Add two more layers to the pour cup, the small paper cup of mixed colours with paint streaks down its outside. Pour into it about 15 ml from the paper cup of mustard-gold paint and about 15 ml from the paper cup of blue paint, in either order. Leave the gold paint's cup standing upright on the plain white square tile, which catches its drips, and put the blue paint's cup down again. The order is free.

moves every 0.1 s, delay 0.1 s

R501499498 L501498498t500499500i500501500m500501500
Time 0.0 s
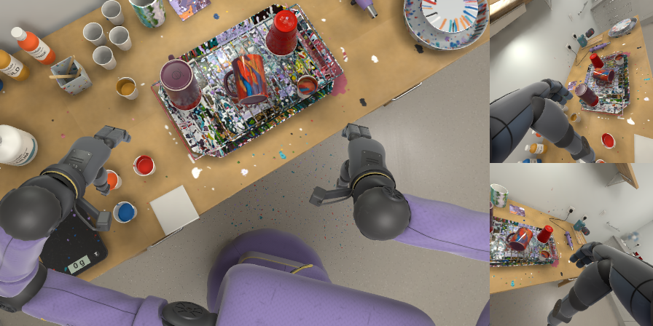C582 R546668279501600499524500597083t517489604i526592607m507592607e611640232 L437666276500600499476499403083t517511604i526408607m507408607e395677219

L498498501500499499500t500496501i500505500m500505500
L493498507500497498500
L488503513499494496500t500494501i500505500m500505500
L483509518499491494500t500496501i500501500m500501500
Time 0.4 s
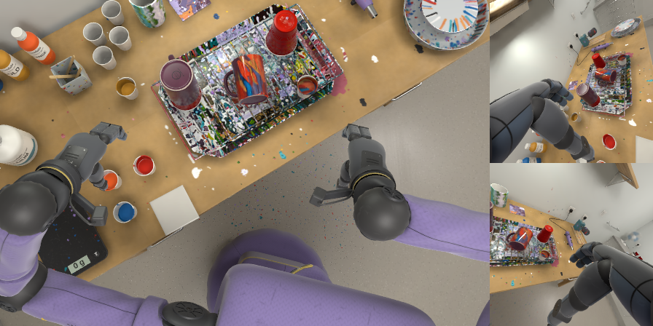C582 R546668278501600499524500597083t517489604i526592607m507592607e611640232 L434667279504600498481499402078t517506605i526413607m507413607e395677220

L481517522499488492500t500490502i500505501m500503501
L480523524500486491500t500498500i500501500m500501500
L479527526500486490500t500493501i500506500m500503500
L479530527500486490500t500488501i500510500m500504500
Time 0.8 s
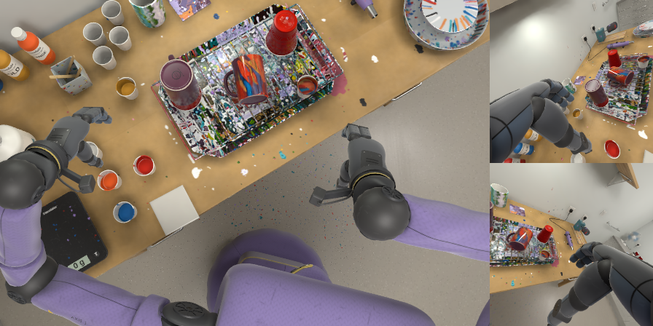C582 R546668279501600499524500597083t517489604i526592607m507592607e611640232 L426677290518598499500499400069t517500606i526416607m507416607e396688221

L480533527501486491500t500504499i500500499m500500499
L481535527502486491500i500498500m500498500
L481536527502486491500
L482536527503487491500t500504499
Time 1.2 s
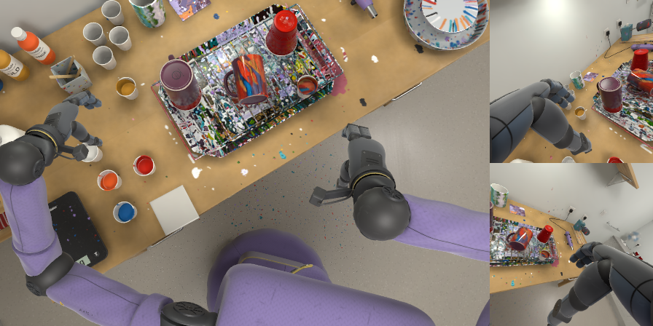C582 R546668279501600499524500597083t517489604i526592607m507592607e611640232 L417693303532595506521499402070t517502606i526417607m507417607e398700221

L483536527503487492500e506519498
L484537526503486492500e506517499
L484537526504486492500
L485537527505487492500
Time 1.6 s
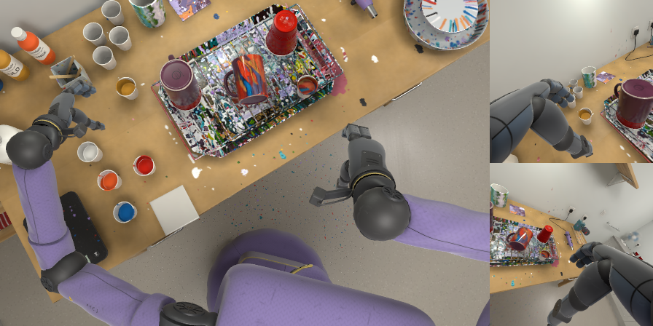C582 R546668278501600499524500597083t517489604i526592607m507592607e611640232 L409710316541589518541499409072t517504605i526416607m507416607e401708221

R501498499 L487537527505487492500
L488537527505486492500
L490535526505487493500
L494532524505490494500
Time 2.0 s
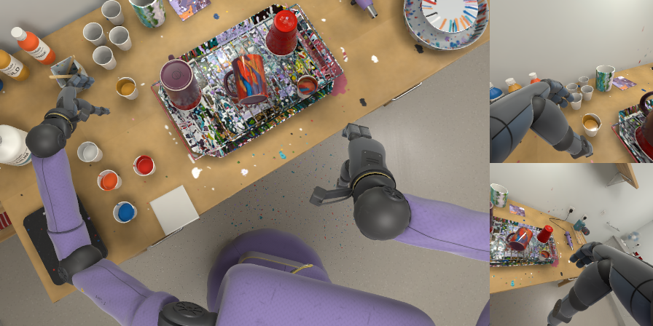C582 R546668279501600499524500597083t517489604i526592607m507592607e611640232 L404727328546582532558499419072t517504605i526416607m507416607e407717225

L498525519504493496500
L502517513
L503509506
hold
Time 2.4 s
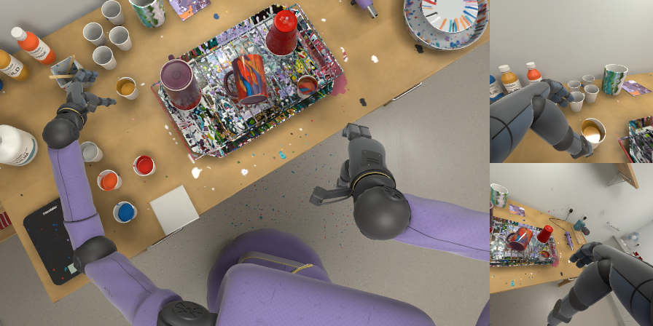C582 R546668279501600499524500597083t517489604i526592607m507592607e611640232 L404736335547580538563500422072t517504605i526416607m507416607e411720228

hold
hold
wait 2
L501496498
L501496497
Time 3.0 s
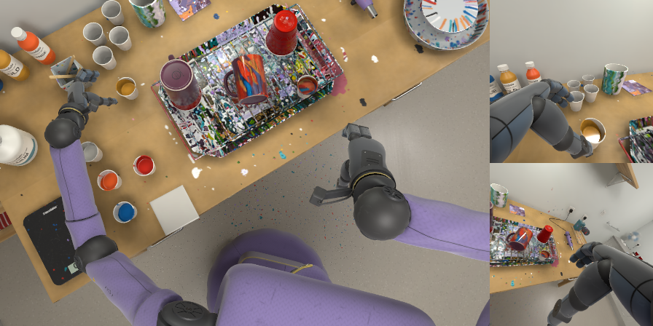C582 R546668279501600499524500597083t517489604i526592607m507592607e611640232 L404736335547580538563500422072t517504605i526416607m507416607e411720228

hold
hold
L503504501
L506511504500499500500
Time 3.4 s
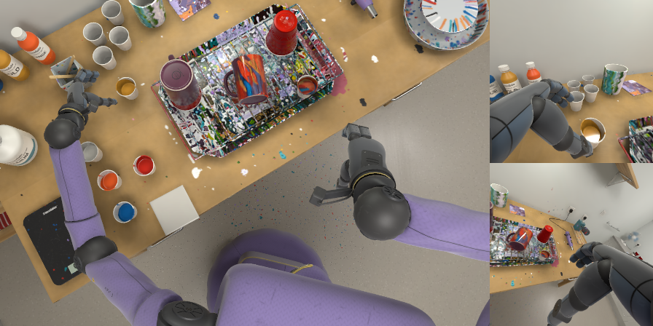C582 R546668279501600499524500597083t517489604i526592607m507592607e611640232 L404736335547580538563500422072t517504605i526416607m507416607e411721228

L509520506
L511525508
L512528509
L511527509
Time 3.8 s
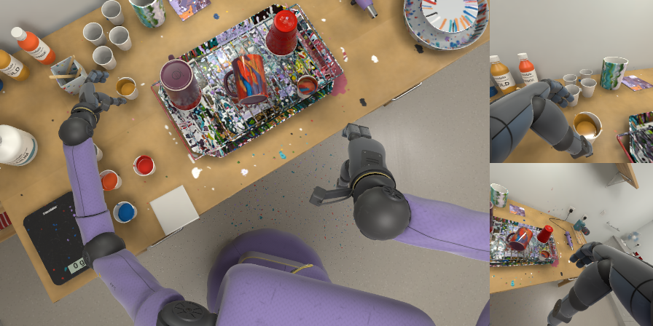C582 R546668279501600499524500597083t517489604i526592607m507592607e611640232 L408747339547580538563500423072t517504605i526416607m507416607e416725231

L510524507
L509521506
L508517505
L506512503
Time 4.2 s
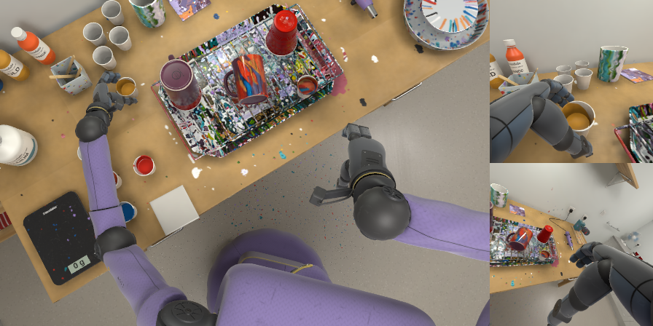C582 R546668279501600499524500597083t517489604i526592607m507592607e611640232 L412758342547580538563500423072t517504605i526416607m507416607e421727234

L503505501
L501500499
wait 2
Lt500493501i500505500m500505500
L501498499t500487501i500511500m500511500
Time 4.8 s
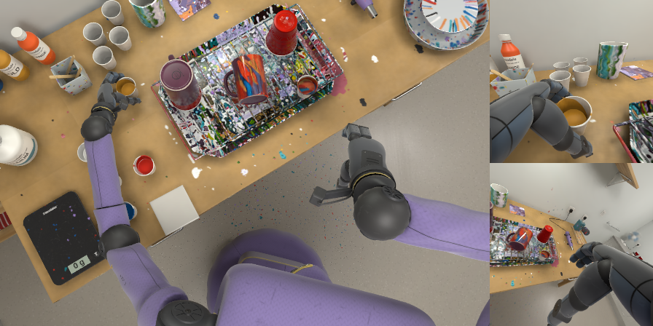C582 R546668279501600499524500597083t517489604i526592607m507592607e611640232 L412760343547580538563500423071t517504605i526417607m507417607e422728234

Lt500488500i500511500m500511500
Lt500491500i500511500m500511500
Lt500491500i500510500m500510500
Lt500498500i500505500m500505500
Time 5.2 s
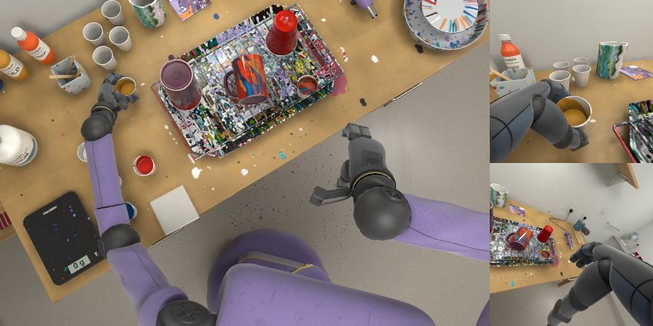C582 R546668279501600499524500597083t517489604i526592607m507592607e611640232 L413760343547580538563500423045t517491606i526430607m507430607e422728234

Lt500501499i500501499m500500499
Lt500497499i500502499m500500499
hold
Lt500495500i500504500m500502500
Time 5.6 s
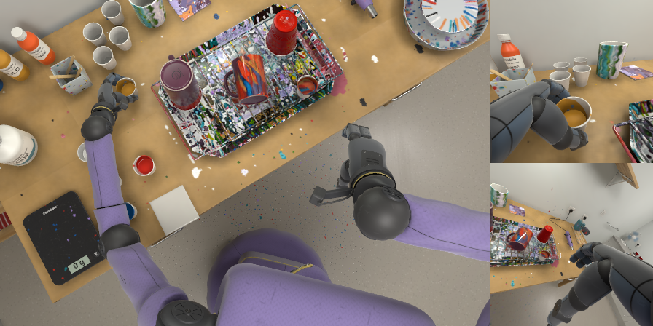C582 R546668279501600499524500597083t517489604i526592607m507592607e611640232 L413760343547580538563500423043t517490605i526432606m507432606e422728234

Lm500503500
hold
hold
L501488499
L501477499
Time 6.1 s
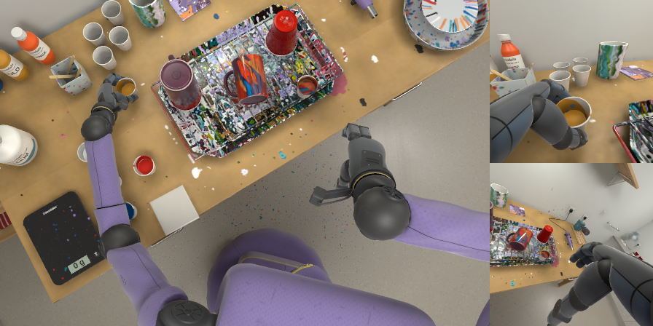C582 R546668279501600499524500597083t517489604i526592607m507592607e611640232 L413759343547580538563500423041t517490606i526433607m507433607e422728234

L502464500
L505455502
L508448505t501495500i500504500m500502500
L512446508
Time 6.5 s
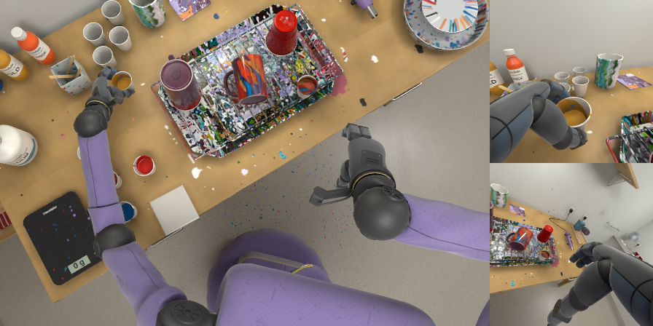C582 R546668279501600499524500597083t517489604i526592607m507592607e611640232 L414743344547580538564500423041t517489606i526433607m507433607e419723237

L517447510500502500500
L523450511
L529455512501503500500
L535459513501504500500
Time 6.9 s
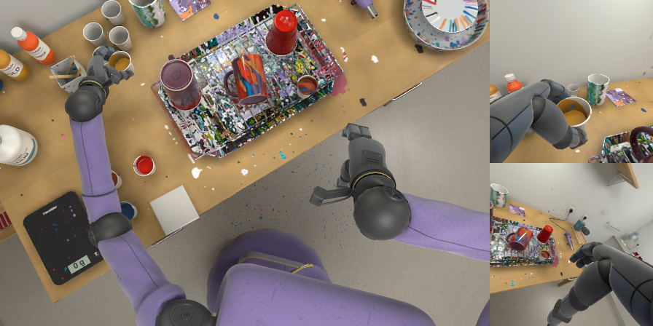C582 R546668279501600499524500597083t517489604i526592607m507592607e611640232 L422722350547580537562500421040t517489606i526433607m507433607e421715246

L541465512500505500500
L545470511500505500500
L549477509500505500500
L552483507500505500500
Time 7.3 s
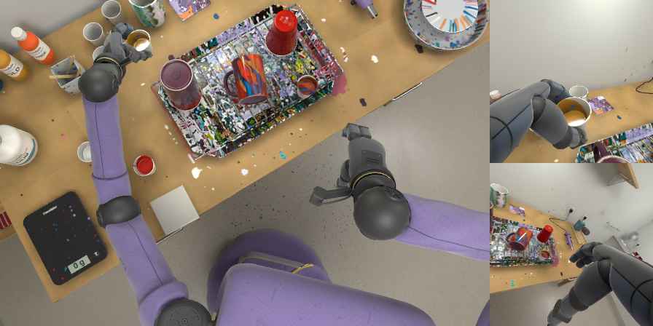C582 R546668279501600499524500597083t517489604i526592607m507592607e611640232 L440708356550580534556500417040t517489606i526434607m507434607e430710256

L554489505500506500500
L555493503501506500500
L555497501501505500500
L555501499500506500500
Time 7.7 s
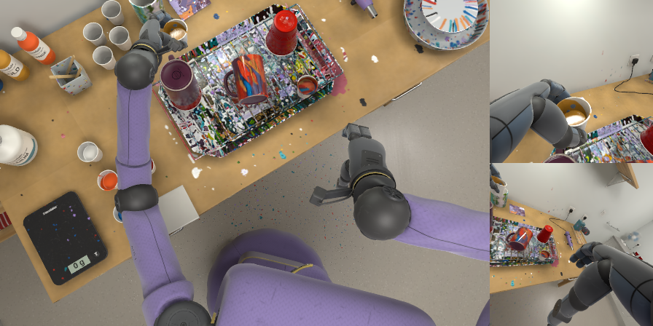C582 R546668279501600499524500597083t517489604i526592607m507592607e611640232 L464704358553580530549501413040t517489606i526434607m507434607e440710262

L555505497500506500500
L554507495500505500500e523505505
L553511493500505500500e522506504
L552513492500506500500
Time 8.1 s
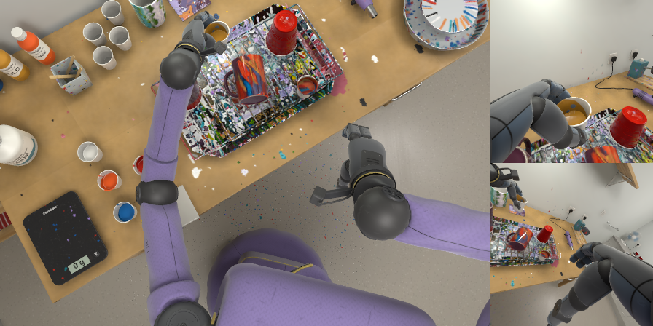C582 R546668279501600499524500597083t517489604i526592607m507592607e610640232 L488707357555580525541500409040t517489606i526434607m507434607e450713264

L551517490500506500500
L550519489500505500500
L548522488500505500500
L545526486500505500500
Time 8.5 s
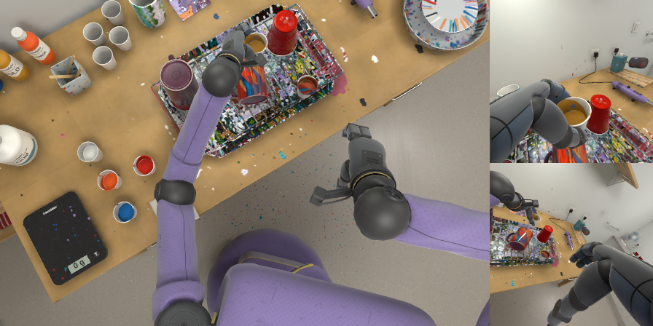C582 R546668279501600499524500597083t517489604i526592607m507592607e610640232 L510716353557580520534500406039t517489606i526434607m507434607e461718264

L538529486500504500500
L530530487500503500500
L518525490
L508519494
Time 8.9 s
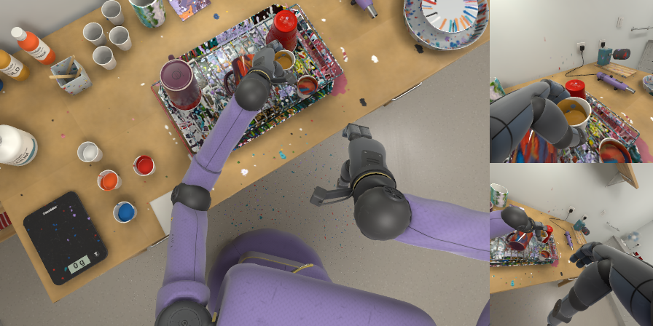C582 R546668279501600499524500597083t517489604i526592607m507592607e610640232 L525729348558580517528500404039t517489606i526434607m507434607e467724260

L503510497
hold
hold
hold
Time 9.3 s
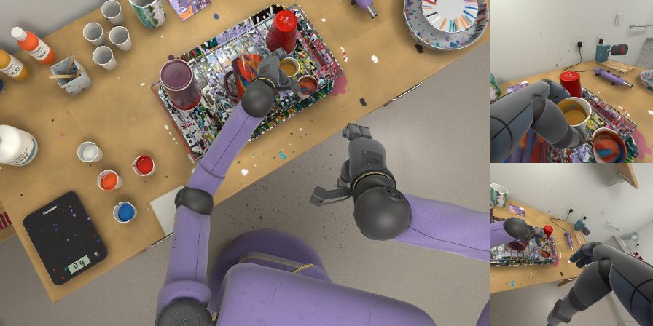C582 R546668279501600499524500597083t517489604i526592607m507592607e610640232 L526733347558580517528500404039t517489606i526434607m507434607e467726259

hold
hold
L499498499
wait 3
L502499498502500503500
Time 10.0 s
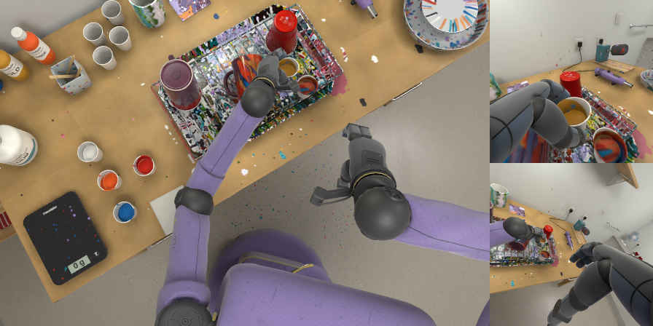C582 R546668279501600499524500597083t517489604i526592607m507592607e610640232 L526733348558580517528500404039t517489606i526434607m507434607e467726259

L504499498503500507500
L506499497504500512500
L508499496506500516500e507492505
L509499495507500518500e508492505
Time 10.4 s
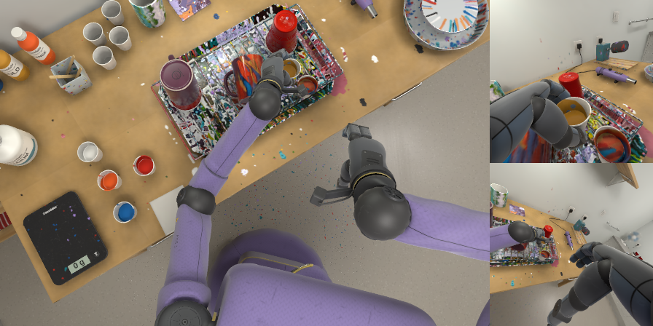C582 R546668279501600499524500597083t517489604i526592607m507592607e610640232 L528734347543587522527511404039t517489606i526434607m507434607e469724260

L508500496507499518500
L509502496506500517500
L509501496506500517500t500495500i500505499m500503499
L508501495507500518500
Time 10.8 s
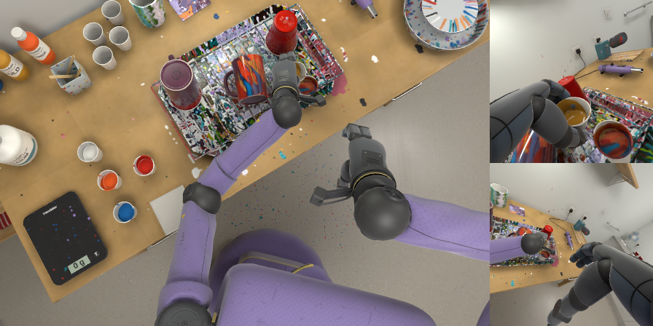C582 R546668279501600499524500597083t517489604i526592607m507592607e610640232 L531735346519593531523527406039t517489606i526434607m507434607e473722261

L507500496507500518500
L506500497506500517500
L506500497506500517500
L505500497506500516500
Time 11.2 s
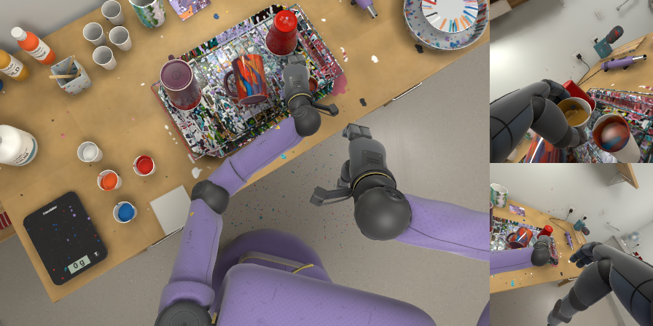C582 R546668279501600499524500597083t517489604i526592607m507592607e610640232 L533736345494591540513541410039t517489606i526435607m507435607e478720262

L504499497506500515500
L503499497505500512500
L503498498504500510500
L502497498503500508500
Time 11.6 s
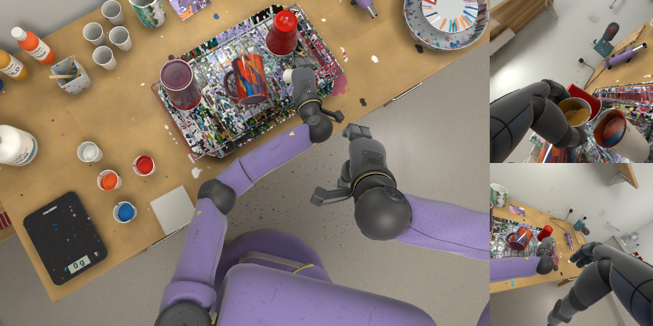C582 R546668279501600499524500597083t517489604i526592607m507592607e610640232 L534736345477585547505549413039t517489606i526435607m507435607e482719262

L501497498503500507500
L501498498502499507500e506495502
L501498498502499507500
L501498498503500507500
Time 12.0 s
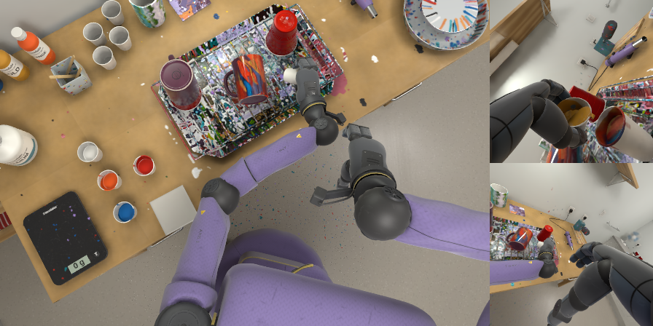C582 R546668279501600499524500597083t517489604i526592607m507592607e610640232 L535735345467581550500552415039t517489606i526435607m507435607e483718263

L501498498503500506500
L502498498502500505500
L501498499501500503500
L500498499
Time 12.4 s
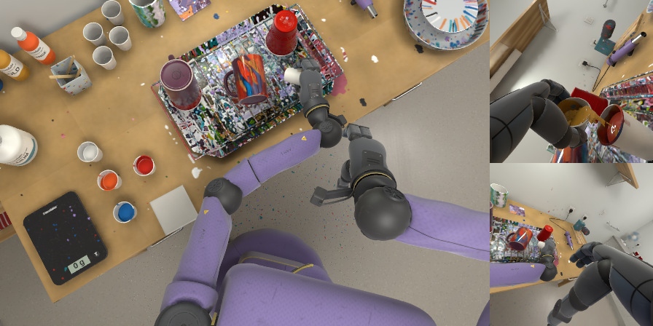C582 R546668279501600499524500597083t517489604i526592607m507592607e610640232 L535735345461576552496555416039t517489606i526435607m507435607e485718262

hold
hold
hold
hold
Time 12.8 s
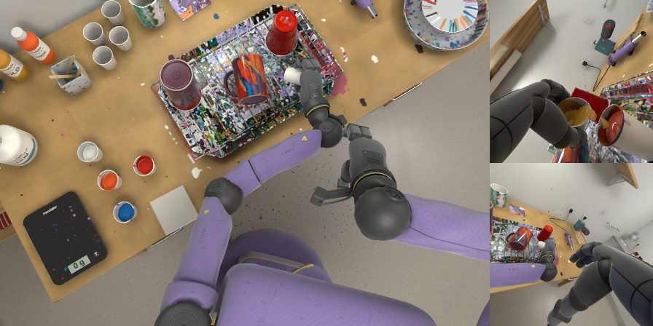C582 R546668279501600499524500597083t517489604i526592607m507592607e610640232 L535735345461576552496555416039t517489606i526435607m507435607e485717262

hold
L500499498500501501500
L499499498
hold
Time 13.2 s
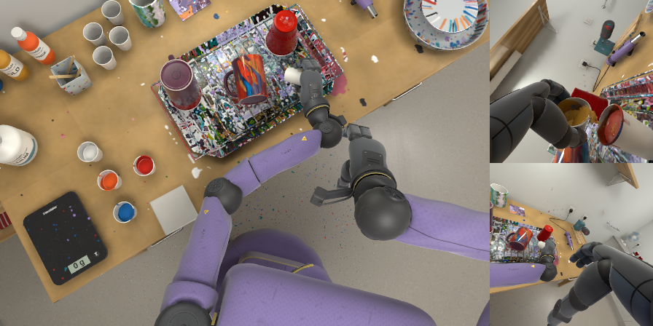C582 R546668279501600499524500597083t517489604i526592607m507592607e610640232 L535735344461576552494555416039t517489606i526435607m507435607e484718262

hold
hold
hold
hold
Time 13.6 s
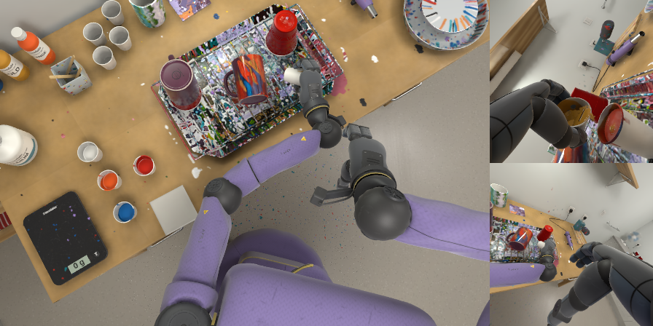C582 R546668279501600499524500597083t517489604i526592607m507592607e610640232 L535735344461576552494555416039t517489606i526435607m507435607e484718262

hold
hold
hold
hold
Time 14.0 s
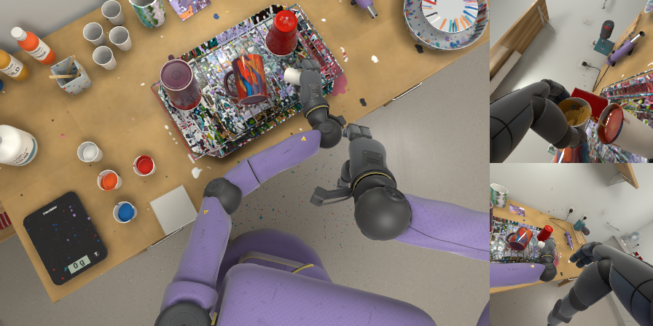C582 R546668279501600499524500597083t517489604i526592607m507592607e610640232 L535735344461576552494555416039t517489606i526435607m507435607e484718262

hold
hold
hold
L499498499498500496500
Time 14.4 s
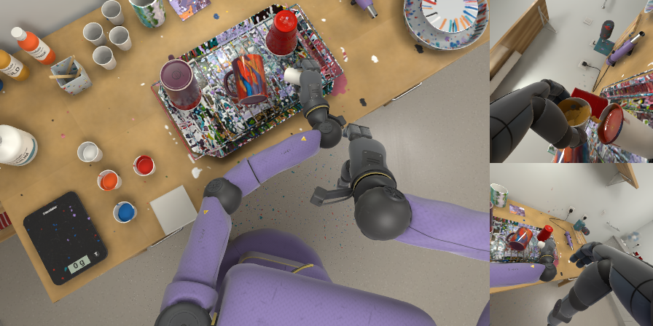C582 R546668279501600499524500597083t517489604i526592607m507592607e610640232 L535735344461576552494555416039t517489606i526435607m507435607e484718262

L498499500496500491500
L496500500495500486500
L496500500494500483500
L495499500494500483500
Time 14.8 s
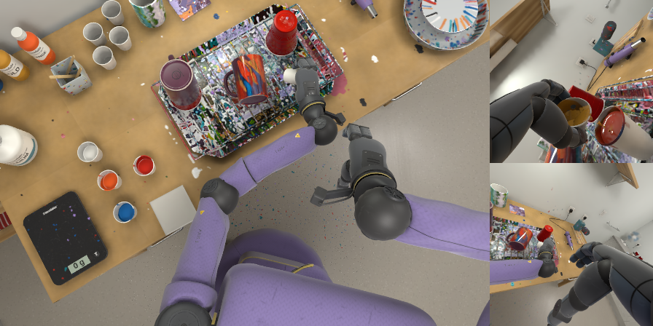C582 R546668279501600499524500597083t517489604i526592607m507592607e610640232 L534736345477586546504548413039t517489606i526435607m507435607e481719262

L495498500494500483500e490501501
L495497501494500482500
L494497501493500482500
L494497501493500483500
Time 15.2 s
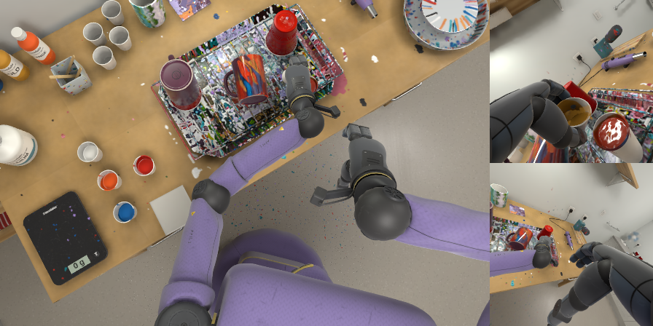C582 R546668279501600499524500597083t517489604i526592607m507592607e610640232 L533736345501593537516537408038t517489606i526435607m507435607e476721262

L494495501494500483500
L492495501494500482500
L491496502494500482500
L491496503494500483500
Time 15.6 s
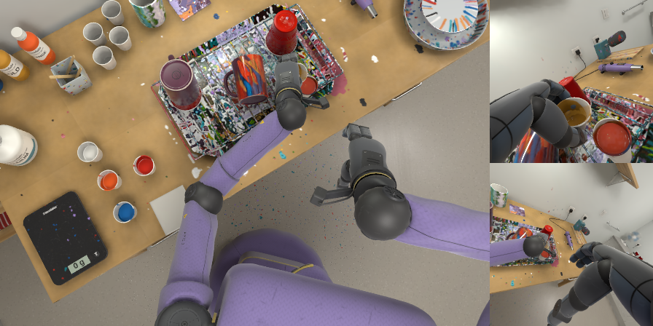C582 R546668279501600499524500597083t517489604i526592607m507592607e610640232 L530734346526592528524522406038t517489606i526435607m507435607e472723261

L492496502493500483500
L492496501493500483500
L492497501494500483500
L494498501495500486500e492501499
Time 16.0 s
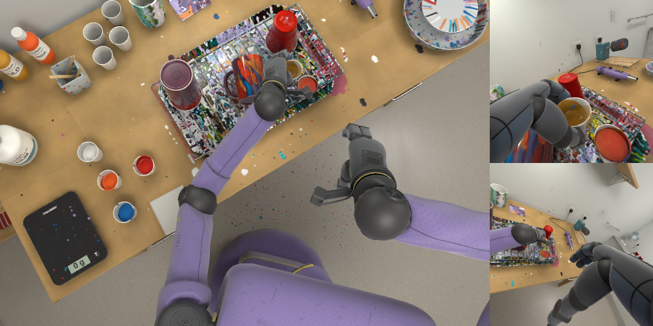C582 R546668279501600499524500597083t517489604i526592607m507592607e610640232 L527733347550585519528506404038t517489606i526435607m507435607e468725259

L496497501496500490500
L498497500498500494500
hold
hold
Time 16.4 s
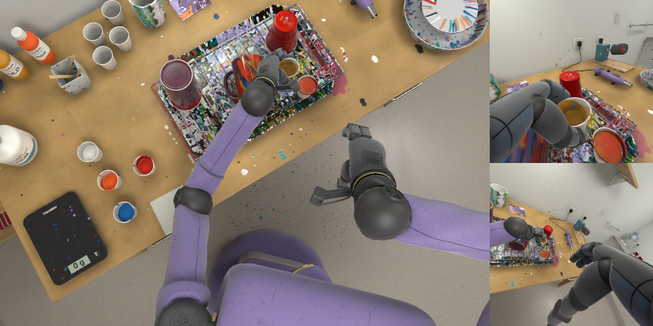C582 R546668279501600499524500597083t517489604i526592607m507592607e610640232 L526733347558580516528499404038t517489606i526435607m507435607e466725259

hold
hold
hold
hold
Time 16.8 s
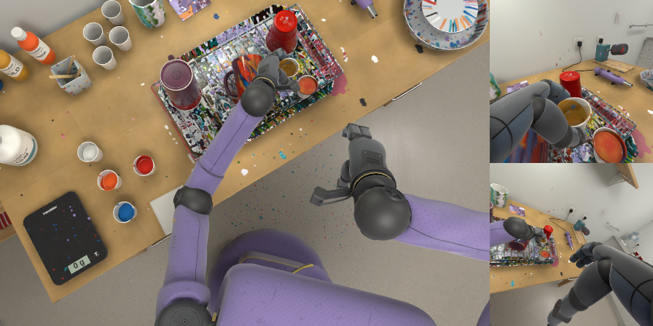C582 R546668279501600499524500597083t517489604i526592607m507592607e610640232 L526733348558580516528499404038t517489606i526435607m507435607e466725259

hold
hold
hold
hold
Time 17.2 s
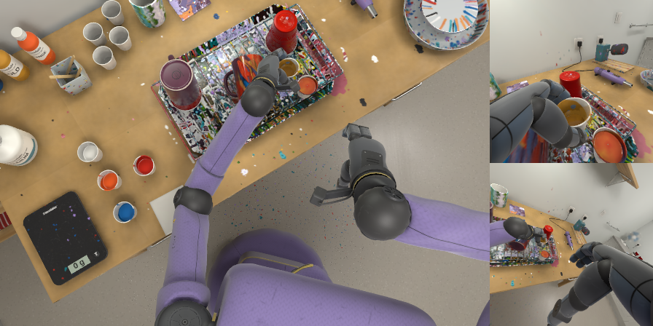C582 R546668279501600499524500597083t517489604i526592607m507592607e610640232 L526733348558580516528499404038t517489606i526435607m507435607e466725259

hold
hold
hold
hold
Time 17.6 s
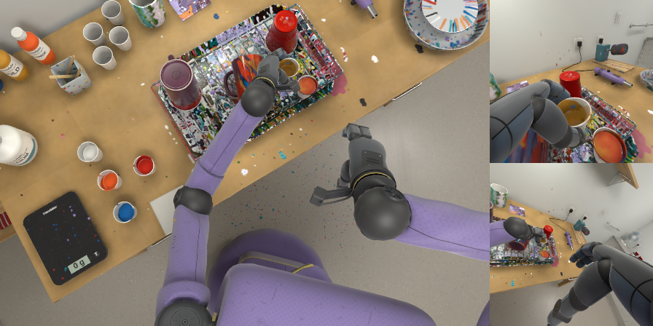C582 R546668279501600499524500597083t517489604i526592607m507592607e610640232 L526733348558580516528499404038t517489606i526435607m507435607e466725259

hold
hold
hold
hold
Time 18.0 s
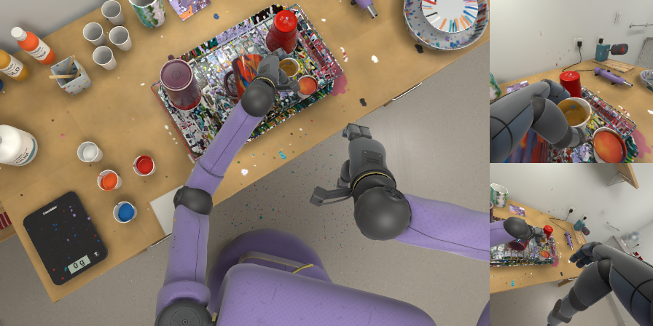C582 R546668279501600499524500597083t517489604i526592607m507592607e610640232 L526733347558580516528499404038t517489606i526435607m507435607e466725259

hold
hold
hold
hold
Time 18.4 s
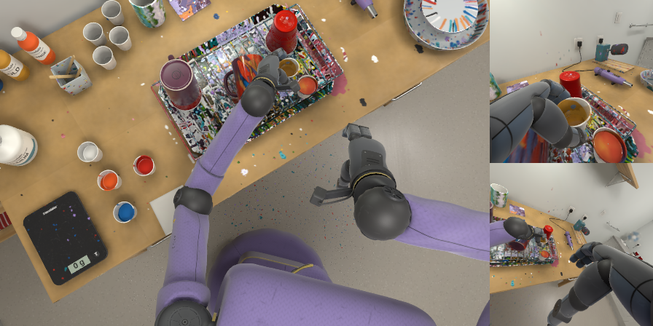C582 R546668279501600499524500597083t517489604i526592607m507592607e610640232 L526733347558580516528499404038t517489606i526435607m507435607e466725259

hold
hold
hold
hold
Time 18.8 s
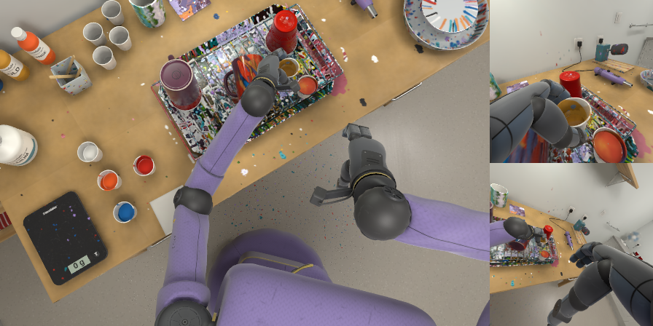C582 R546668279501600499524500597083t517489604i526592607m507592607e610640232 L526733347558580516528499404038t517489606i526435607m507435607e466725259

hold
hold
hold
hold
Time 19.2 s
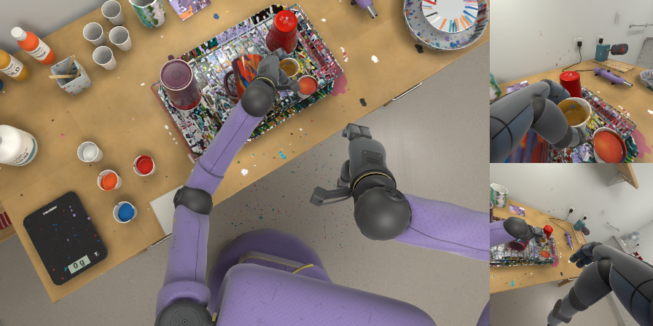C582 R546668279501600499524500597083t517489604i526592607m507592607e610640232 L526733347558580516528499404038t517489606i526435607m507435607e466725259

hold
hold
hold
hold
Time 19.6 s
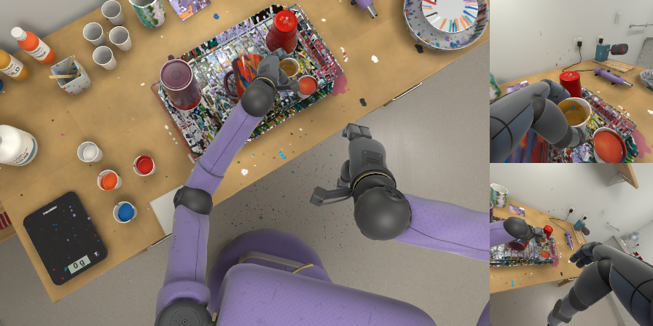C582 R546668279501600499524500597083t517489604i526592607m507592607e610640232 L526733347558580516528499404038t517489606i526435607m507435607e466725259

hold
hold
hold
hold
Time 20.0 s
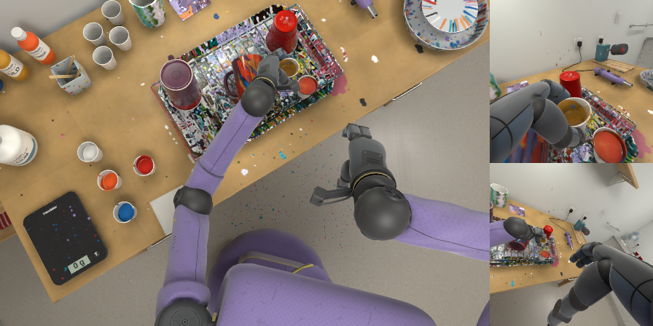C582 R546668279501600499524500597083t517489604i526592607m507592607e610640232 L526733347558580516528499404038t517489606i526435607m507435607e466725259

hold
hold
hold
hold
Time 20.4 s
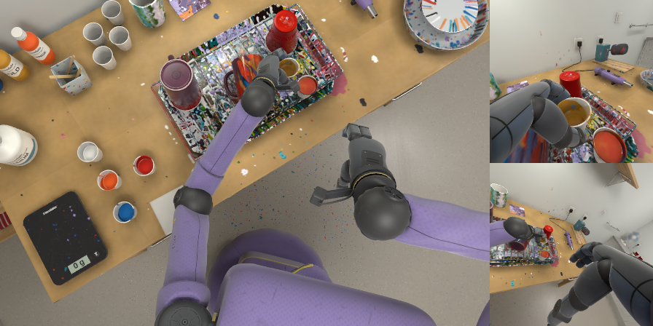C582 R546668279501600499524500597083t517489604i526592607m507592607e610640232 L526733348558580516528499404038t517489606i526435607m507435607e466725259

L498490497
L495480494
L486474486500501500500
L477474477500503500500
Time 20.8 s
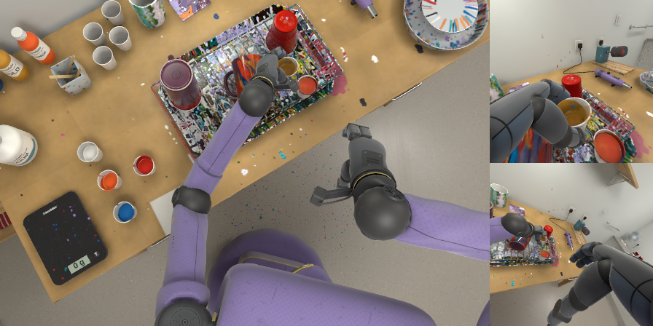C582 R546668279501600499524500597083t517489604i526592607m507592607e610640232 L523726345558580516528499404038t517489606i526435607m507435607e463724259

L469480469500504500500
L464486464500504500500
L462492462500504500500
L462497462500505500500
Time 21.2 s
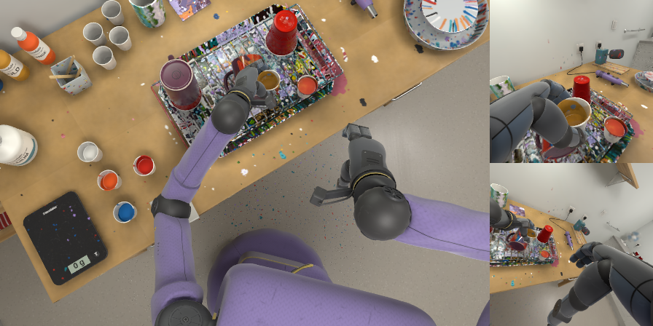C582 R546668279501600499524500597083t517489604i526592607m507592607e610640232 L508720330559580513523500403038t517489606i526435607m507435607e448729253

L462501462500505500500
L463504461500505500500e457505470
L463506461500505501500e457503466
L463507461499505501500
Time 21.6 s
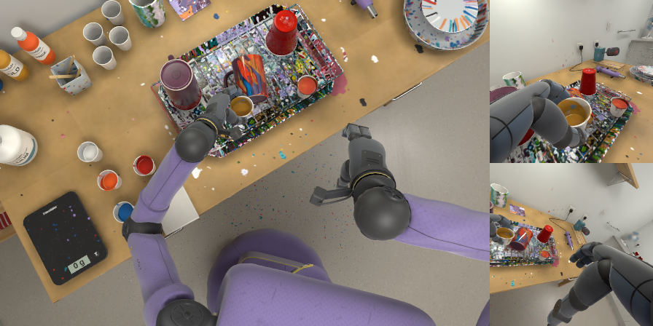C582 R546668279501600499524501597083t517489604i526592607m507592607e610640232 L492722314559580510516500401038t517489606i526435607m507435607e430732239

L464509461499504500500
L465511461500504500500
L466512461500505500500
L466513461500505500500
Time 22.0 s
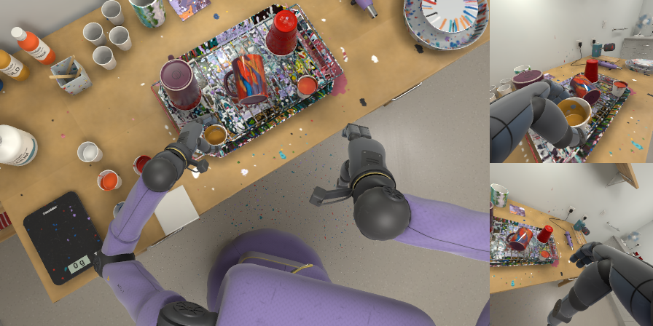C582 R546668279501600499524500597083t517489604i526592607m507592607e610640232 L476727297560580506509500400038t517489606i526435607m507435607e415732217

L467515460500504500500e490504445
L468516460499504500500e498506444
L469518461499504500500
L470520461500504500500
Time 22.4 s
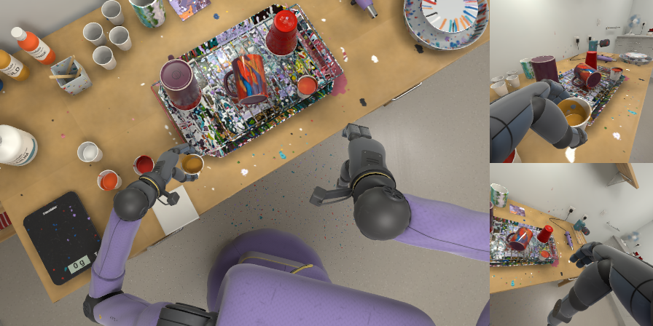C582 R546668279501600499524500597083t517489604i526592607m507592607e611640232 L462734280560580502504500400038t517489606i526435607m507435607e414733192

L472523460500504500500
L474525461500504500500
L479526465500504501500
L484526470500503501500
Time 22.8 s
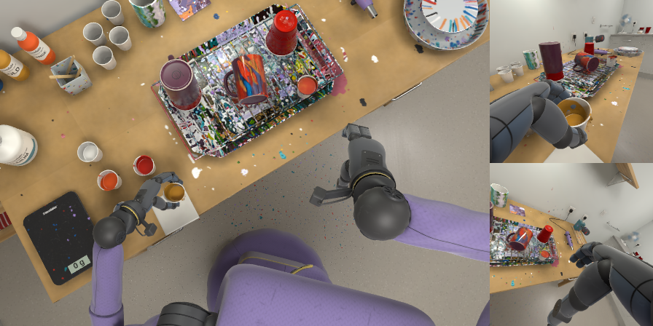C582 R546668279501600499524500597083t517489604i526592607m507592607e611640232 L450745263560580499498500400038t517489606i526435607m507435607e420733170

L489523478499502500500
L493520485
L497517491
L500513494
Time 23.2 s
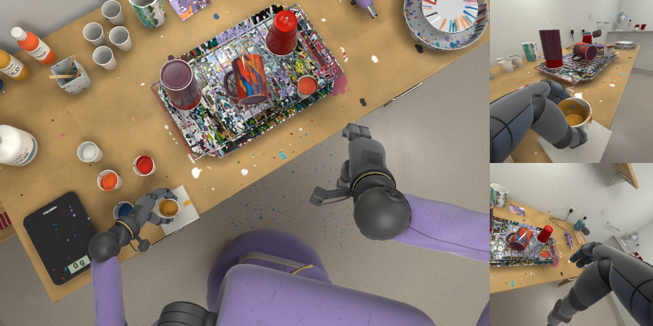C582 R546668279501600499524500597083t517489604i526592607m507592607e610640232 L447755256560580498496500400038t517489606i526435607m507435607e425733162

L501510496
L500508498
L500504499
hold
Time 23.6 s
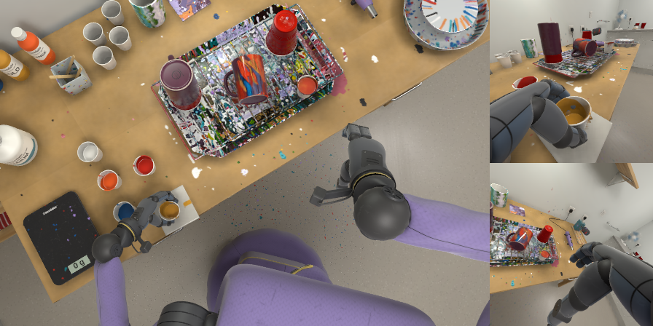C582 R546668279501600499524500597083t517489604i526592607m507592607e610640232 L447759255560580497496500400037t517488606i526435606m507435606e426733161

hold
hold
hold
hold
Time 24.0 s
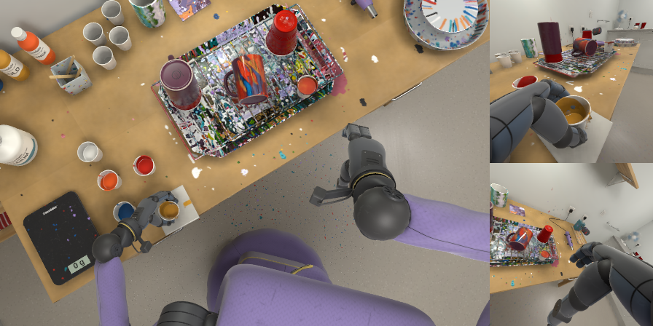C582 R546668279501600499524500597083t517489604i526592607m507592607e610640232 L447759255560580497496500400037t517488606i526435606m507435606e426733161

L501499499
hold
hold
hold
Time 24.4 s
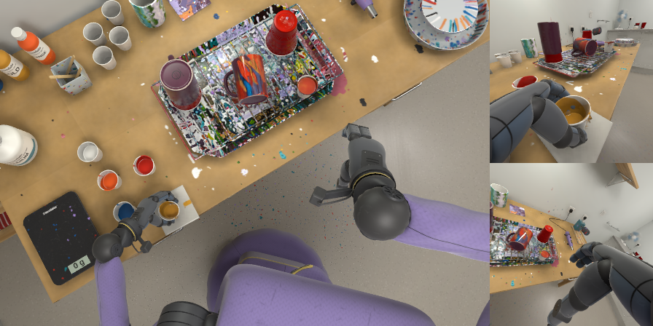C582 R546668279501600499524500597083t517489604i526592607m507592607e610640232 L447759255560580497496500400037t517488606i526435606m507435606e426733161

hold
L501499499
hold
hold
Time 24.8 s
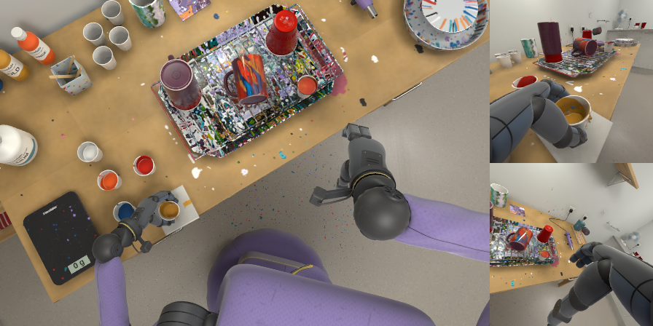C582 R546668279501600499524500597083t517489604i526592607m507592607e610640232 L447759255560580497496500400037t517488606i526435606m507435606e426733161

hold
hold
hold
hold
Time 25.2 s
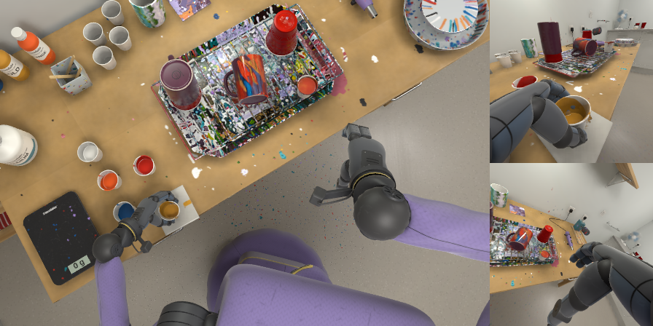C582 R546668279501600499524500597083t517489604i526592607m507592607e610640232 L447759255560580497496500400037t517488606i526435606m507435606e426733161

hold
hold
hold
hold
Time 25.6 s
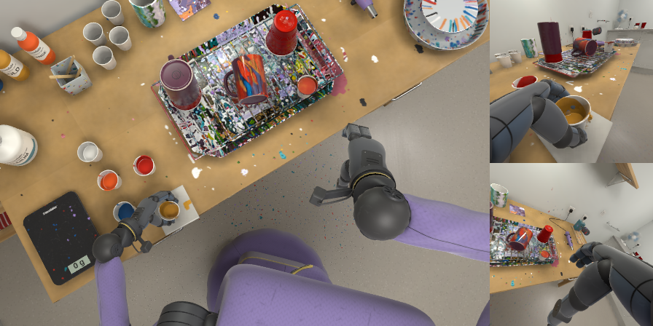C582 R546668279501600499524500597083t517489604i526592607m507592607e610640232 L447759255560580497496500400037t517488606i526435606m507435606e426733161

hold
hold
hold
hold
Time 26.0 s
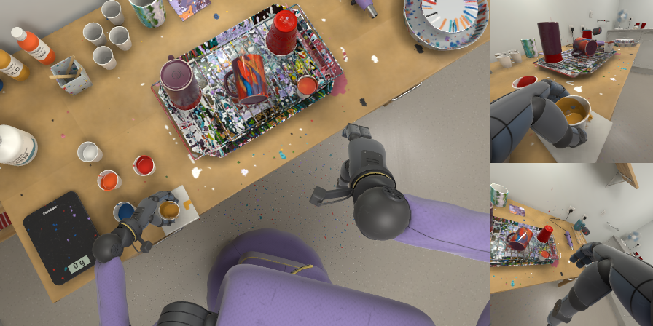C582 R546668279501600499524500597083t517489604i526592607m507592607e610640232 L447759255560580497496500400037t517488606i526435606m507435606e426733161

hold
hold
hold
hold
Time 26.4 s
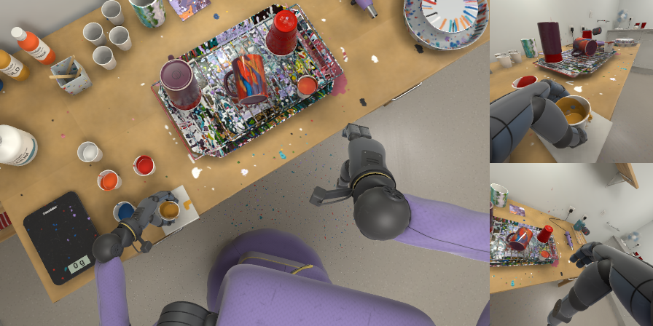C582 R546668279501600499524500597083t517489604i526592607m507592607e610640232 L447759255560580497496500400037t517488606i526435606m507435606e426733161

hold
hold
hold
hold
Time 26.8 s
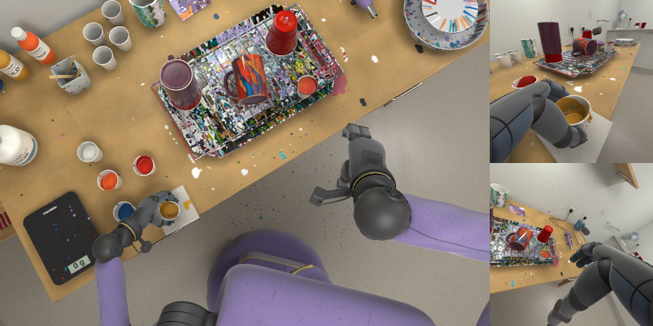C582 R546668279501600499524500597083t517489604i526592607m507592607e610640232 L447759255560580497496500400037t517488606i526435606m507435606e426733161

hold
hold
hold
hold
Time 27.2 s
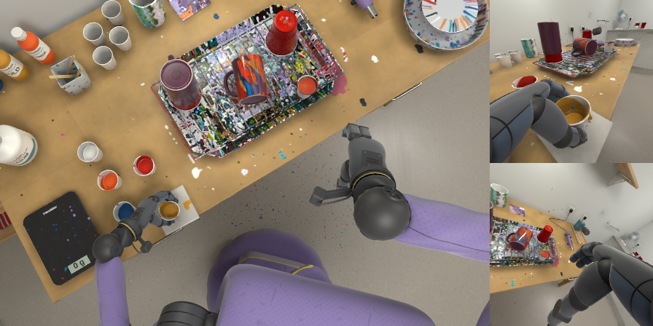C582 R546668279501600499524500597083t517489604i526592607m507592607e610640232 L447759255560580497496500400037t517488606i526435606m507435606e426733161

hold
hold
hold
hold
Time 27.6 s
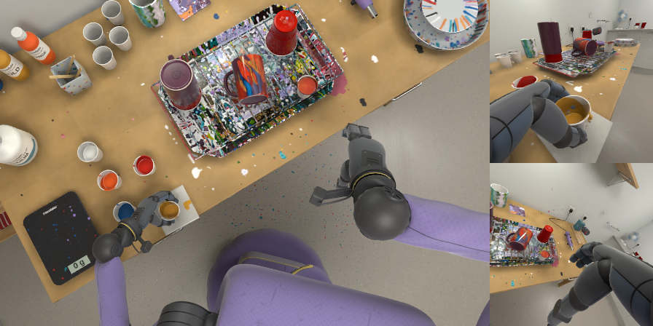C582 R546668279501600499524500597083t517489604i526592607m507592607e610640232 L447759255560580497496500400037t517488606i526435606m507435606e426733161

hold
hold
hold
hold
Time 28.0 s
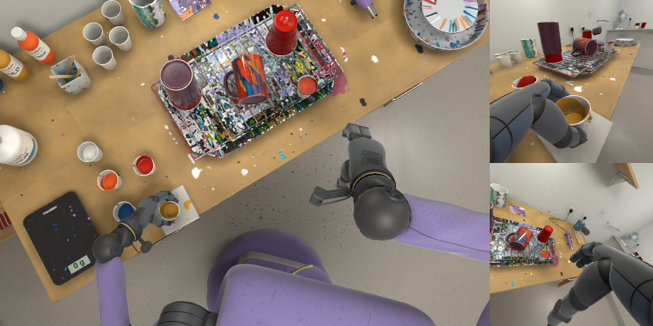C582 R546668279501600499524500597083t517489604i526592607m507592607e610640232 L447759255560580497496500400037t517488606i526435606m507435606e426733161

hold
hold
Li500503500
Lt500498500i500501500m500501500
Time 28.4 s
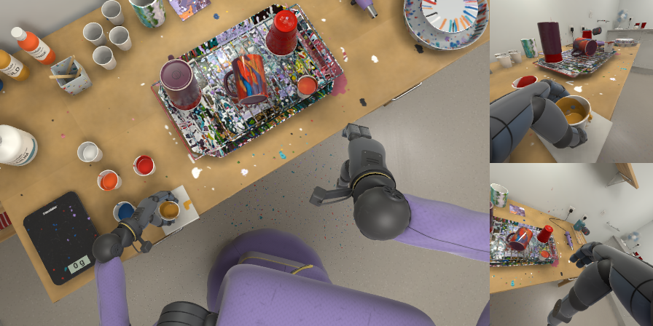C582 R546668279501600499524500597083t517489604i526592607m507592607e610640232 L447759255560580497496500400037t517488606i526435606m507435606e426733161

Lt500501500i500499500m500499500
Lt500503500i500497500m500497500
Lt500505500i500495500m500495500
Lt500512500i500487500m500486500
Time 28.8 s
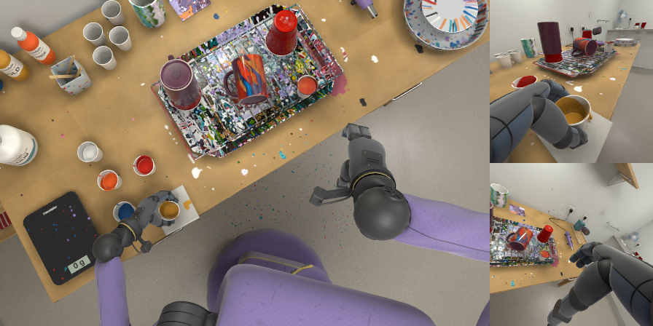C582 R546668279501600499524500597083t517489604i526592607m507592607e610640232 L447759255560580497496500400043t517491606i526432607m507432607e426733161

Lt500513500i500484500m500483500
Li500487500m500487500
hold
hold
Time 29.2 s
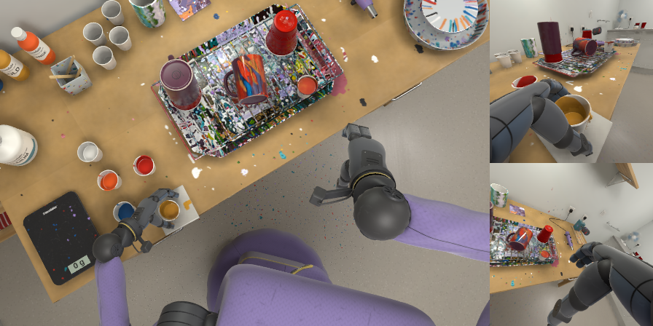C582 R546668279501600499524500597083t517489604i526592607m507592607e610640232 L447759255560580497496500400071t517504606i526417607m507417607e426733161

hold
hold
hold
L498489499
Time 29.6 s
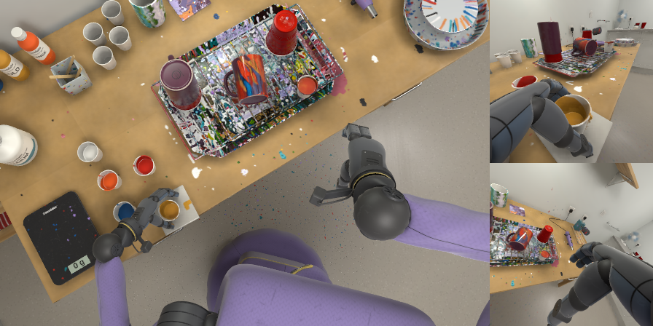C582 R546668279501600499524500597083t517489604i526592607m507592607e610640232 L447759255560580497496500400072t517504606i526416607m507416607e426733161

L495479499
L492467498
L489458497
L486453495
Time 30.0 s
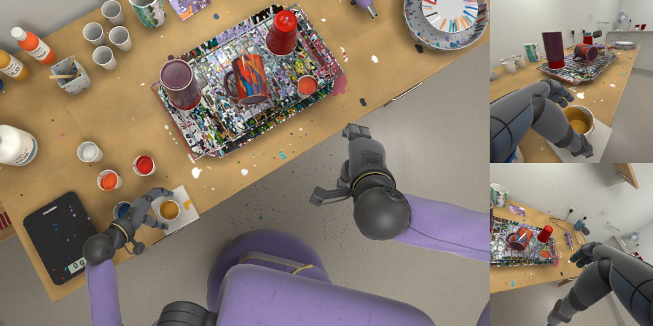C582 R546668279501600499524500597083t517489604i526592607m507592607e610640232 L443746255560580498496500400072t517504606i526416607m507416607e421729162

L484450494501498499500
L480450492501496498500
L475454490500494497500
L468462489500490496500
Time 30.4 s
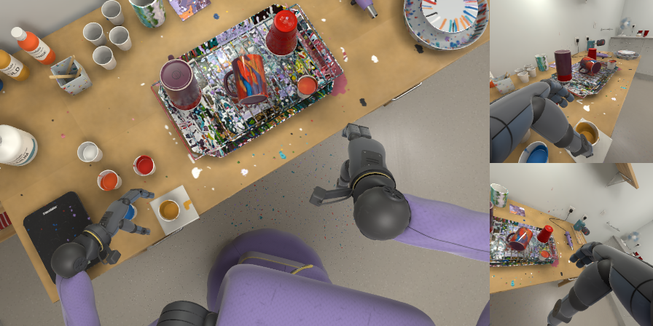C582 R546668279501600499524500597083t517489604i526592607m507592607e611640232 L434725252562579502502500400072t517504606i526416607m507416607e415723162

L461471488501486494500
L458485488501484493500
L459498489501484494500
L460508490502483494500
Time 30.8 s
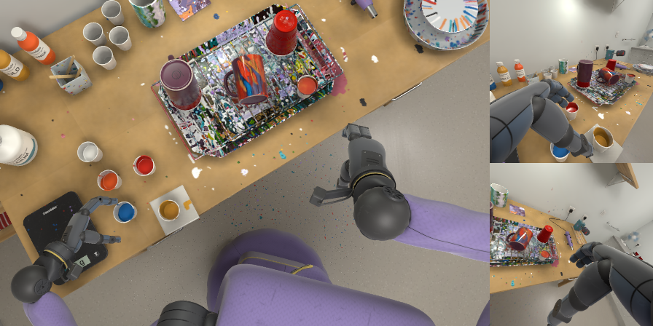C582 R546668279501600499524500597083t517489604i526592607m507592607e611640232 L416718248567573517525500403072t517504606i526416607m507416607e417723158

L461516490502483494500
L465524489502483494500
L470530488503483495500
L480535488503486496500
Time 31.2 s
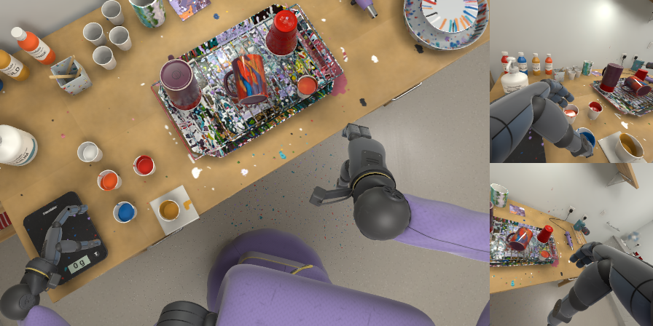C582 R546668279501600499524500597083t517489604i526592607m507592607e611640232 L400728244566565537549501413072t517504606i526416607m507416607e426729154

L490537490502489497500
L501529496501494498500
L507517501
L506507501
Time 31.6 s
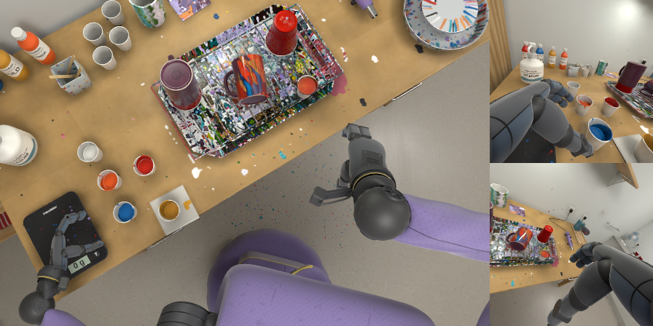C582 R546668279501600499524500597083t517489604i526592607m507592607e611640232 L399741242564562545558500418072t517504606i526416607m507416607e435734153

L503501500
hold
hold
hold
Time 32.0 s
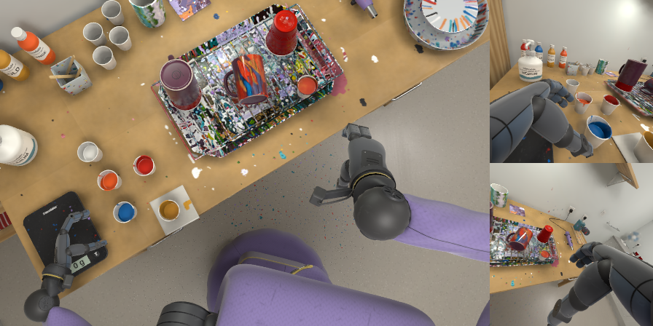C582 R546668279501600499524500597083t517489604i526592607m507592607e611640232 L400742242564562545558500418072t517504606i526416607m507416607e435735153

hold
hold
hold
hold
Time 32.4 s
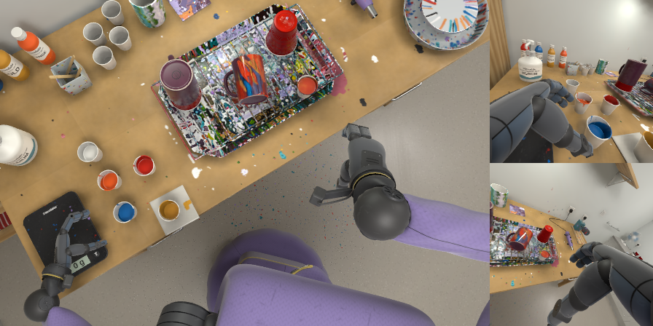C582 R546668279501600499524500597083t517489604i526592607m507592607e610640232 L400742242564562545558500418072t517504606i526416607m507416607e435735153

hold
hold
hold
hold
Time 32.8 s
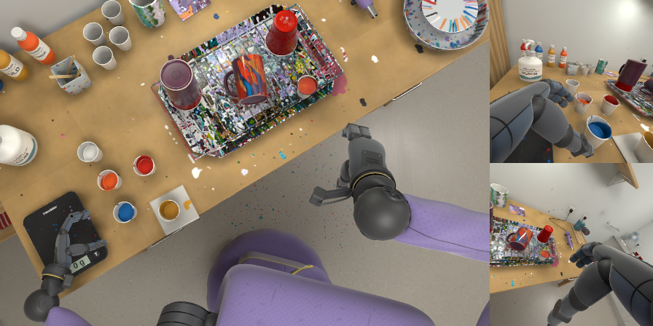C582 R546668279501600499524500597083t517489604i526592607m507592607e610640232 L400742242564562545558500418072t517504606i526416607m507416607e435735153

hold
hold
hold
hold
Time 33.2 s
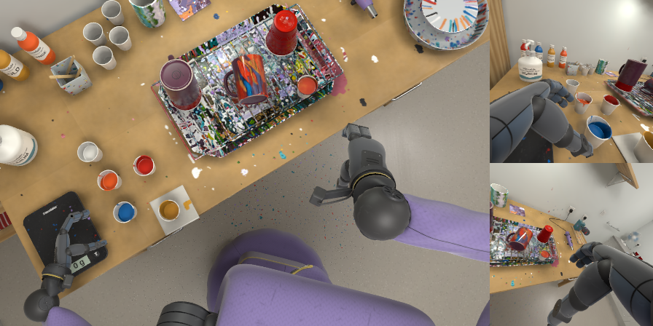C582 R546668279501600499524500597083t517489604i526592607m507592607e611640232 L400742242564562545558500418072t517504606i526416607m507416607e435735153

hold
hold
hold
hold
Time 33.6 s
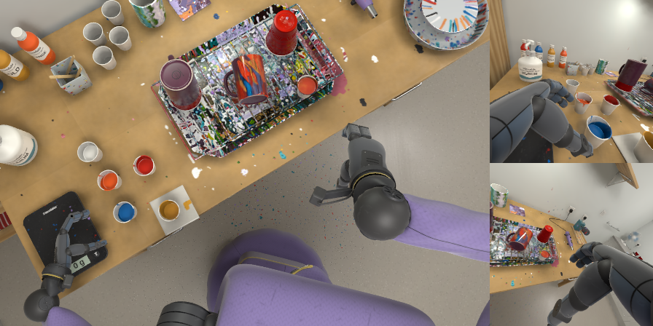C582 R546668279501600499524500597083t517489604i526592607m507592607e611640232 L400742242564562545558500418072t517504606i526416607m507416607e435735153

hold
hold
hold
hold
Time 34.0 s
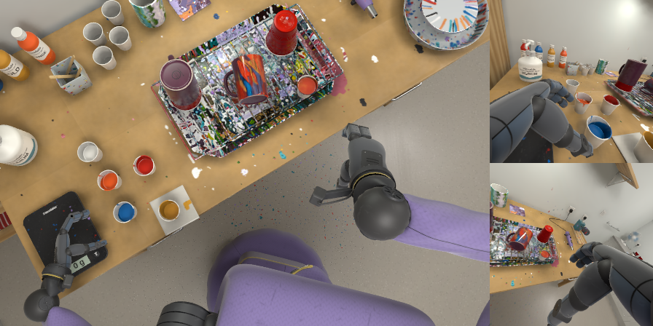C582 R546668279501600499524500597083t517489604i526592607m507592607e611640232 L400742242564562545558500418072t517504606i526416607m507416607e435735153

hold
hold
hold
hold
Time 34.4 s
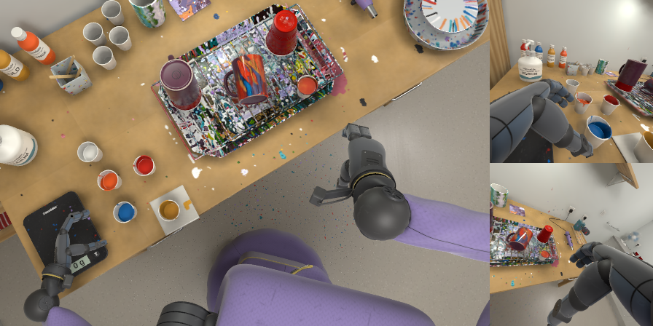C582 R546668279501600499524500597083t517489604i526592607m507592607e611640232 L400742242564562545558500418072t517504606i526416607m507416607e435735153

hold
hold
hold
hold
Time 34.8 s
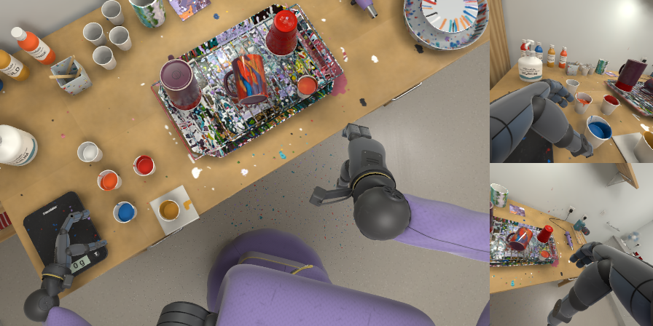C582 R546668279501600499524500597083t517489604i526592607m507592607e611640232 L400742242564562545558500418072t517504606i526416607m507416607e435735153

hold
hold
hold
hold
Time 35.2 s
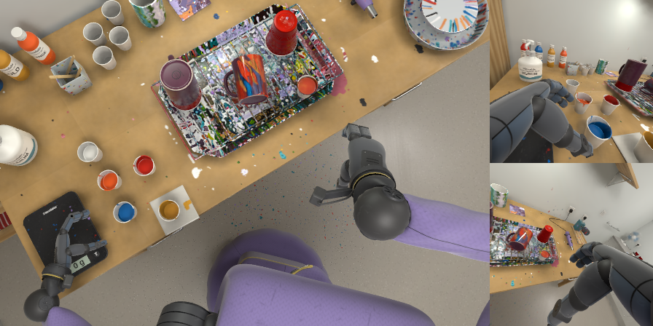C582 R546668279501600499524500597083t517489604i526592607m507592607e611640232 L400742242564562545558500418072t517504606i526416607m507416607e435735153

hold
hold
hold
hold
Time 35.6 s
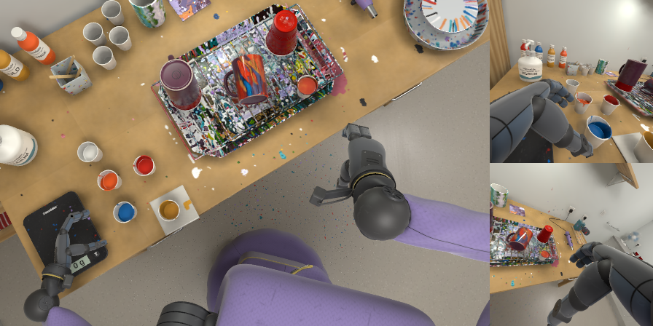C582 R546668279501600499524500597083t517489604i526592607m507592607e611640232 L400742242564562545558500418072t517504606i526416607m507416607e435735153

hold
hold
hold
hold
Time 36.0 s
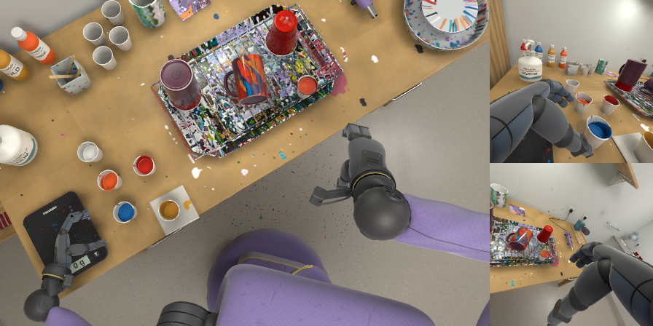C582 R546668279501600499524500597083t517489604i526592607m507592607e611640232 L400742242564562545558500418072t517504606i526416607m507416607e435735153

hold
hold
hold
hold
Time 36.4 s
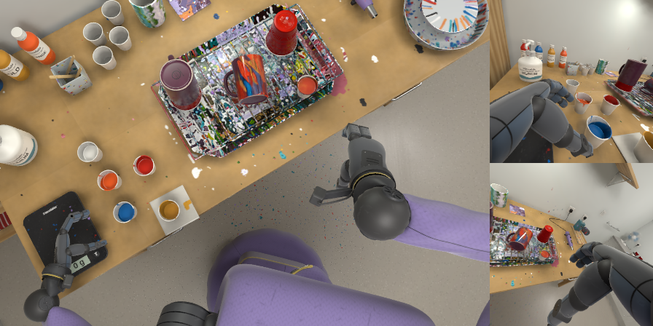C582 R546668279501600499524500597083t517489604i526592607m507592607e611640232 L400742242564562545558500418072t517504606i526416607m507416607e435735153

hold
hold
hold
hold
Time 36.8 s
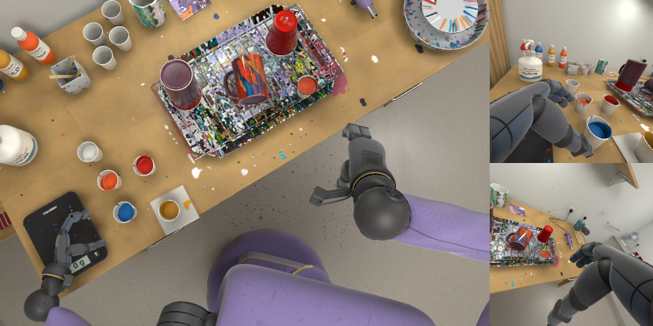C582 R546668279501600499524500597083t517489604i526592607m507592607e611640232 L400742242564562545558500418072t517504606i526416607m507416607e435735153

hold
hold
hold
hold
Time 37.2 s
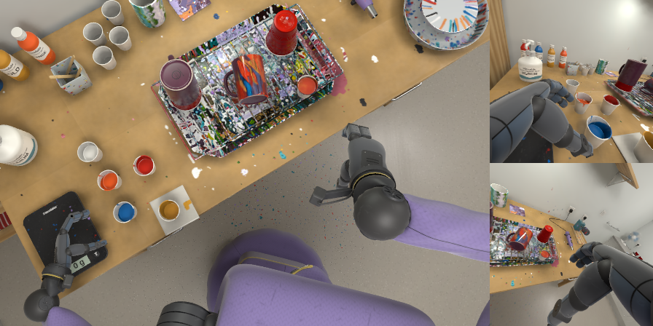C582 R546668279501600499524500597083t517489604i526592607m507592607e611640232 L400742242564562545558500418072t517504606i526416607m507416607e435735153

hold
hold
hold
hold
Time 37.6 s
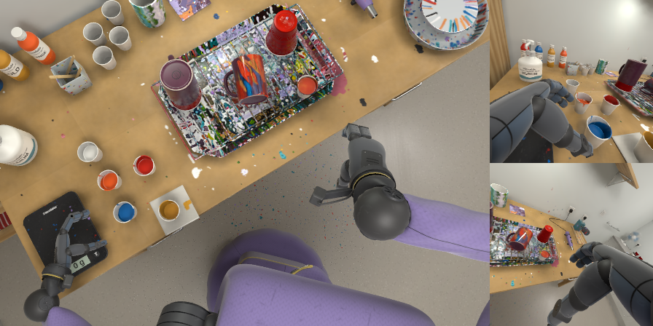C582 R546668279501600499524500597083t517489604i526592607m507592607e611640232 L400742242564562545558500418072t517504606i526416607m507416607e435735153

hold
hold
hold
hold
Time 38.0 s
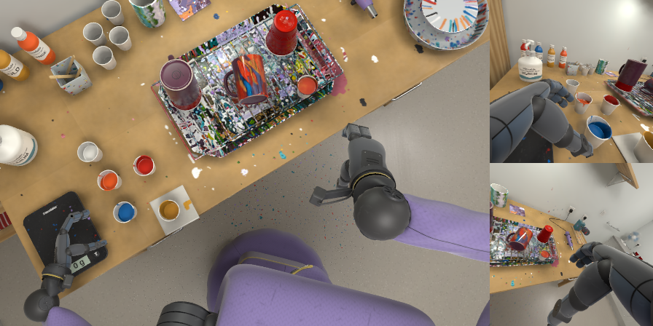C582 R546668279501600499524500597083t517489604i526592607m507592607e611640232 L400742242564562545558500418072t517504606i526416607m507416607e435735153

hold
hold
hold
hold
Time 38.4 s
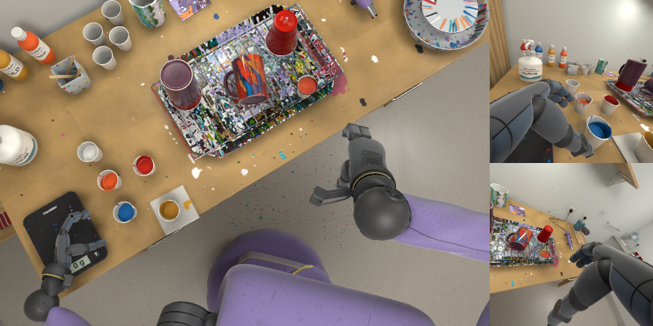C582 R546668279501600499524500597083t517489604i526592607m507592607e611640232 L400742242564562545558500418072t517504606i526416607m507416607e435735153

hold
hold
hold
hold
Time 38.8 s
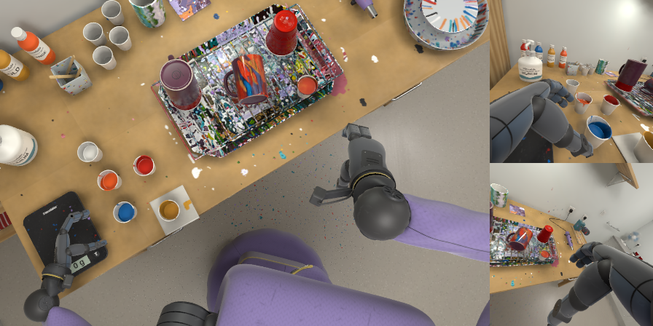C582 R546668279501600499524500597083t517489604i526592607m507592607e611640232 L400742242564562545558500418072t517504606i526416607m507416607e435735153

L505503501
L509509505
L515514509500499501500
L519518512
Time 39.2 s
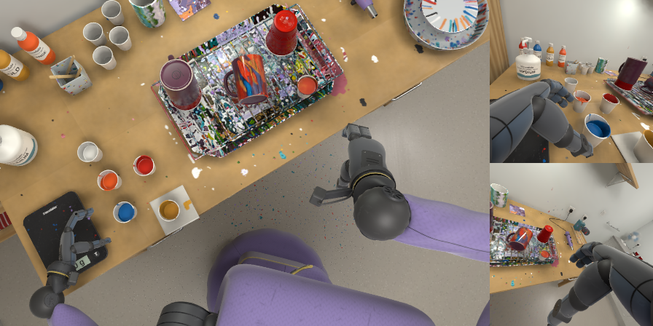C582 R546668279501600499524500597083t517489604i526592607m507592607e611640232 L403746245563563545558500418072t517504606i526416607m507416607e438737154

L520520512
L519520512
L518518511
L516515509e512510508
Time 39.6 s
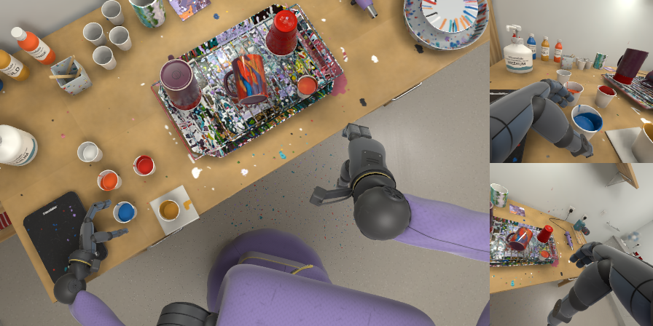C582 R546668279501600499524500597083t517489604i526592607m507592607e610640232 L411755251563563546558501419072t517504606i526416607m507416607e444741157

L513512507
L509509505
L505504502
L502500500
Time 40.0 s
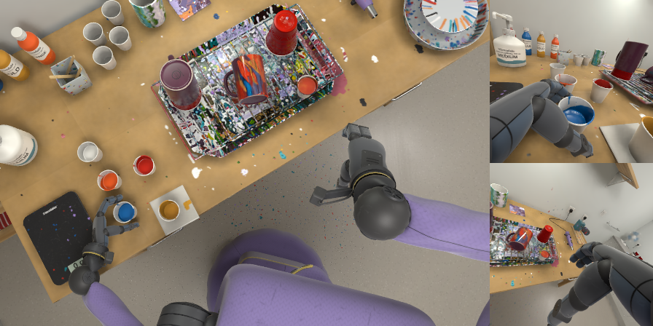C582 R546668279501600499524500597083t517489604i526592607m507592607e610640232 L415760254563563546558501419072t517504606i526416607m507416607e447744158

hold
hold
hold
hold
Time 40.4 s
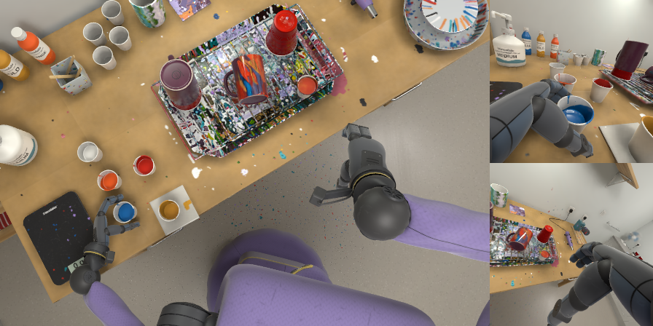C582 R546668279501600499524500597083t517489604i526592607m507592607e610640232 L415760254563563546558501419072t517504606i526416607m507416607e447744158

hold
Lt500489500i500511500m500511500
hold
Li500511500m500511500
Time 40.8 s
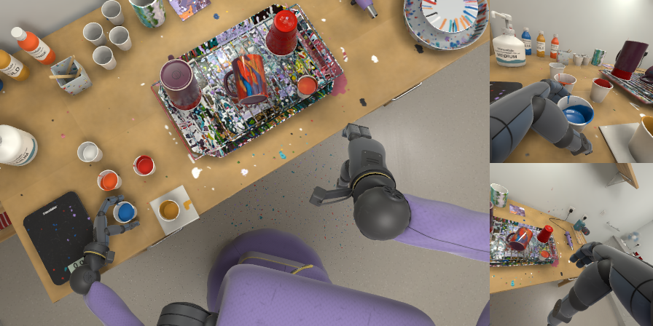C582 R546668279501600499524500597083t517489604i526592607m507592607e610640232 L415760254563563546558501419057t517496606i526424607m507424607e447744158

Lt500492500i500512500m500512500
Lt500491500i500505500m500505500
Lt500492500i500506500m500506500
Lt500501499i500502499m500501499
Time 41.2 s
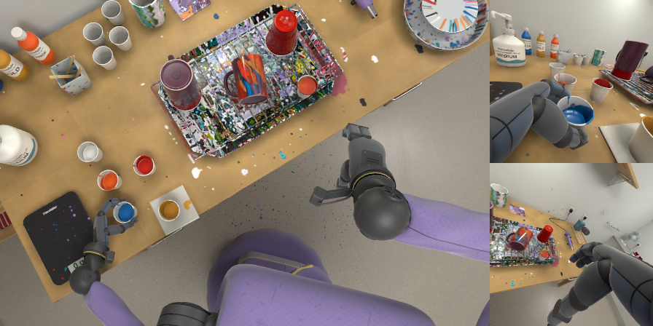C582 R546668279501600499524500597083t517489604i526592607m507592607e610640232 L415760254563563546558501419042t517490606i526432607m507432607e447744158

Lt500501499i500503499
Lt500498499i500505499m500503499
Lt500495500
hold
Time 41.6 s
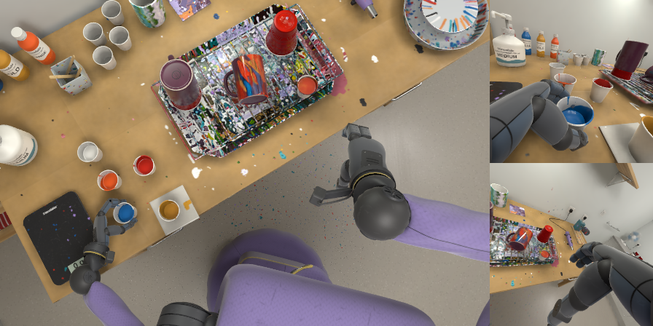C582 R546668279501600499524500597083t517489604i526592607m507592607e610640232 L415760254563563545558501419042t517491605i526434606m507434606e447744158

Lm500502500
hold
hold
L501490500
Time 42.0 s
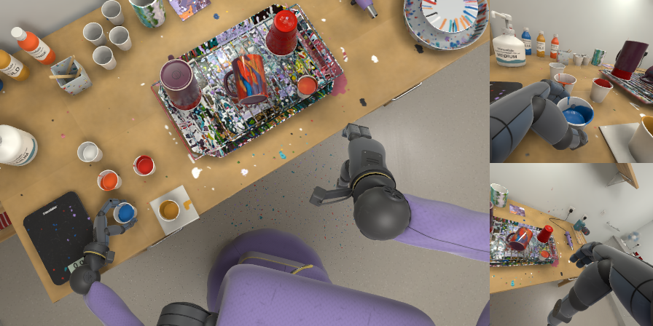C582 R546668279501600499524500597083t517489604i526592607m507592607e610640232 L415760254563563546558501419041t517490606i526434606m507434606e447744158

L503480502
L509470509500501500500
L515464516500502500500
L522464524500503500500
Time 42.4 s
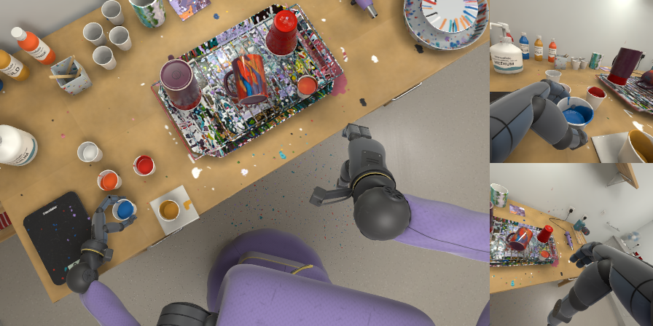C582 R546668279501600499524500597083t517489604i526592607m507592607e610640232 L419748258564563544557500418040t517490606i526435606m507435606e442743160

L528467529500505500500t501495500i500504500m500502500
L532471533500506500500
L534474533500506500500e482505536
L535477534500506500500
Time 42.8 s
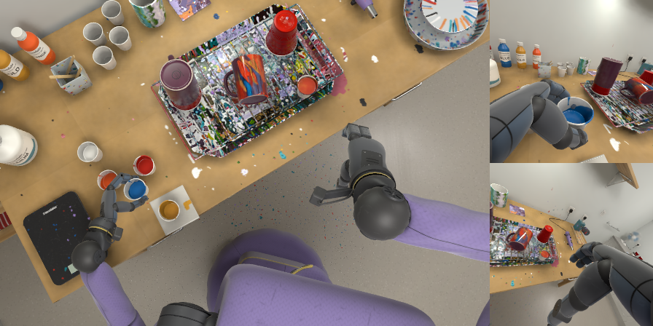C582 R546668279501600499524500597083t517489604i526592607m507592607e610640232 L432736272567563539550500413039t517490606i526435607m507435607e434744172

L536479534500506500500
L536481534501506500500
L537482534501505500500
L537483534500505500500
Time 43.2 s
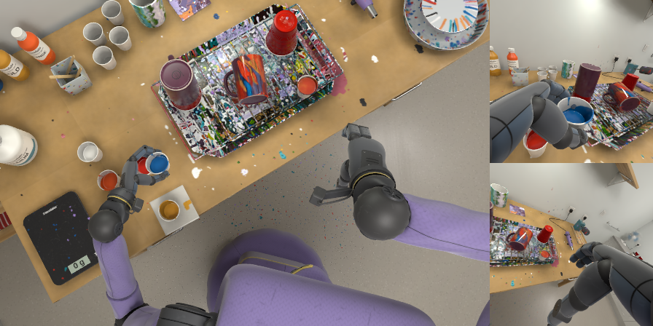C582 R546668279501600499524500597083t517489604i526592607m507592607e611640232 L448728288570563533542500409039t517490606i526435607m507435607e427744191

L538484534500506500500
L539486534501506500500
L539487534501506500500e506495550
L539488533500506500500e511494550
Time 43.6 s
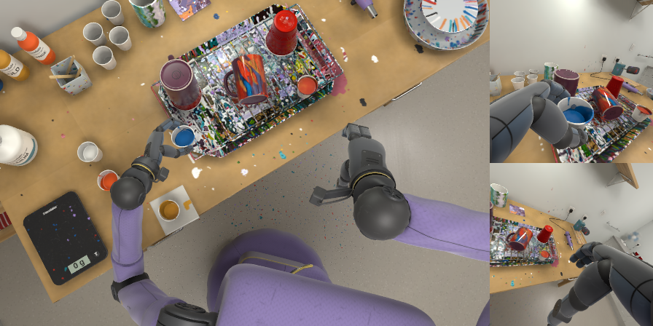C582 R546668279501600499524500597083t517489604i526592607m507592607e611640232 L465723304573563526533500406039t517490606i526435607m507435607e426742212

L540489533500506500500
L541490533500506500500
L541491533501506500500
L541493533501506500500
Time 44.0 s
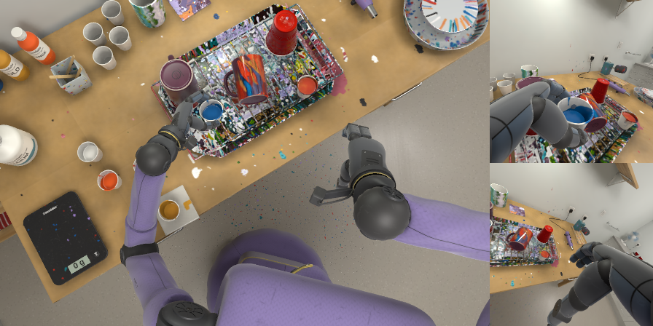C582 R546668279501600499524500597083t517489604i526592607m507592607e610640232 L482719319575563519524500403039t517490606i526435607m507435607e433738232

L542495532500506500500
L543497532500506500500
L544498531501507499500
L544501531501507499500
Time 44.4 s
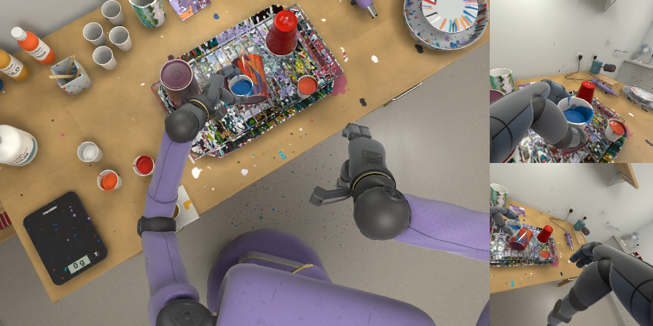C582 R546668279501600499524500597083t517489604i526592607m507592607e610640232 L500719334577563511515500401039t517490606i526435607m507435607e446733247

L544504530500506500500
L545509528500506500500
L544514526501506499500
L539520521501505499500
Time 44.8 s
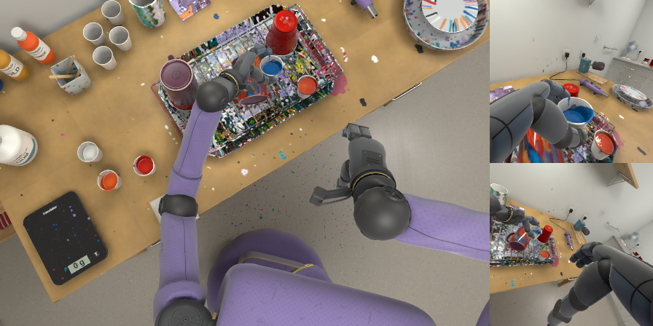C582 R546668279501600499524500597083t517489604i526592607m507592607e610640232 L519723347578563504505500400039t517490606i526435607m507435607e460726258

L531525514500503500500
L520524507
L510519502
L503509499501500500500
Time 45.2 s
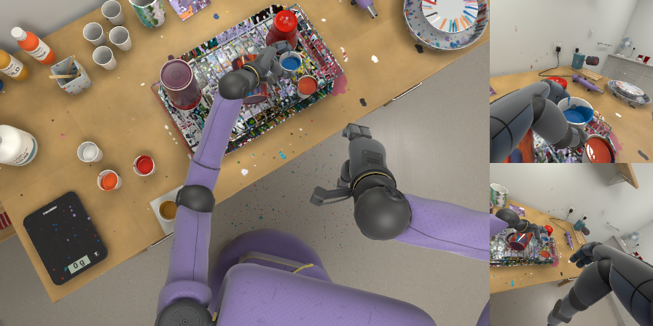C582 R546668279501600499524500597083t517489604i526592607m507592607e610640232 L528733351577563501502500400039t517490606i526435607m507435607e468725260

L501502498
hold
hold
hold
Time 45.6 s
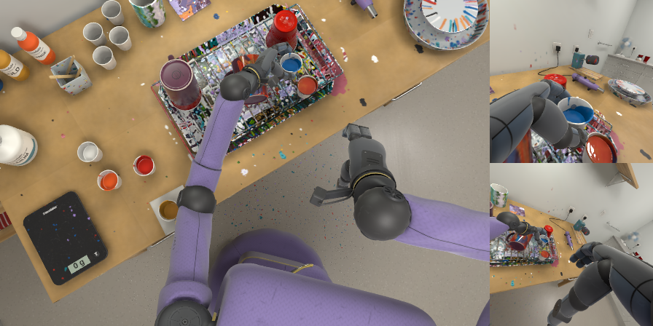C582 R546668279501600499524500597083t517489604i526592607m507592607e610640232 L529734351577563502502500400039t517490606i526435607m507435607e468725259

hold
hold
hold
hold
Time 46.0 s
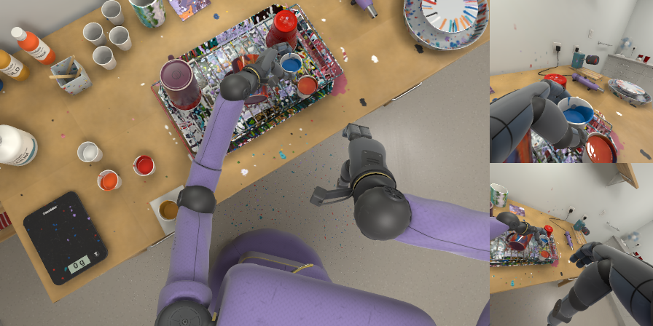C582 R546668279501600499524500597083t517489604i526592607m507592607e610640232 L529734351577563502502500400039t517490606i526435607m507435607e468725259

hold
hold
hold
hold
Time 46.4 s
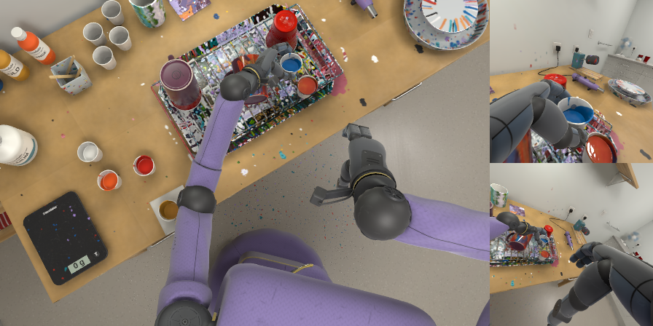C582 R546668279501600499524500597083t517489604i526592607m507592607e610640232 L529734351578563502502500400039t517490606i526435607m507435607e468725259

hold
hold
hold
hold
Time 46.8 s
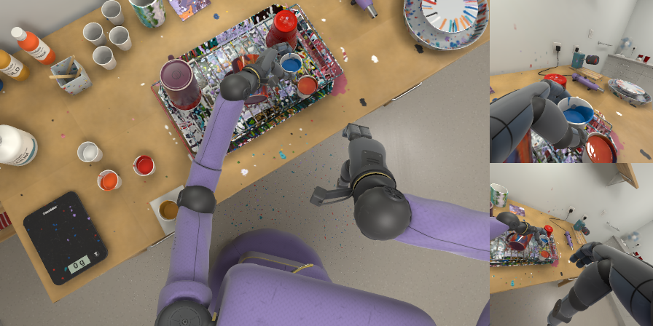C582 R546668279501600499524500597083t517489604i526592607m507592607e610640232 L529734351578563502502500400039t517490606i526435607m507435607e468725259

hold
hold
hold
hold
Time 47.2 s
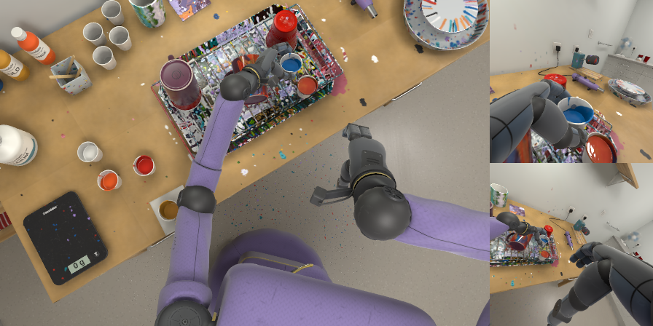C582 R546668279501600499524500597083t517489604i526592607m507592607e610640232 L529734351578563502502500400039t517490606i526435607m507435607e468725259

Lt499495499i500503499
hold
hold
hold
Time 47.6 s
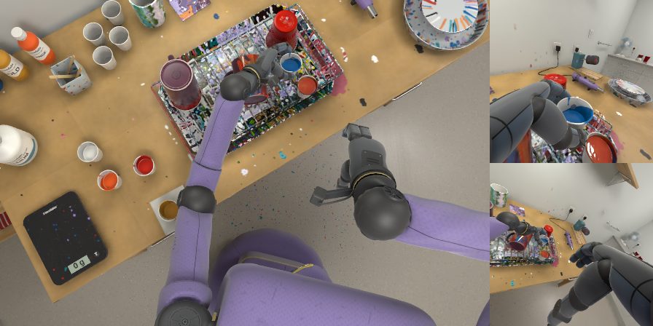C582 R546668279501600499524500597083t517489604i526592607m507592607e610640232 L529734351578563502502500400038t516489605i526435607m507435607e468725259

hold
hold
Lt501496500
hold
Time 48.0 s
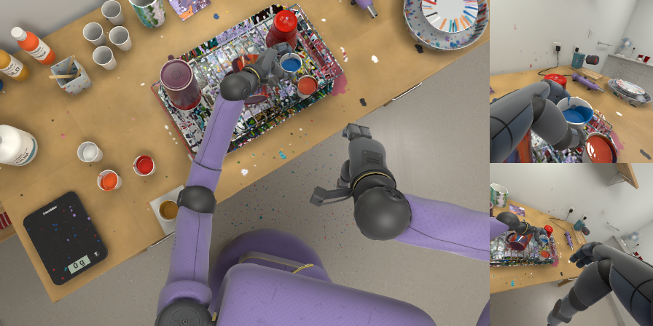C582 R546668279501600499524500597083t517489604i526592607m507592607e610640232 L529734351578563502502500400038t516489605i526435607m507435607e468725259

hold
hold
hold
hold
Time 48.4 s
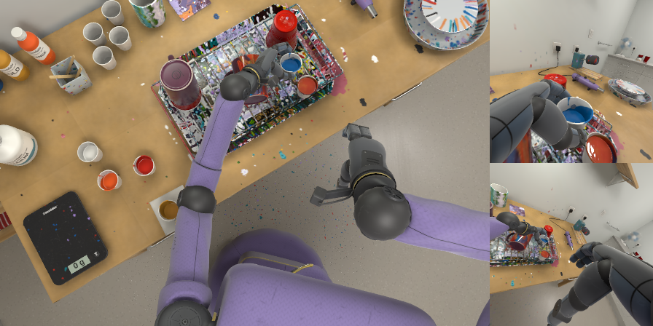C582 R546668279501600499524500597083t517489604i526592607m507592607e610640232 L529734351578563502502500400038t517489605i526435607m507435607e468725259

hold
hold
hold
hold
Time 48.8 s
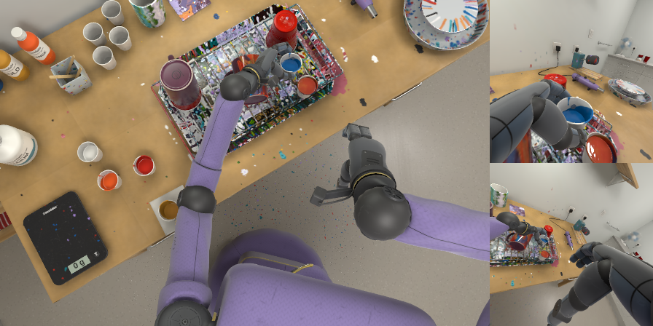C582 R546668279501600499524500597083t517489604i526592607m507592607e610640232 L529734351578563502502500400038t517489605i526435607m507435607e468725259

hold
hold
hold
L501498498502500503500
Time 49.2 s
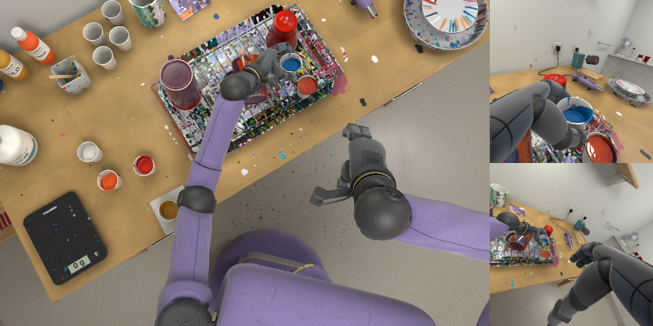C582 R546668279501600499524500597083t517489604i526592607m507592607e610640232 L529734351578563502502500400038t517489605i526435607m507435607e468725259

L503498497505500506500
L504498495508500511500
L506499494510500514500
L507499494511500515500
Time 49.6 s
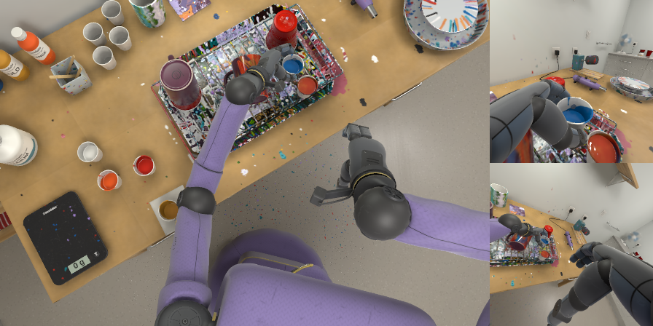C582 R546668279501600499524500597083t517489604i526592607m507592607e610640232 L530734350567574509501511401038t517489605i526435607m507435607e468726258

L507500494511500515500
L507500494511500515500
L508500494510500515500t500495500i500505499m500503499
L507500494510500516500
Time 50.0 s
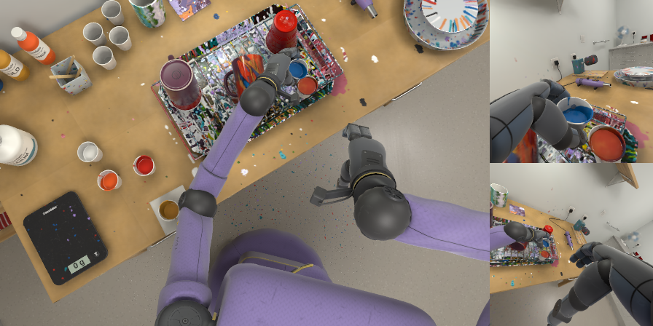C582 R546668279501600499524500597083t517489604i526592607m507592607e610640232 L533735349549585522496527404038t517489605i526435607m507435607e469728257

L506501494511500516500
L506501494511500515500
L506500495510500515500
L504498496510500514500e500497503
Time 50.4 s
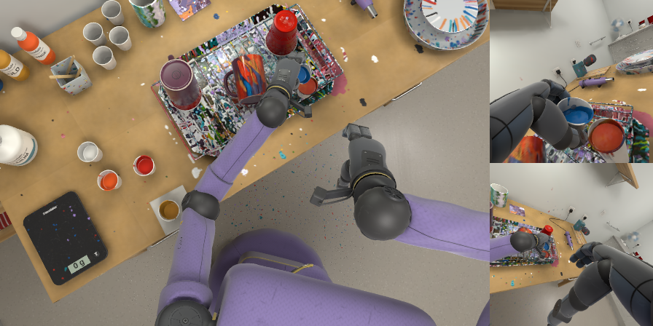C582 R546668279501600499524500597083t517489604i526592607m507592607e610640232 L535736347528589536488540409038t517490606i526436606m507436606e471729256

L503498497509500512500e496494505
L502498497507500510500
L502497497506500508500
L502498498505500507500
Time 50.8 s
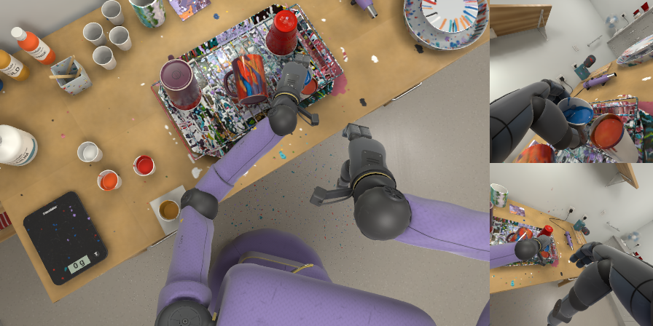C582 R546668279501600499524500597083t517489604i526592607m507592607e610640232 L535736347514588546481548414038t517490606i526436606m507436606e470728257

L502498498504500507500
L501497498504500506500
L501497498504500506500
L501498497504500506500
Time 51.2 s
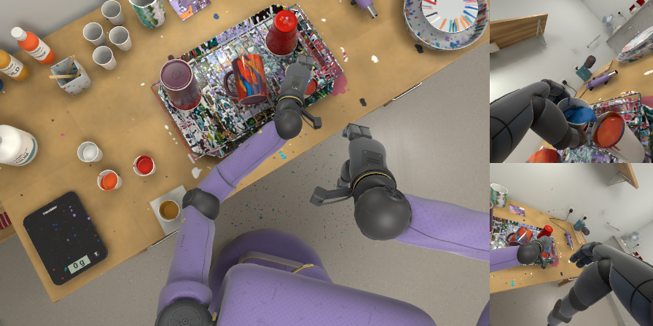C582 R546668279501600499524500597083t517489604i526592607m507592607e610640232 L536736347505586551476551417038t517490606i526436606m507436606e471728257

L502498497504500505500
L501498498503500504500
hold
hold
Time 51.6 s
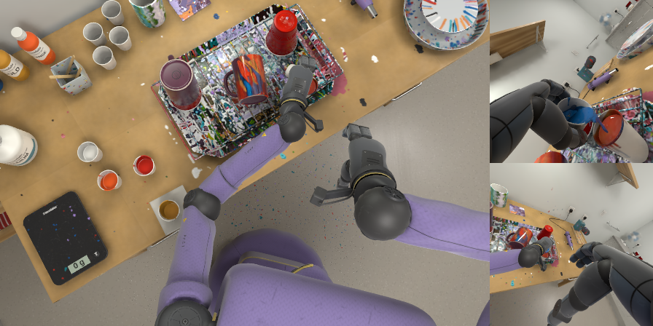C582 R546668279501600499524500597083t517489604i526592607m507592607e610640232 L536735346500584555473553419038t517490606i526436606m507436606e471728257

hold
hold
hold
hold
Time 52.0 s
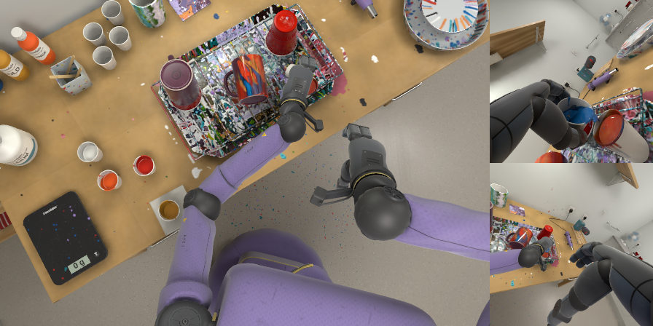C582 R546668279501600499524500597083t517489604i526592607m507592607e610640232 L536735346500584555473553419038t517490606i526436606m507436606e471728257

hold
L501499499501500500500
hold
hold
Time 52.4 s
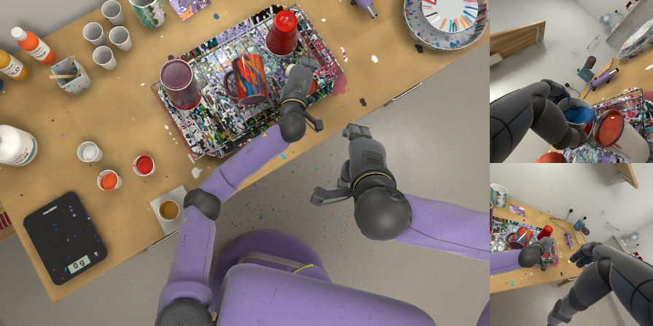C582 R546668279501600499524500597083t517489604i526592607m507592607e610640232 L536736346500583555474553420038t517490606i526436606m507436606e471728257

hold
hold
hold
hold
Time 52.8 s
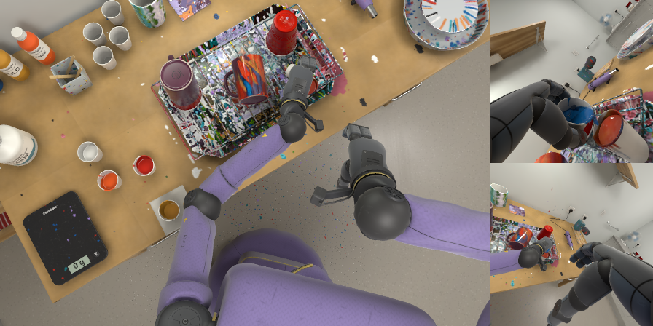C582 R546668279501600499524500597083t517489604i526592607m507592607e610640232 L536736346500583555473553420038t517490606i526436606m507436606e471728257

hold
hold
hold
L499498500497500497500
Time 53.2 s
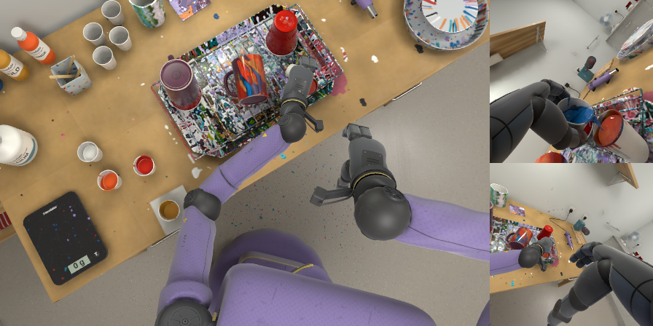C582 R546668279501600499524500597083t517489604i526592607m507592607e610640232 L536735346500583555473553420038t517490606i526436606m507436606e471728257

L498499500494500492500
L497500501492500488500
L496500501491501486500
L496499501490500485500
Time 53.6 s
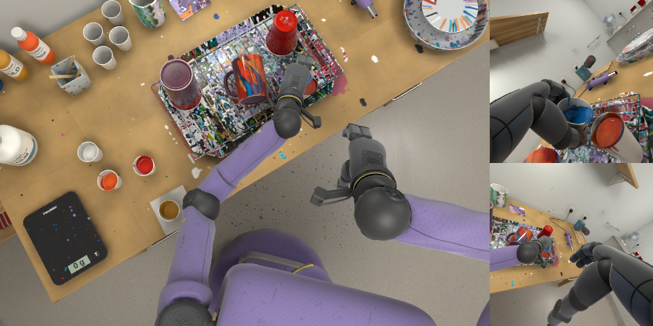C582 R546668279501600499524500597083t517489604i526592607m507592607e610640232 L535736347514588546481548414038t517490606i526436606m507436606e470728257

L496499501489500484500e495496503
L496498502489500484500
L494496503490500485500
L495496502490500485500
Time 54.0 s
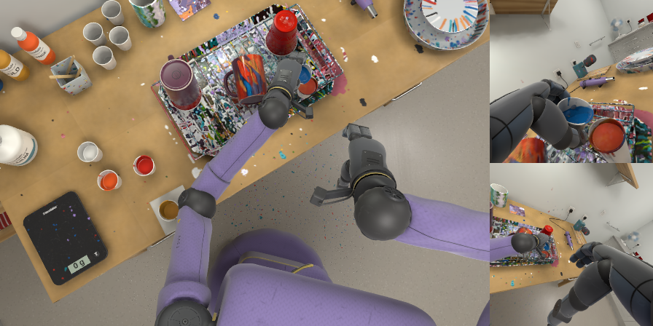C582 R546668279501600499524500597083t517489604i526592607m507592607e610640232 L534736348535588531492536407038t517490606i526436606m507436606e468727258

L494496503489500485500
L494496503489500485500
L493496503490500485500
L493497504490500484500
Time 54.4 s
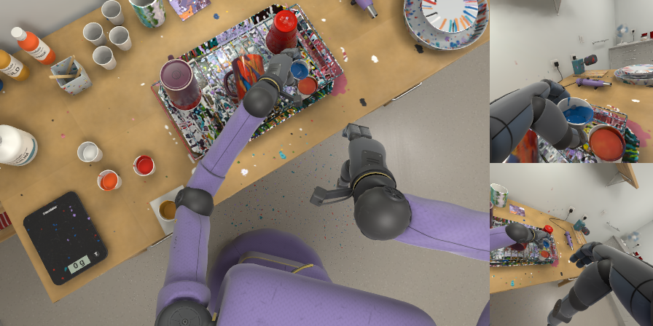C582 R546668279501600499524500597083t517489604i526592607m507592607e610640232 L532735349555582517498522402038t517490606i526436606m507436606e466726259

L493496504489500484500
L493496503489501485500
L493497503490500486500
L495498502493500489500
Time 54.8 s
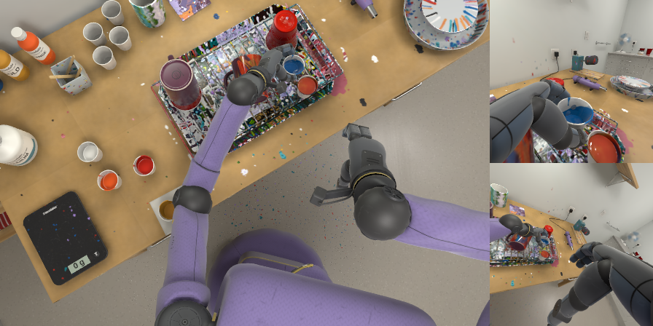C582 R546668279501600499524500597083t517489604i526592607m507592607e610640232 L529734351573568505501506400038t517489606i526436606m507436606e466724260

L498498501495500492500
hold
L500497499
L500498498
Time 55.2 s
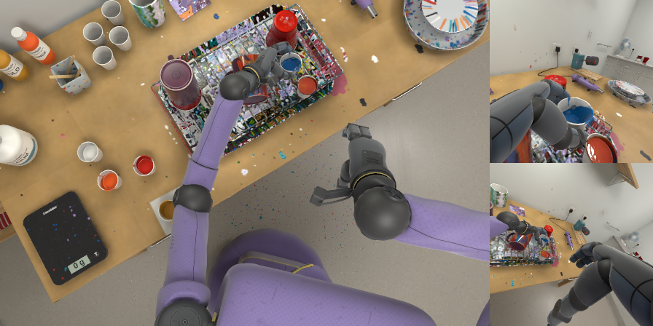C582 R546668279501600499524500597083t517489604i526592607m507592607e610640232 L529733352578563502502501400038t517489606i526436606m507436606e466724260

hold
hold
hold
hold
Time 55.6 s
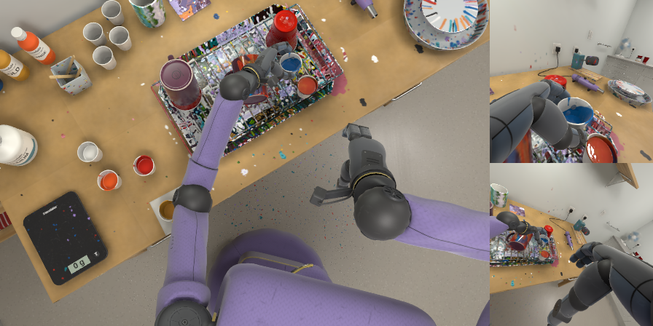C582 R546668279501600499524500597083t517489604i526592607m507592607e610640232 L528733352578563502502501400038t517489606i526436606m507436606e466724260

hold
L497490497
L493481495
L483475490500498500500
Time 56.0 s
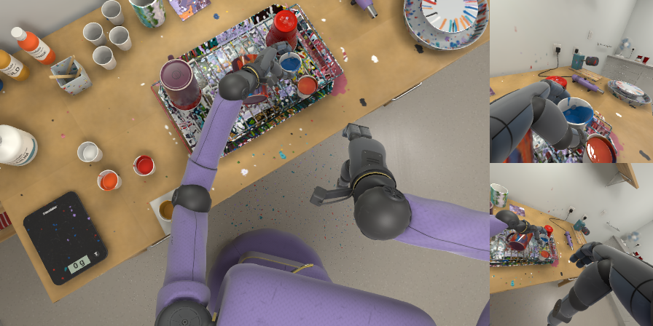C582 R546668279501600499524500597083t517489604i526592607m507592607e610640232 L527730351578563502502501400038t517489606i526436606m507436606e464724260

L472473484500496500500
L463476478500495500500
L459481474500494500500
L457487472500493500500
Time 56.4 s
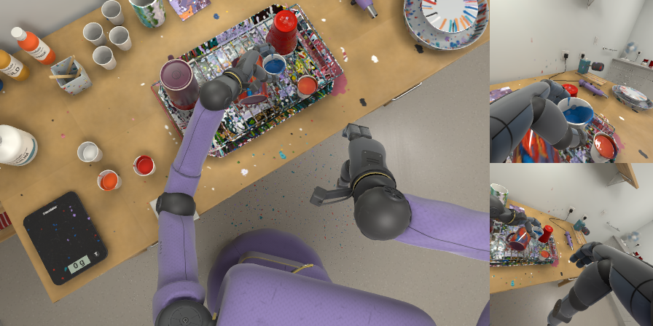C582 R546668279501600499524500597083t517489604i526592607m507592607e610640232 L512720343577563508510501400038t517489606i526436606m507436606e452728254

L456490470500492500500
L456492469499492500500
L457494468499493500500e464506473
L458497468500493500500
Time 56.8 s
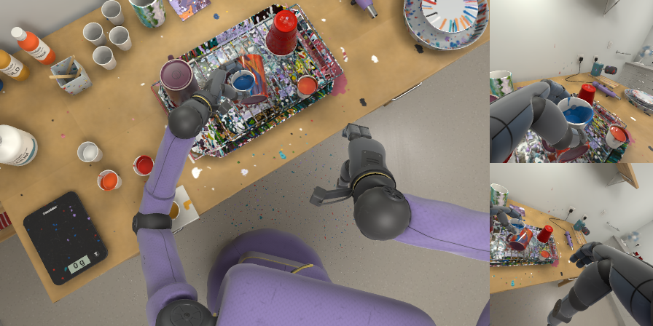C582 R546668279501600499524501597083t517489604i526592607m507592607e610640232 L492717330575563517522501402038t517489606i526436606m507436606e436732243

L458499467500493500500
L458500467500493499500
L459501467500493500500
L460503466500493500500
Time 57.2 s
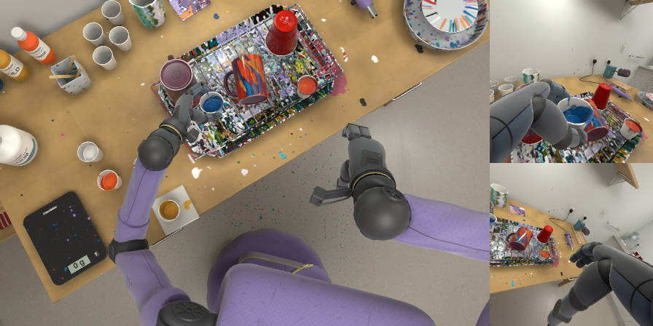C582 R546668279501600499524500597083t517489604i526592607m507592607e610640232 L474717316573563526533501405038t517489606i526436606m507436606e423734226

L459504465500493500500
L459506465500493500500
L461507464499493500500
L461508464499493500500
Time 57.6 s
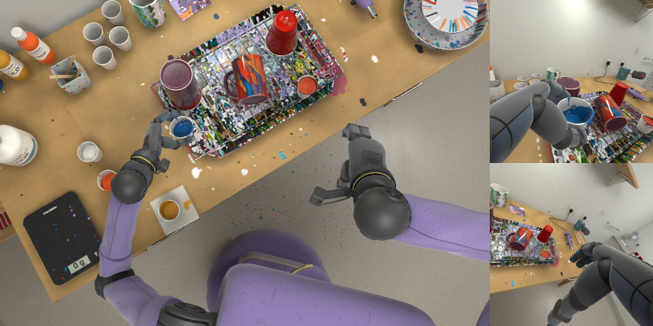C582 R546668279501600499524501597083t517489604i526592607m507592607e611640232 L456720301570563534543501410038t517489606i526436606m507436606e417737205

L461510464500492500500
L462512463500492500500
L463513463500493499500
L465515463500493500500
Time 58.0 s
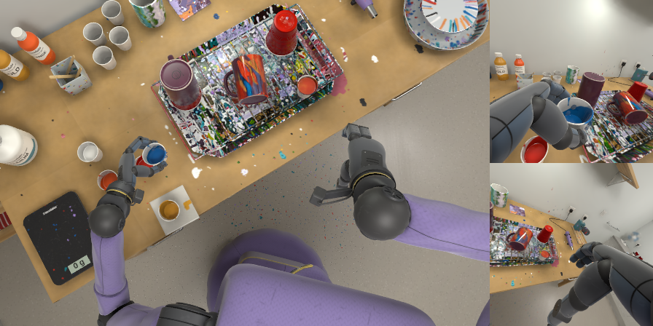C582 R546668279501600499524501597083t517489604i526592607m507592607e611640232 L439725285566563541553501415038t517489606i526436606m507436606e421739183

L466517463500493500500
L468520462500493500500
L470523462500493500500
L473526463500493500500
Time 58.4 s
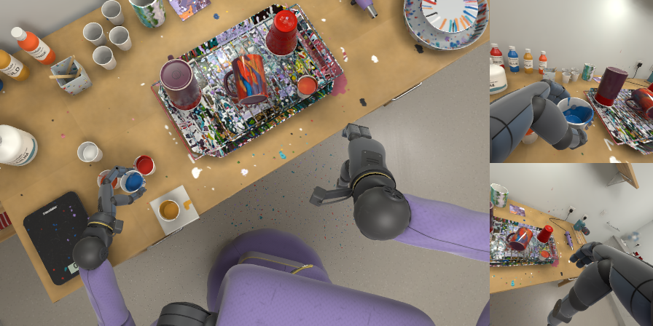C582 R546668279501600499524500597083t517489604i526592607m507592607e611640232 L425734269561563548562501421038t517489606i526436606m507436606e432739164

L476529465500494500500
L482532471500496500500
L488532477500497500500
L493528484e518503493
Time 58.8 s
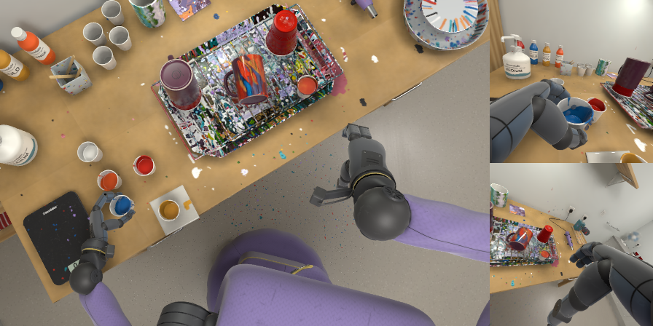C582 R546668279501600499524500597083t517489604i526592607m507592607e610640232 L416748256557563553567501426038t517489606i526436606m507436606e443738153

L497523490
L499517495
L500513496
L500510497
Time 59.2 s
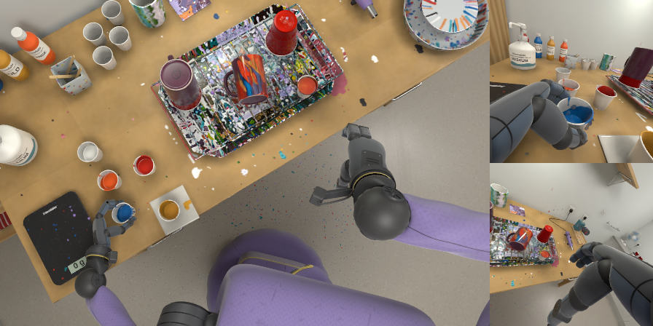C582 R546668279501600499524500597083t517489604i526592607m507592607e610640232 L415757253557563553568501426038t517489606i526436606m507436606e447739152

L501508499
L501504499
hold
hold
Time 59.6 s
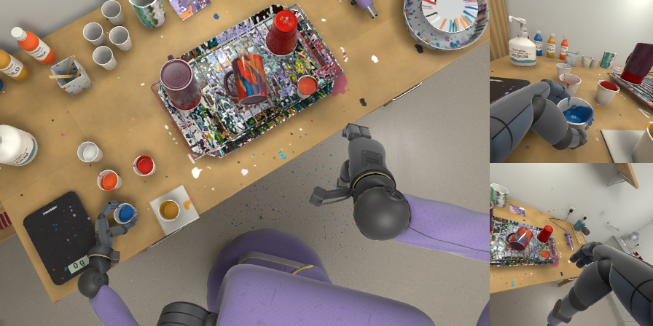C582 R546668279501600499524500597083t517489604i526592607m507592607e610640232 L415760253557563553568501426038t517489606i526436606m507436606e448740152

hold
hold
hold
hold
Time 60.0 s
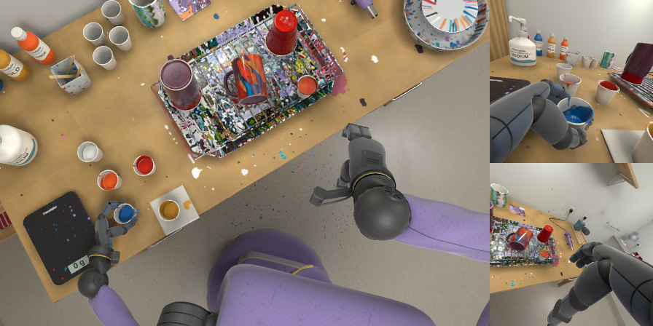C582 R546668279501600499524500597083t517489604i526592607m507592607e610640232 L415760253557563553568501426038t517489606i526436606m507436606e448740152

hold
hold
Lt500496500i500503500m500502500
Lt500498500i500501500m500501500
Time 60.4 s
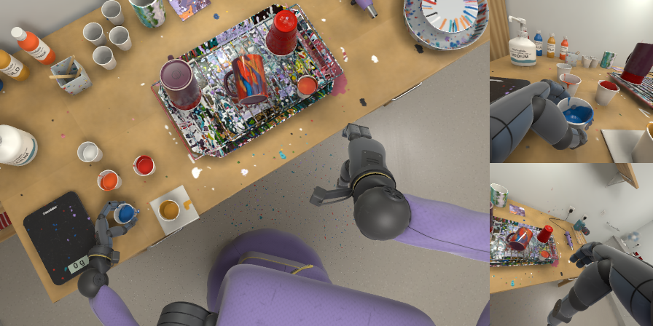C582 R546668279501600499524500597083t517489604i526592607m507592607e610640232 L415760253557563553568501426038t517489606i526436606m507436606e448740152

Lt500501500i500499500m500499500
Lt500503500i500497500m500497500
Lt500505500i500495500m500495500
Lt500514500i500485500m500484500
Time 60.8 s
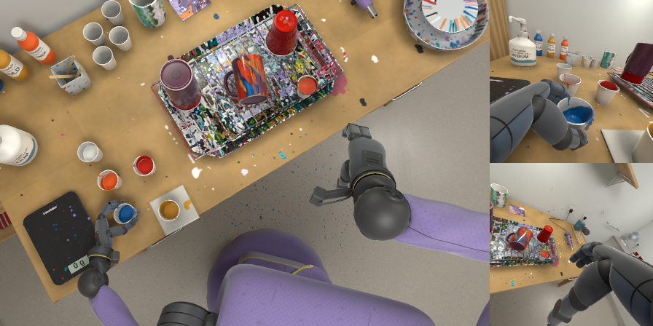C582 R546668279501600499524500597083t517489604i526592607m507592607e610640232 L415760253557563553568501426044t517492606i526433607m507433607e448740152

Li500483500m500483500
Lt500508500
Lt500502500
hold
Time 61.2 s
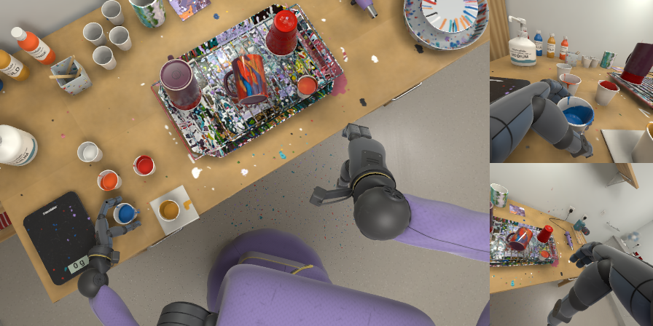C582 R546668279501600499524500597083t517489604i526592607m507592607e610640232 L415760253557563553568501426072t516504606i526417607m507417607e448740152

L500498499
L496494495
L491487490
L483478483
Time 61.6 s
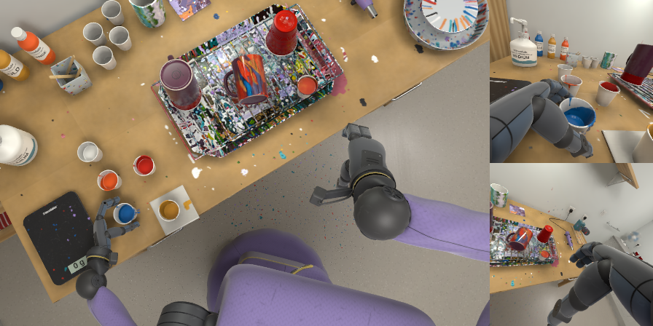C582 R546668279501600499524500597083t517489604i526592607m507592607e610640232 L413757251557563553568501426072t516504606i526416607m507416607e446738151

L477470478
L476463477
L479457479
L484453484
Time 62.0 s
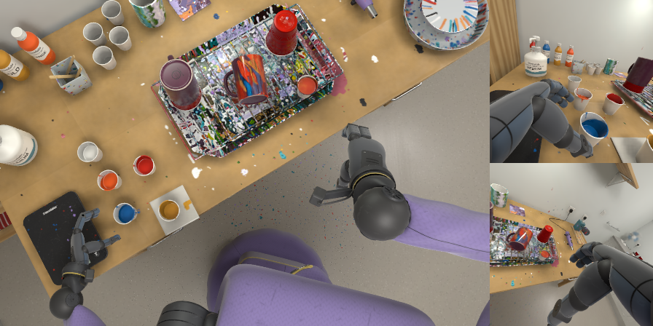C582 R546668279501600499524500597083t517489604i526592607m507592607e610640232 L403742242557563553568501426072t516504606i526416607m507416607e439730145

L490453489
L494461493
L497473495
L499485497
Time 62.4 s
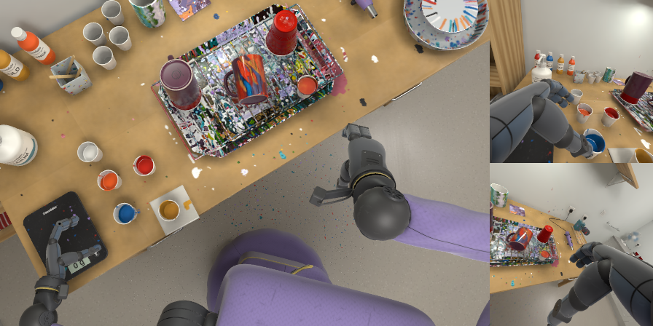C582 R546668279501600499524500597083t517489604i526592607m507592607e610640232 L400726239557563553568501426072t516504606i526416607m507416607e433723143

hold
hold
hold
hold
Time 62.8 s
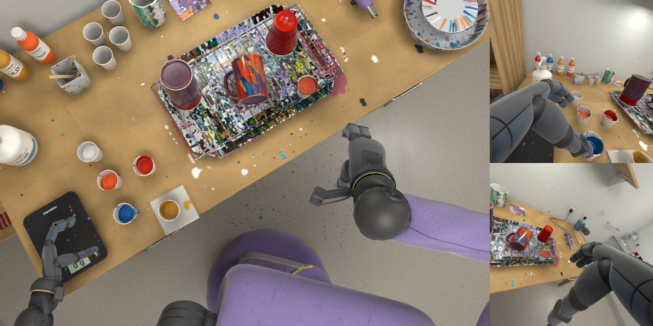C582 R546668279501600499524500597083t517489604i526592607m507592607e610640232 L400725239557563553568501426072t516504606i526416607m507416607e433723143

hold
hold
hold
hold
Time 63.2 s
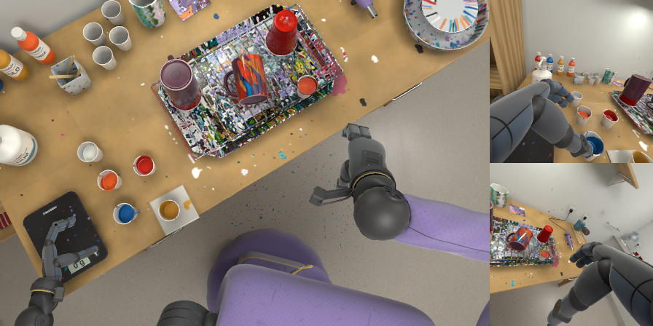C582 R546668279501600499524500597083t517489604i526592607m507592607e610640232 L400725239557563553568501426072t516504606i526416607m507416607e433723143

hold
hold
hold
hold
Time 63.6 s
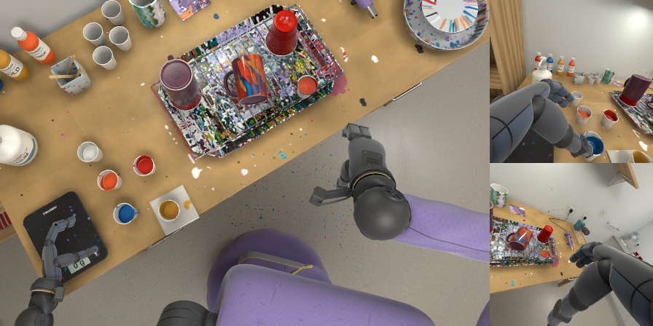C582 R546668279501600499524500597083t517489604i526592607m507592607e610640232 L400725239557563553568501426072t516504606i526416607m507416607e433723143

hold
hold
hold
hold
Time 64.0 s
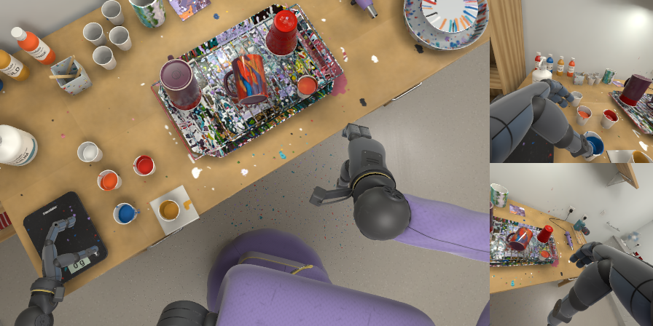C582 R546668279501600499524500597083t517489604i526592607m507592607e610640232 L400725239557563553568501426072t516504606i526416607m507416607e433723143

done
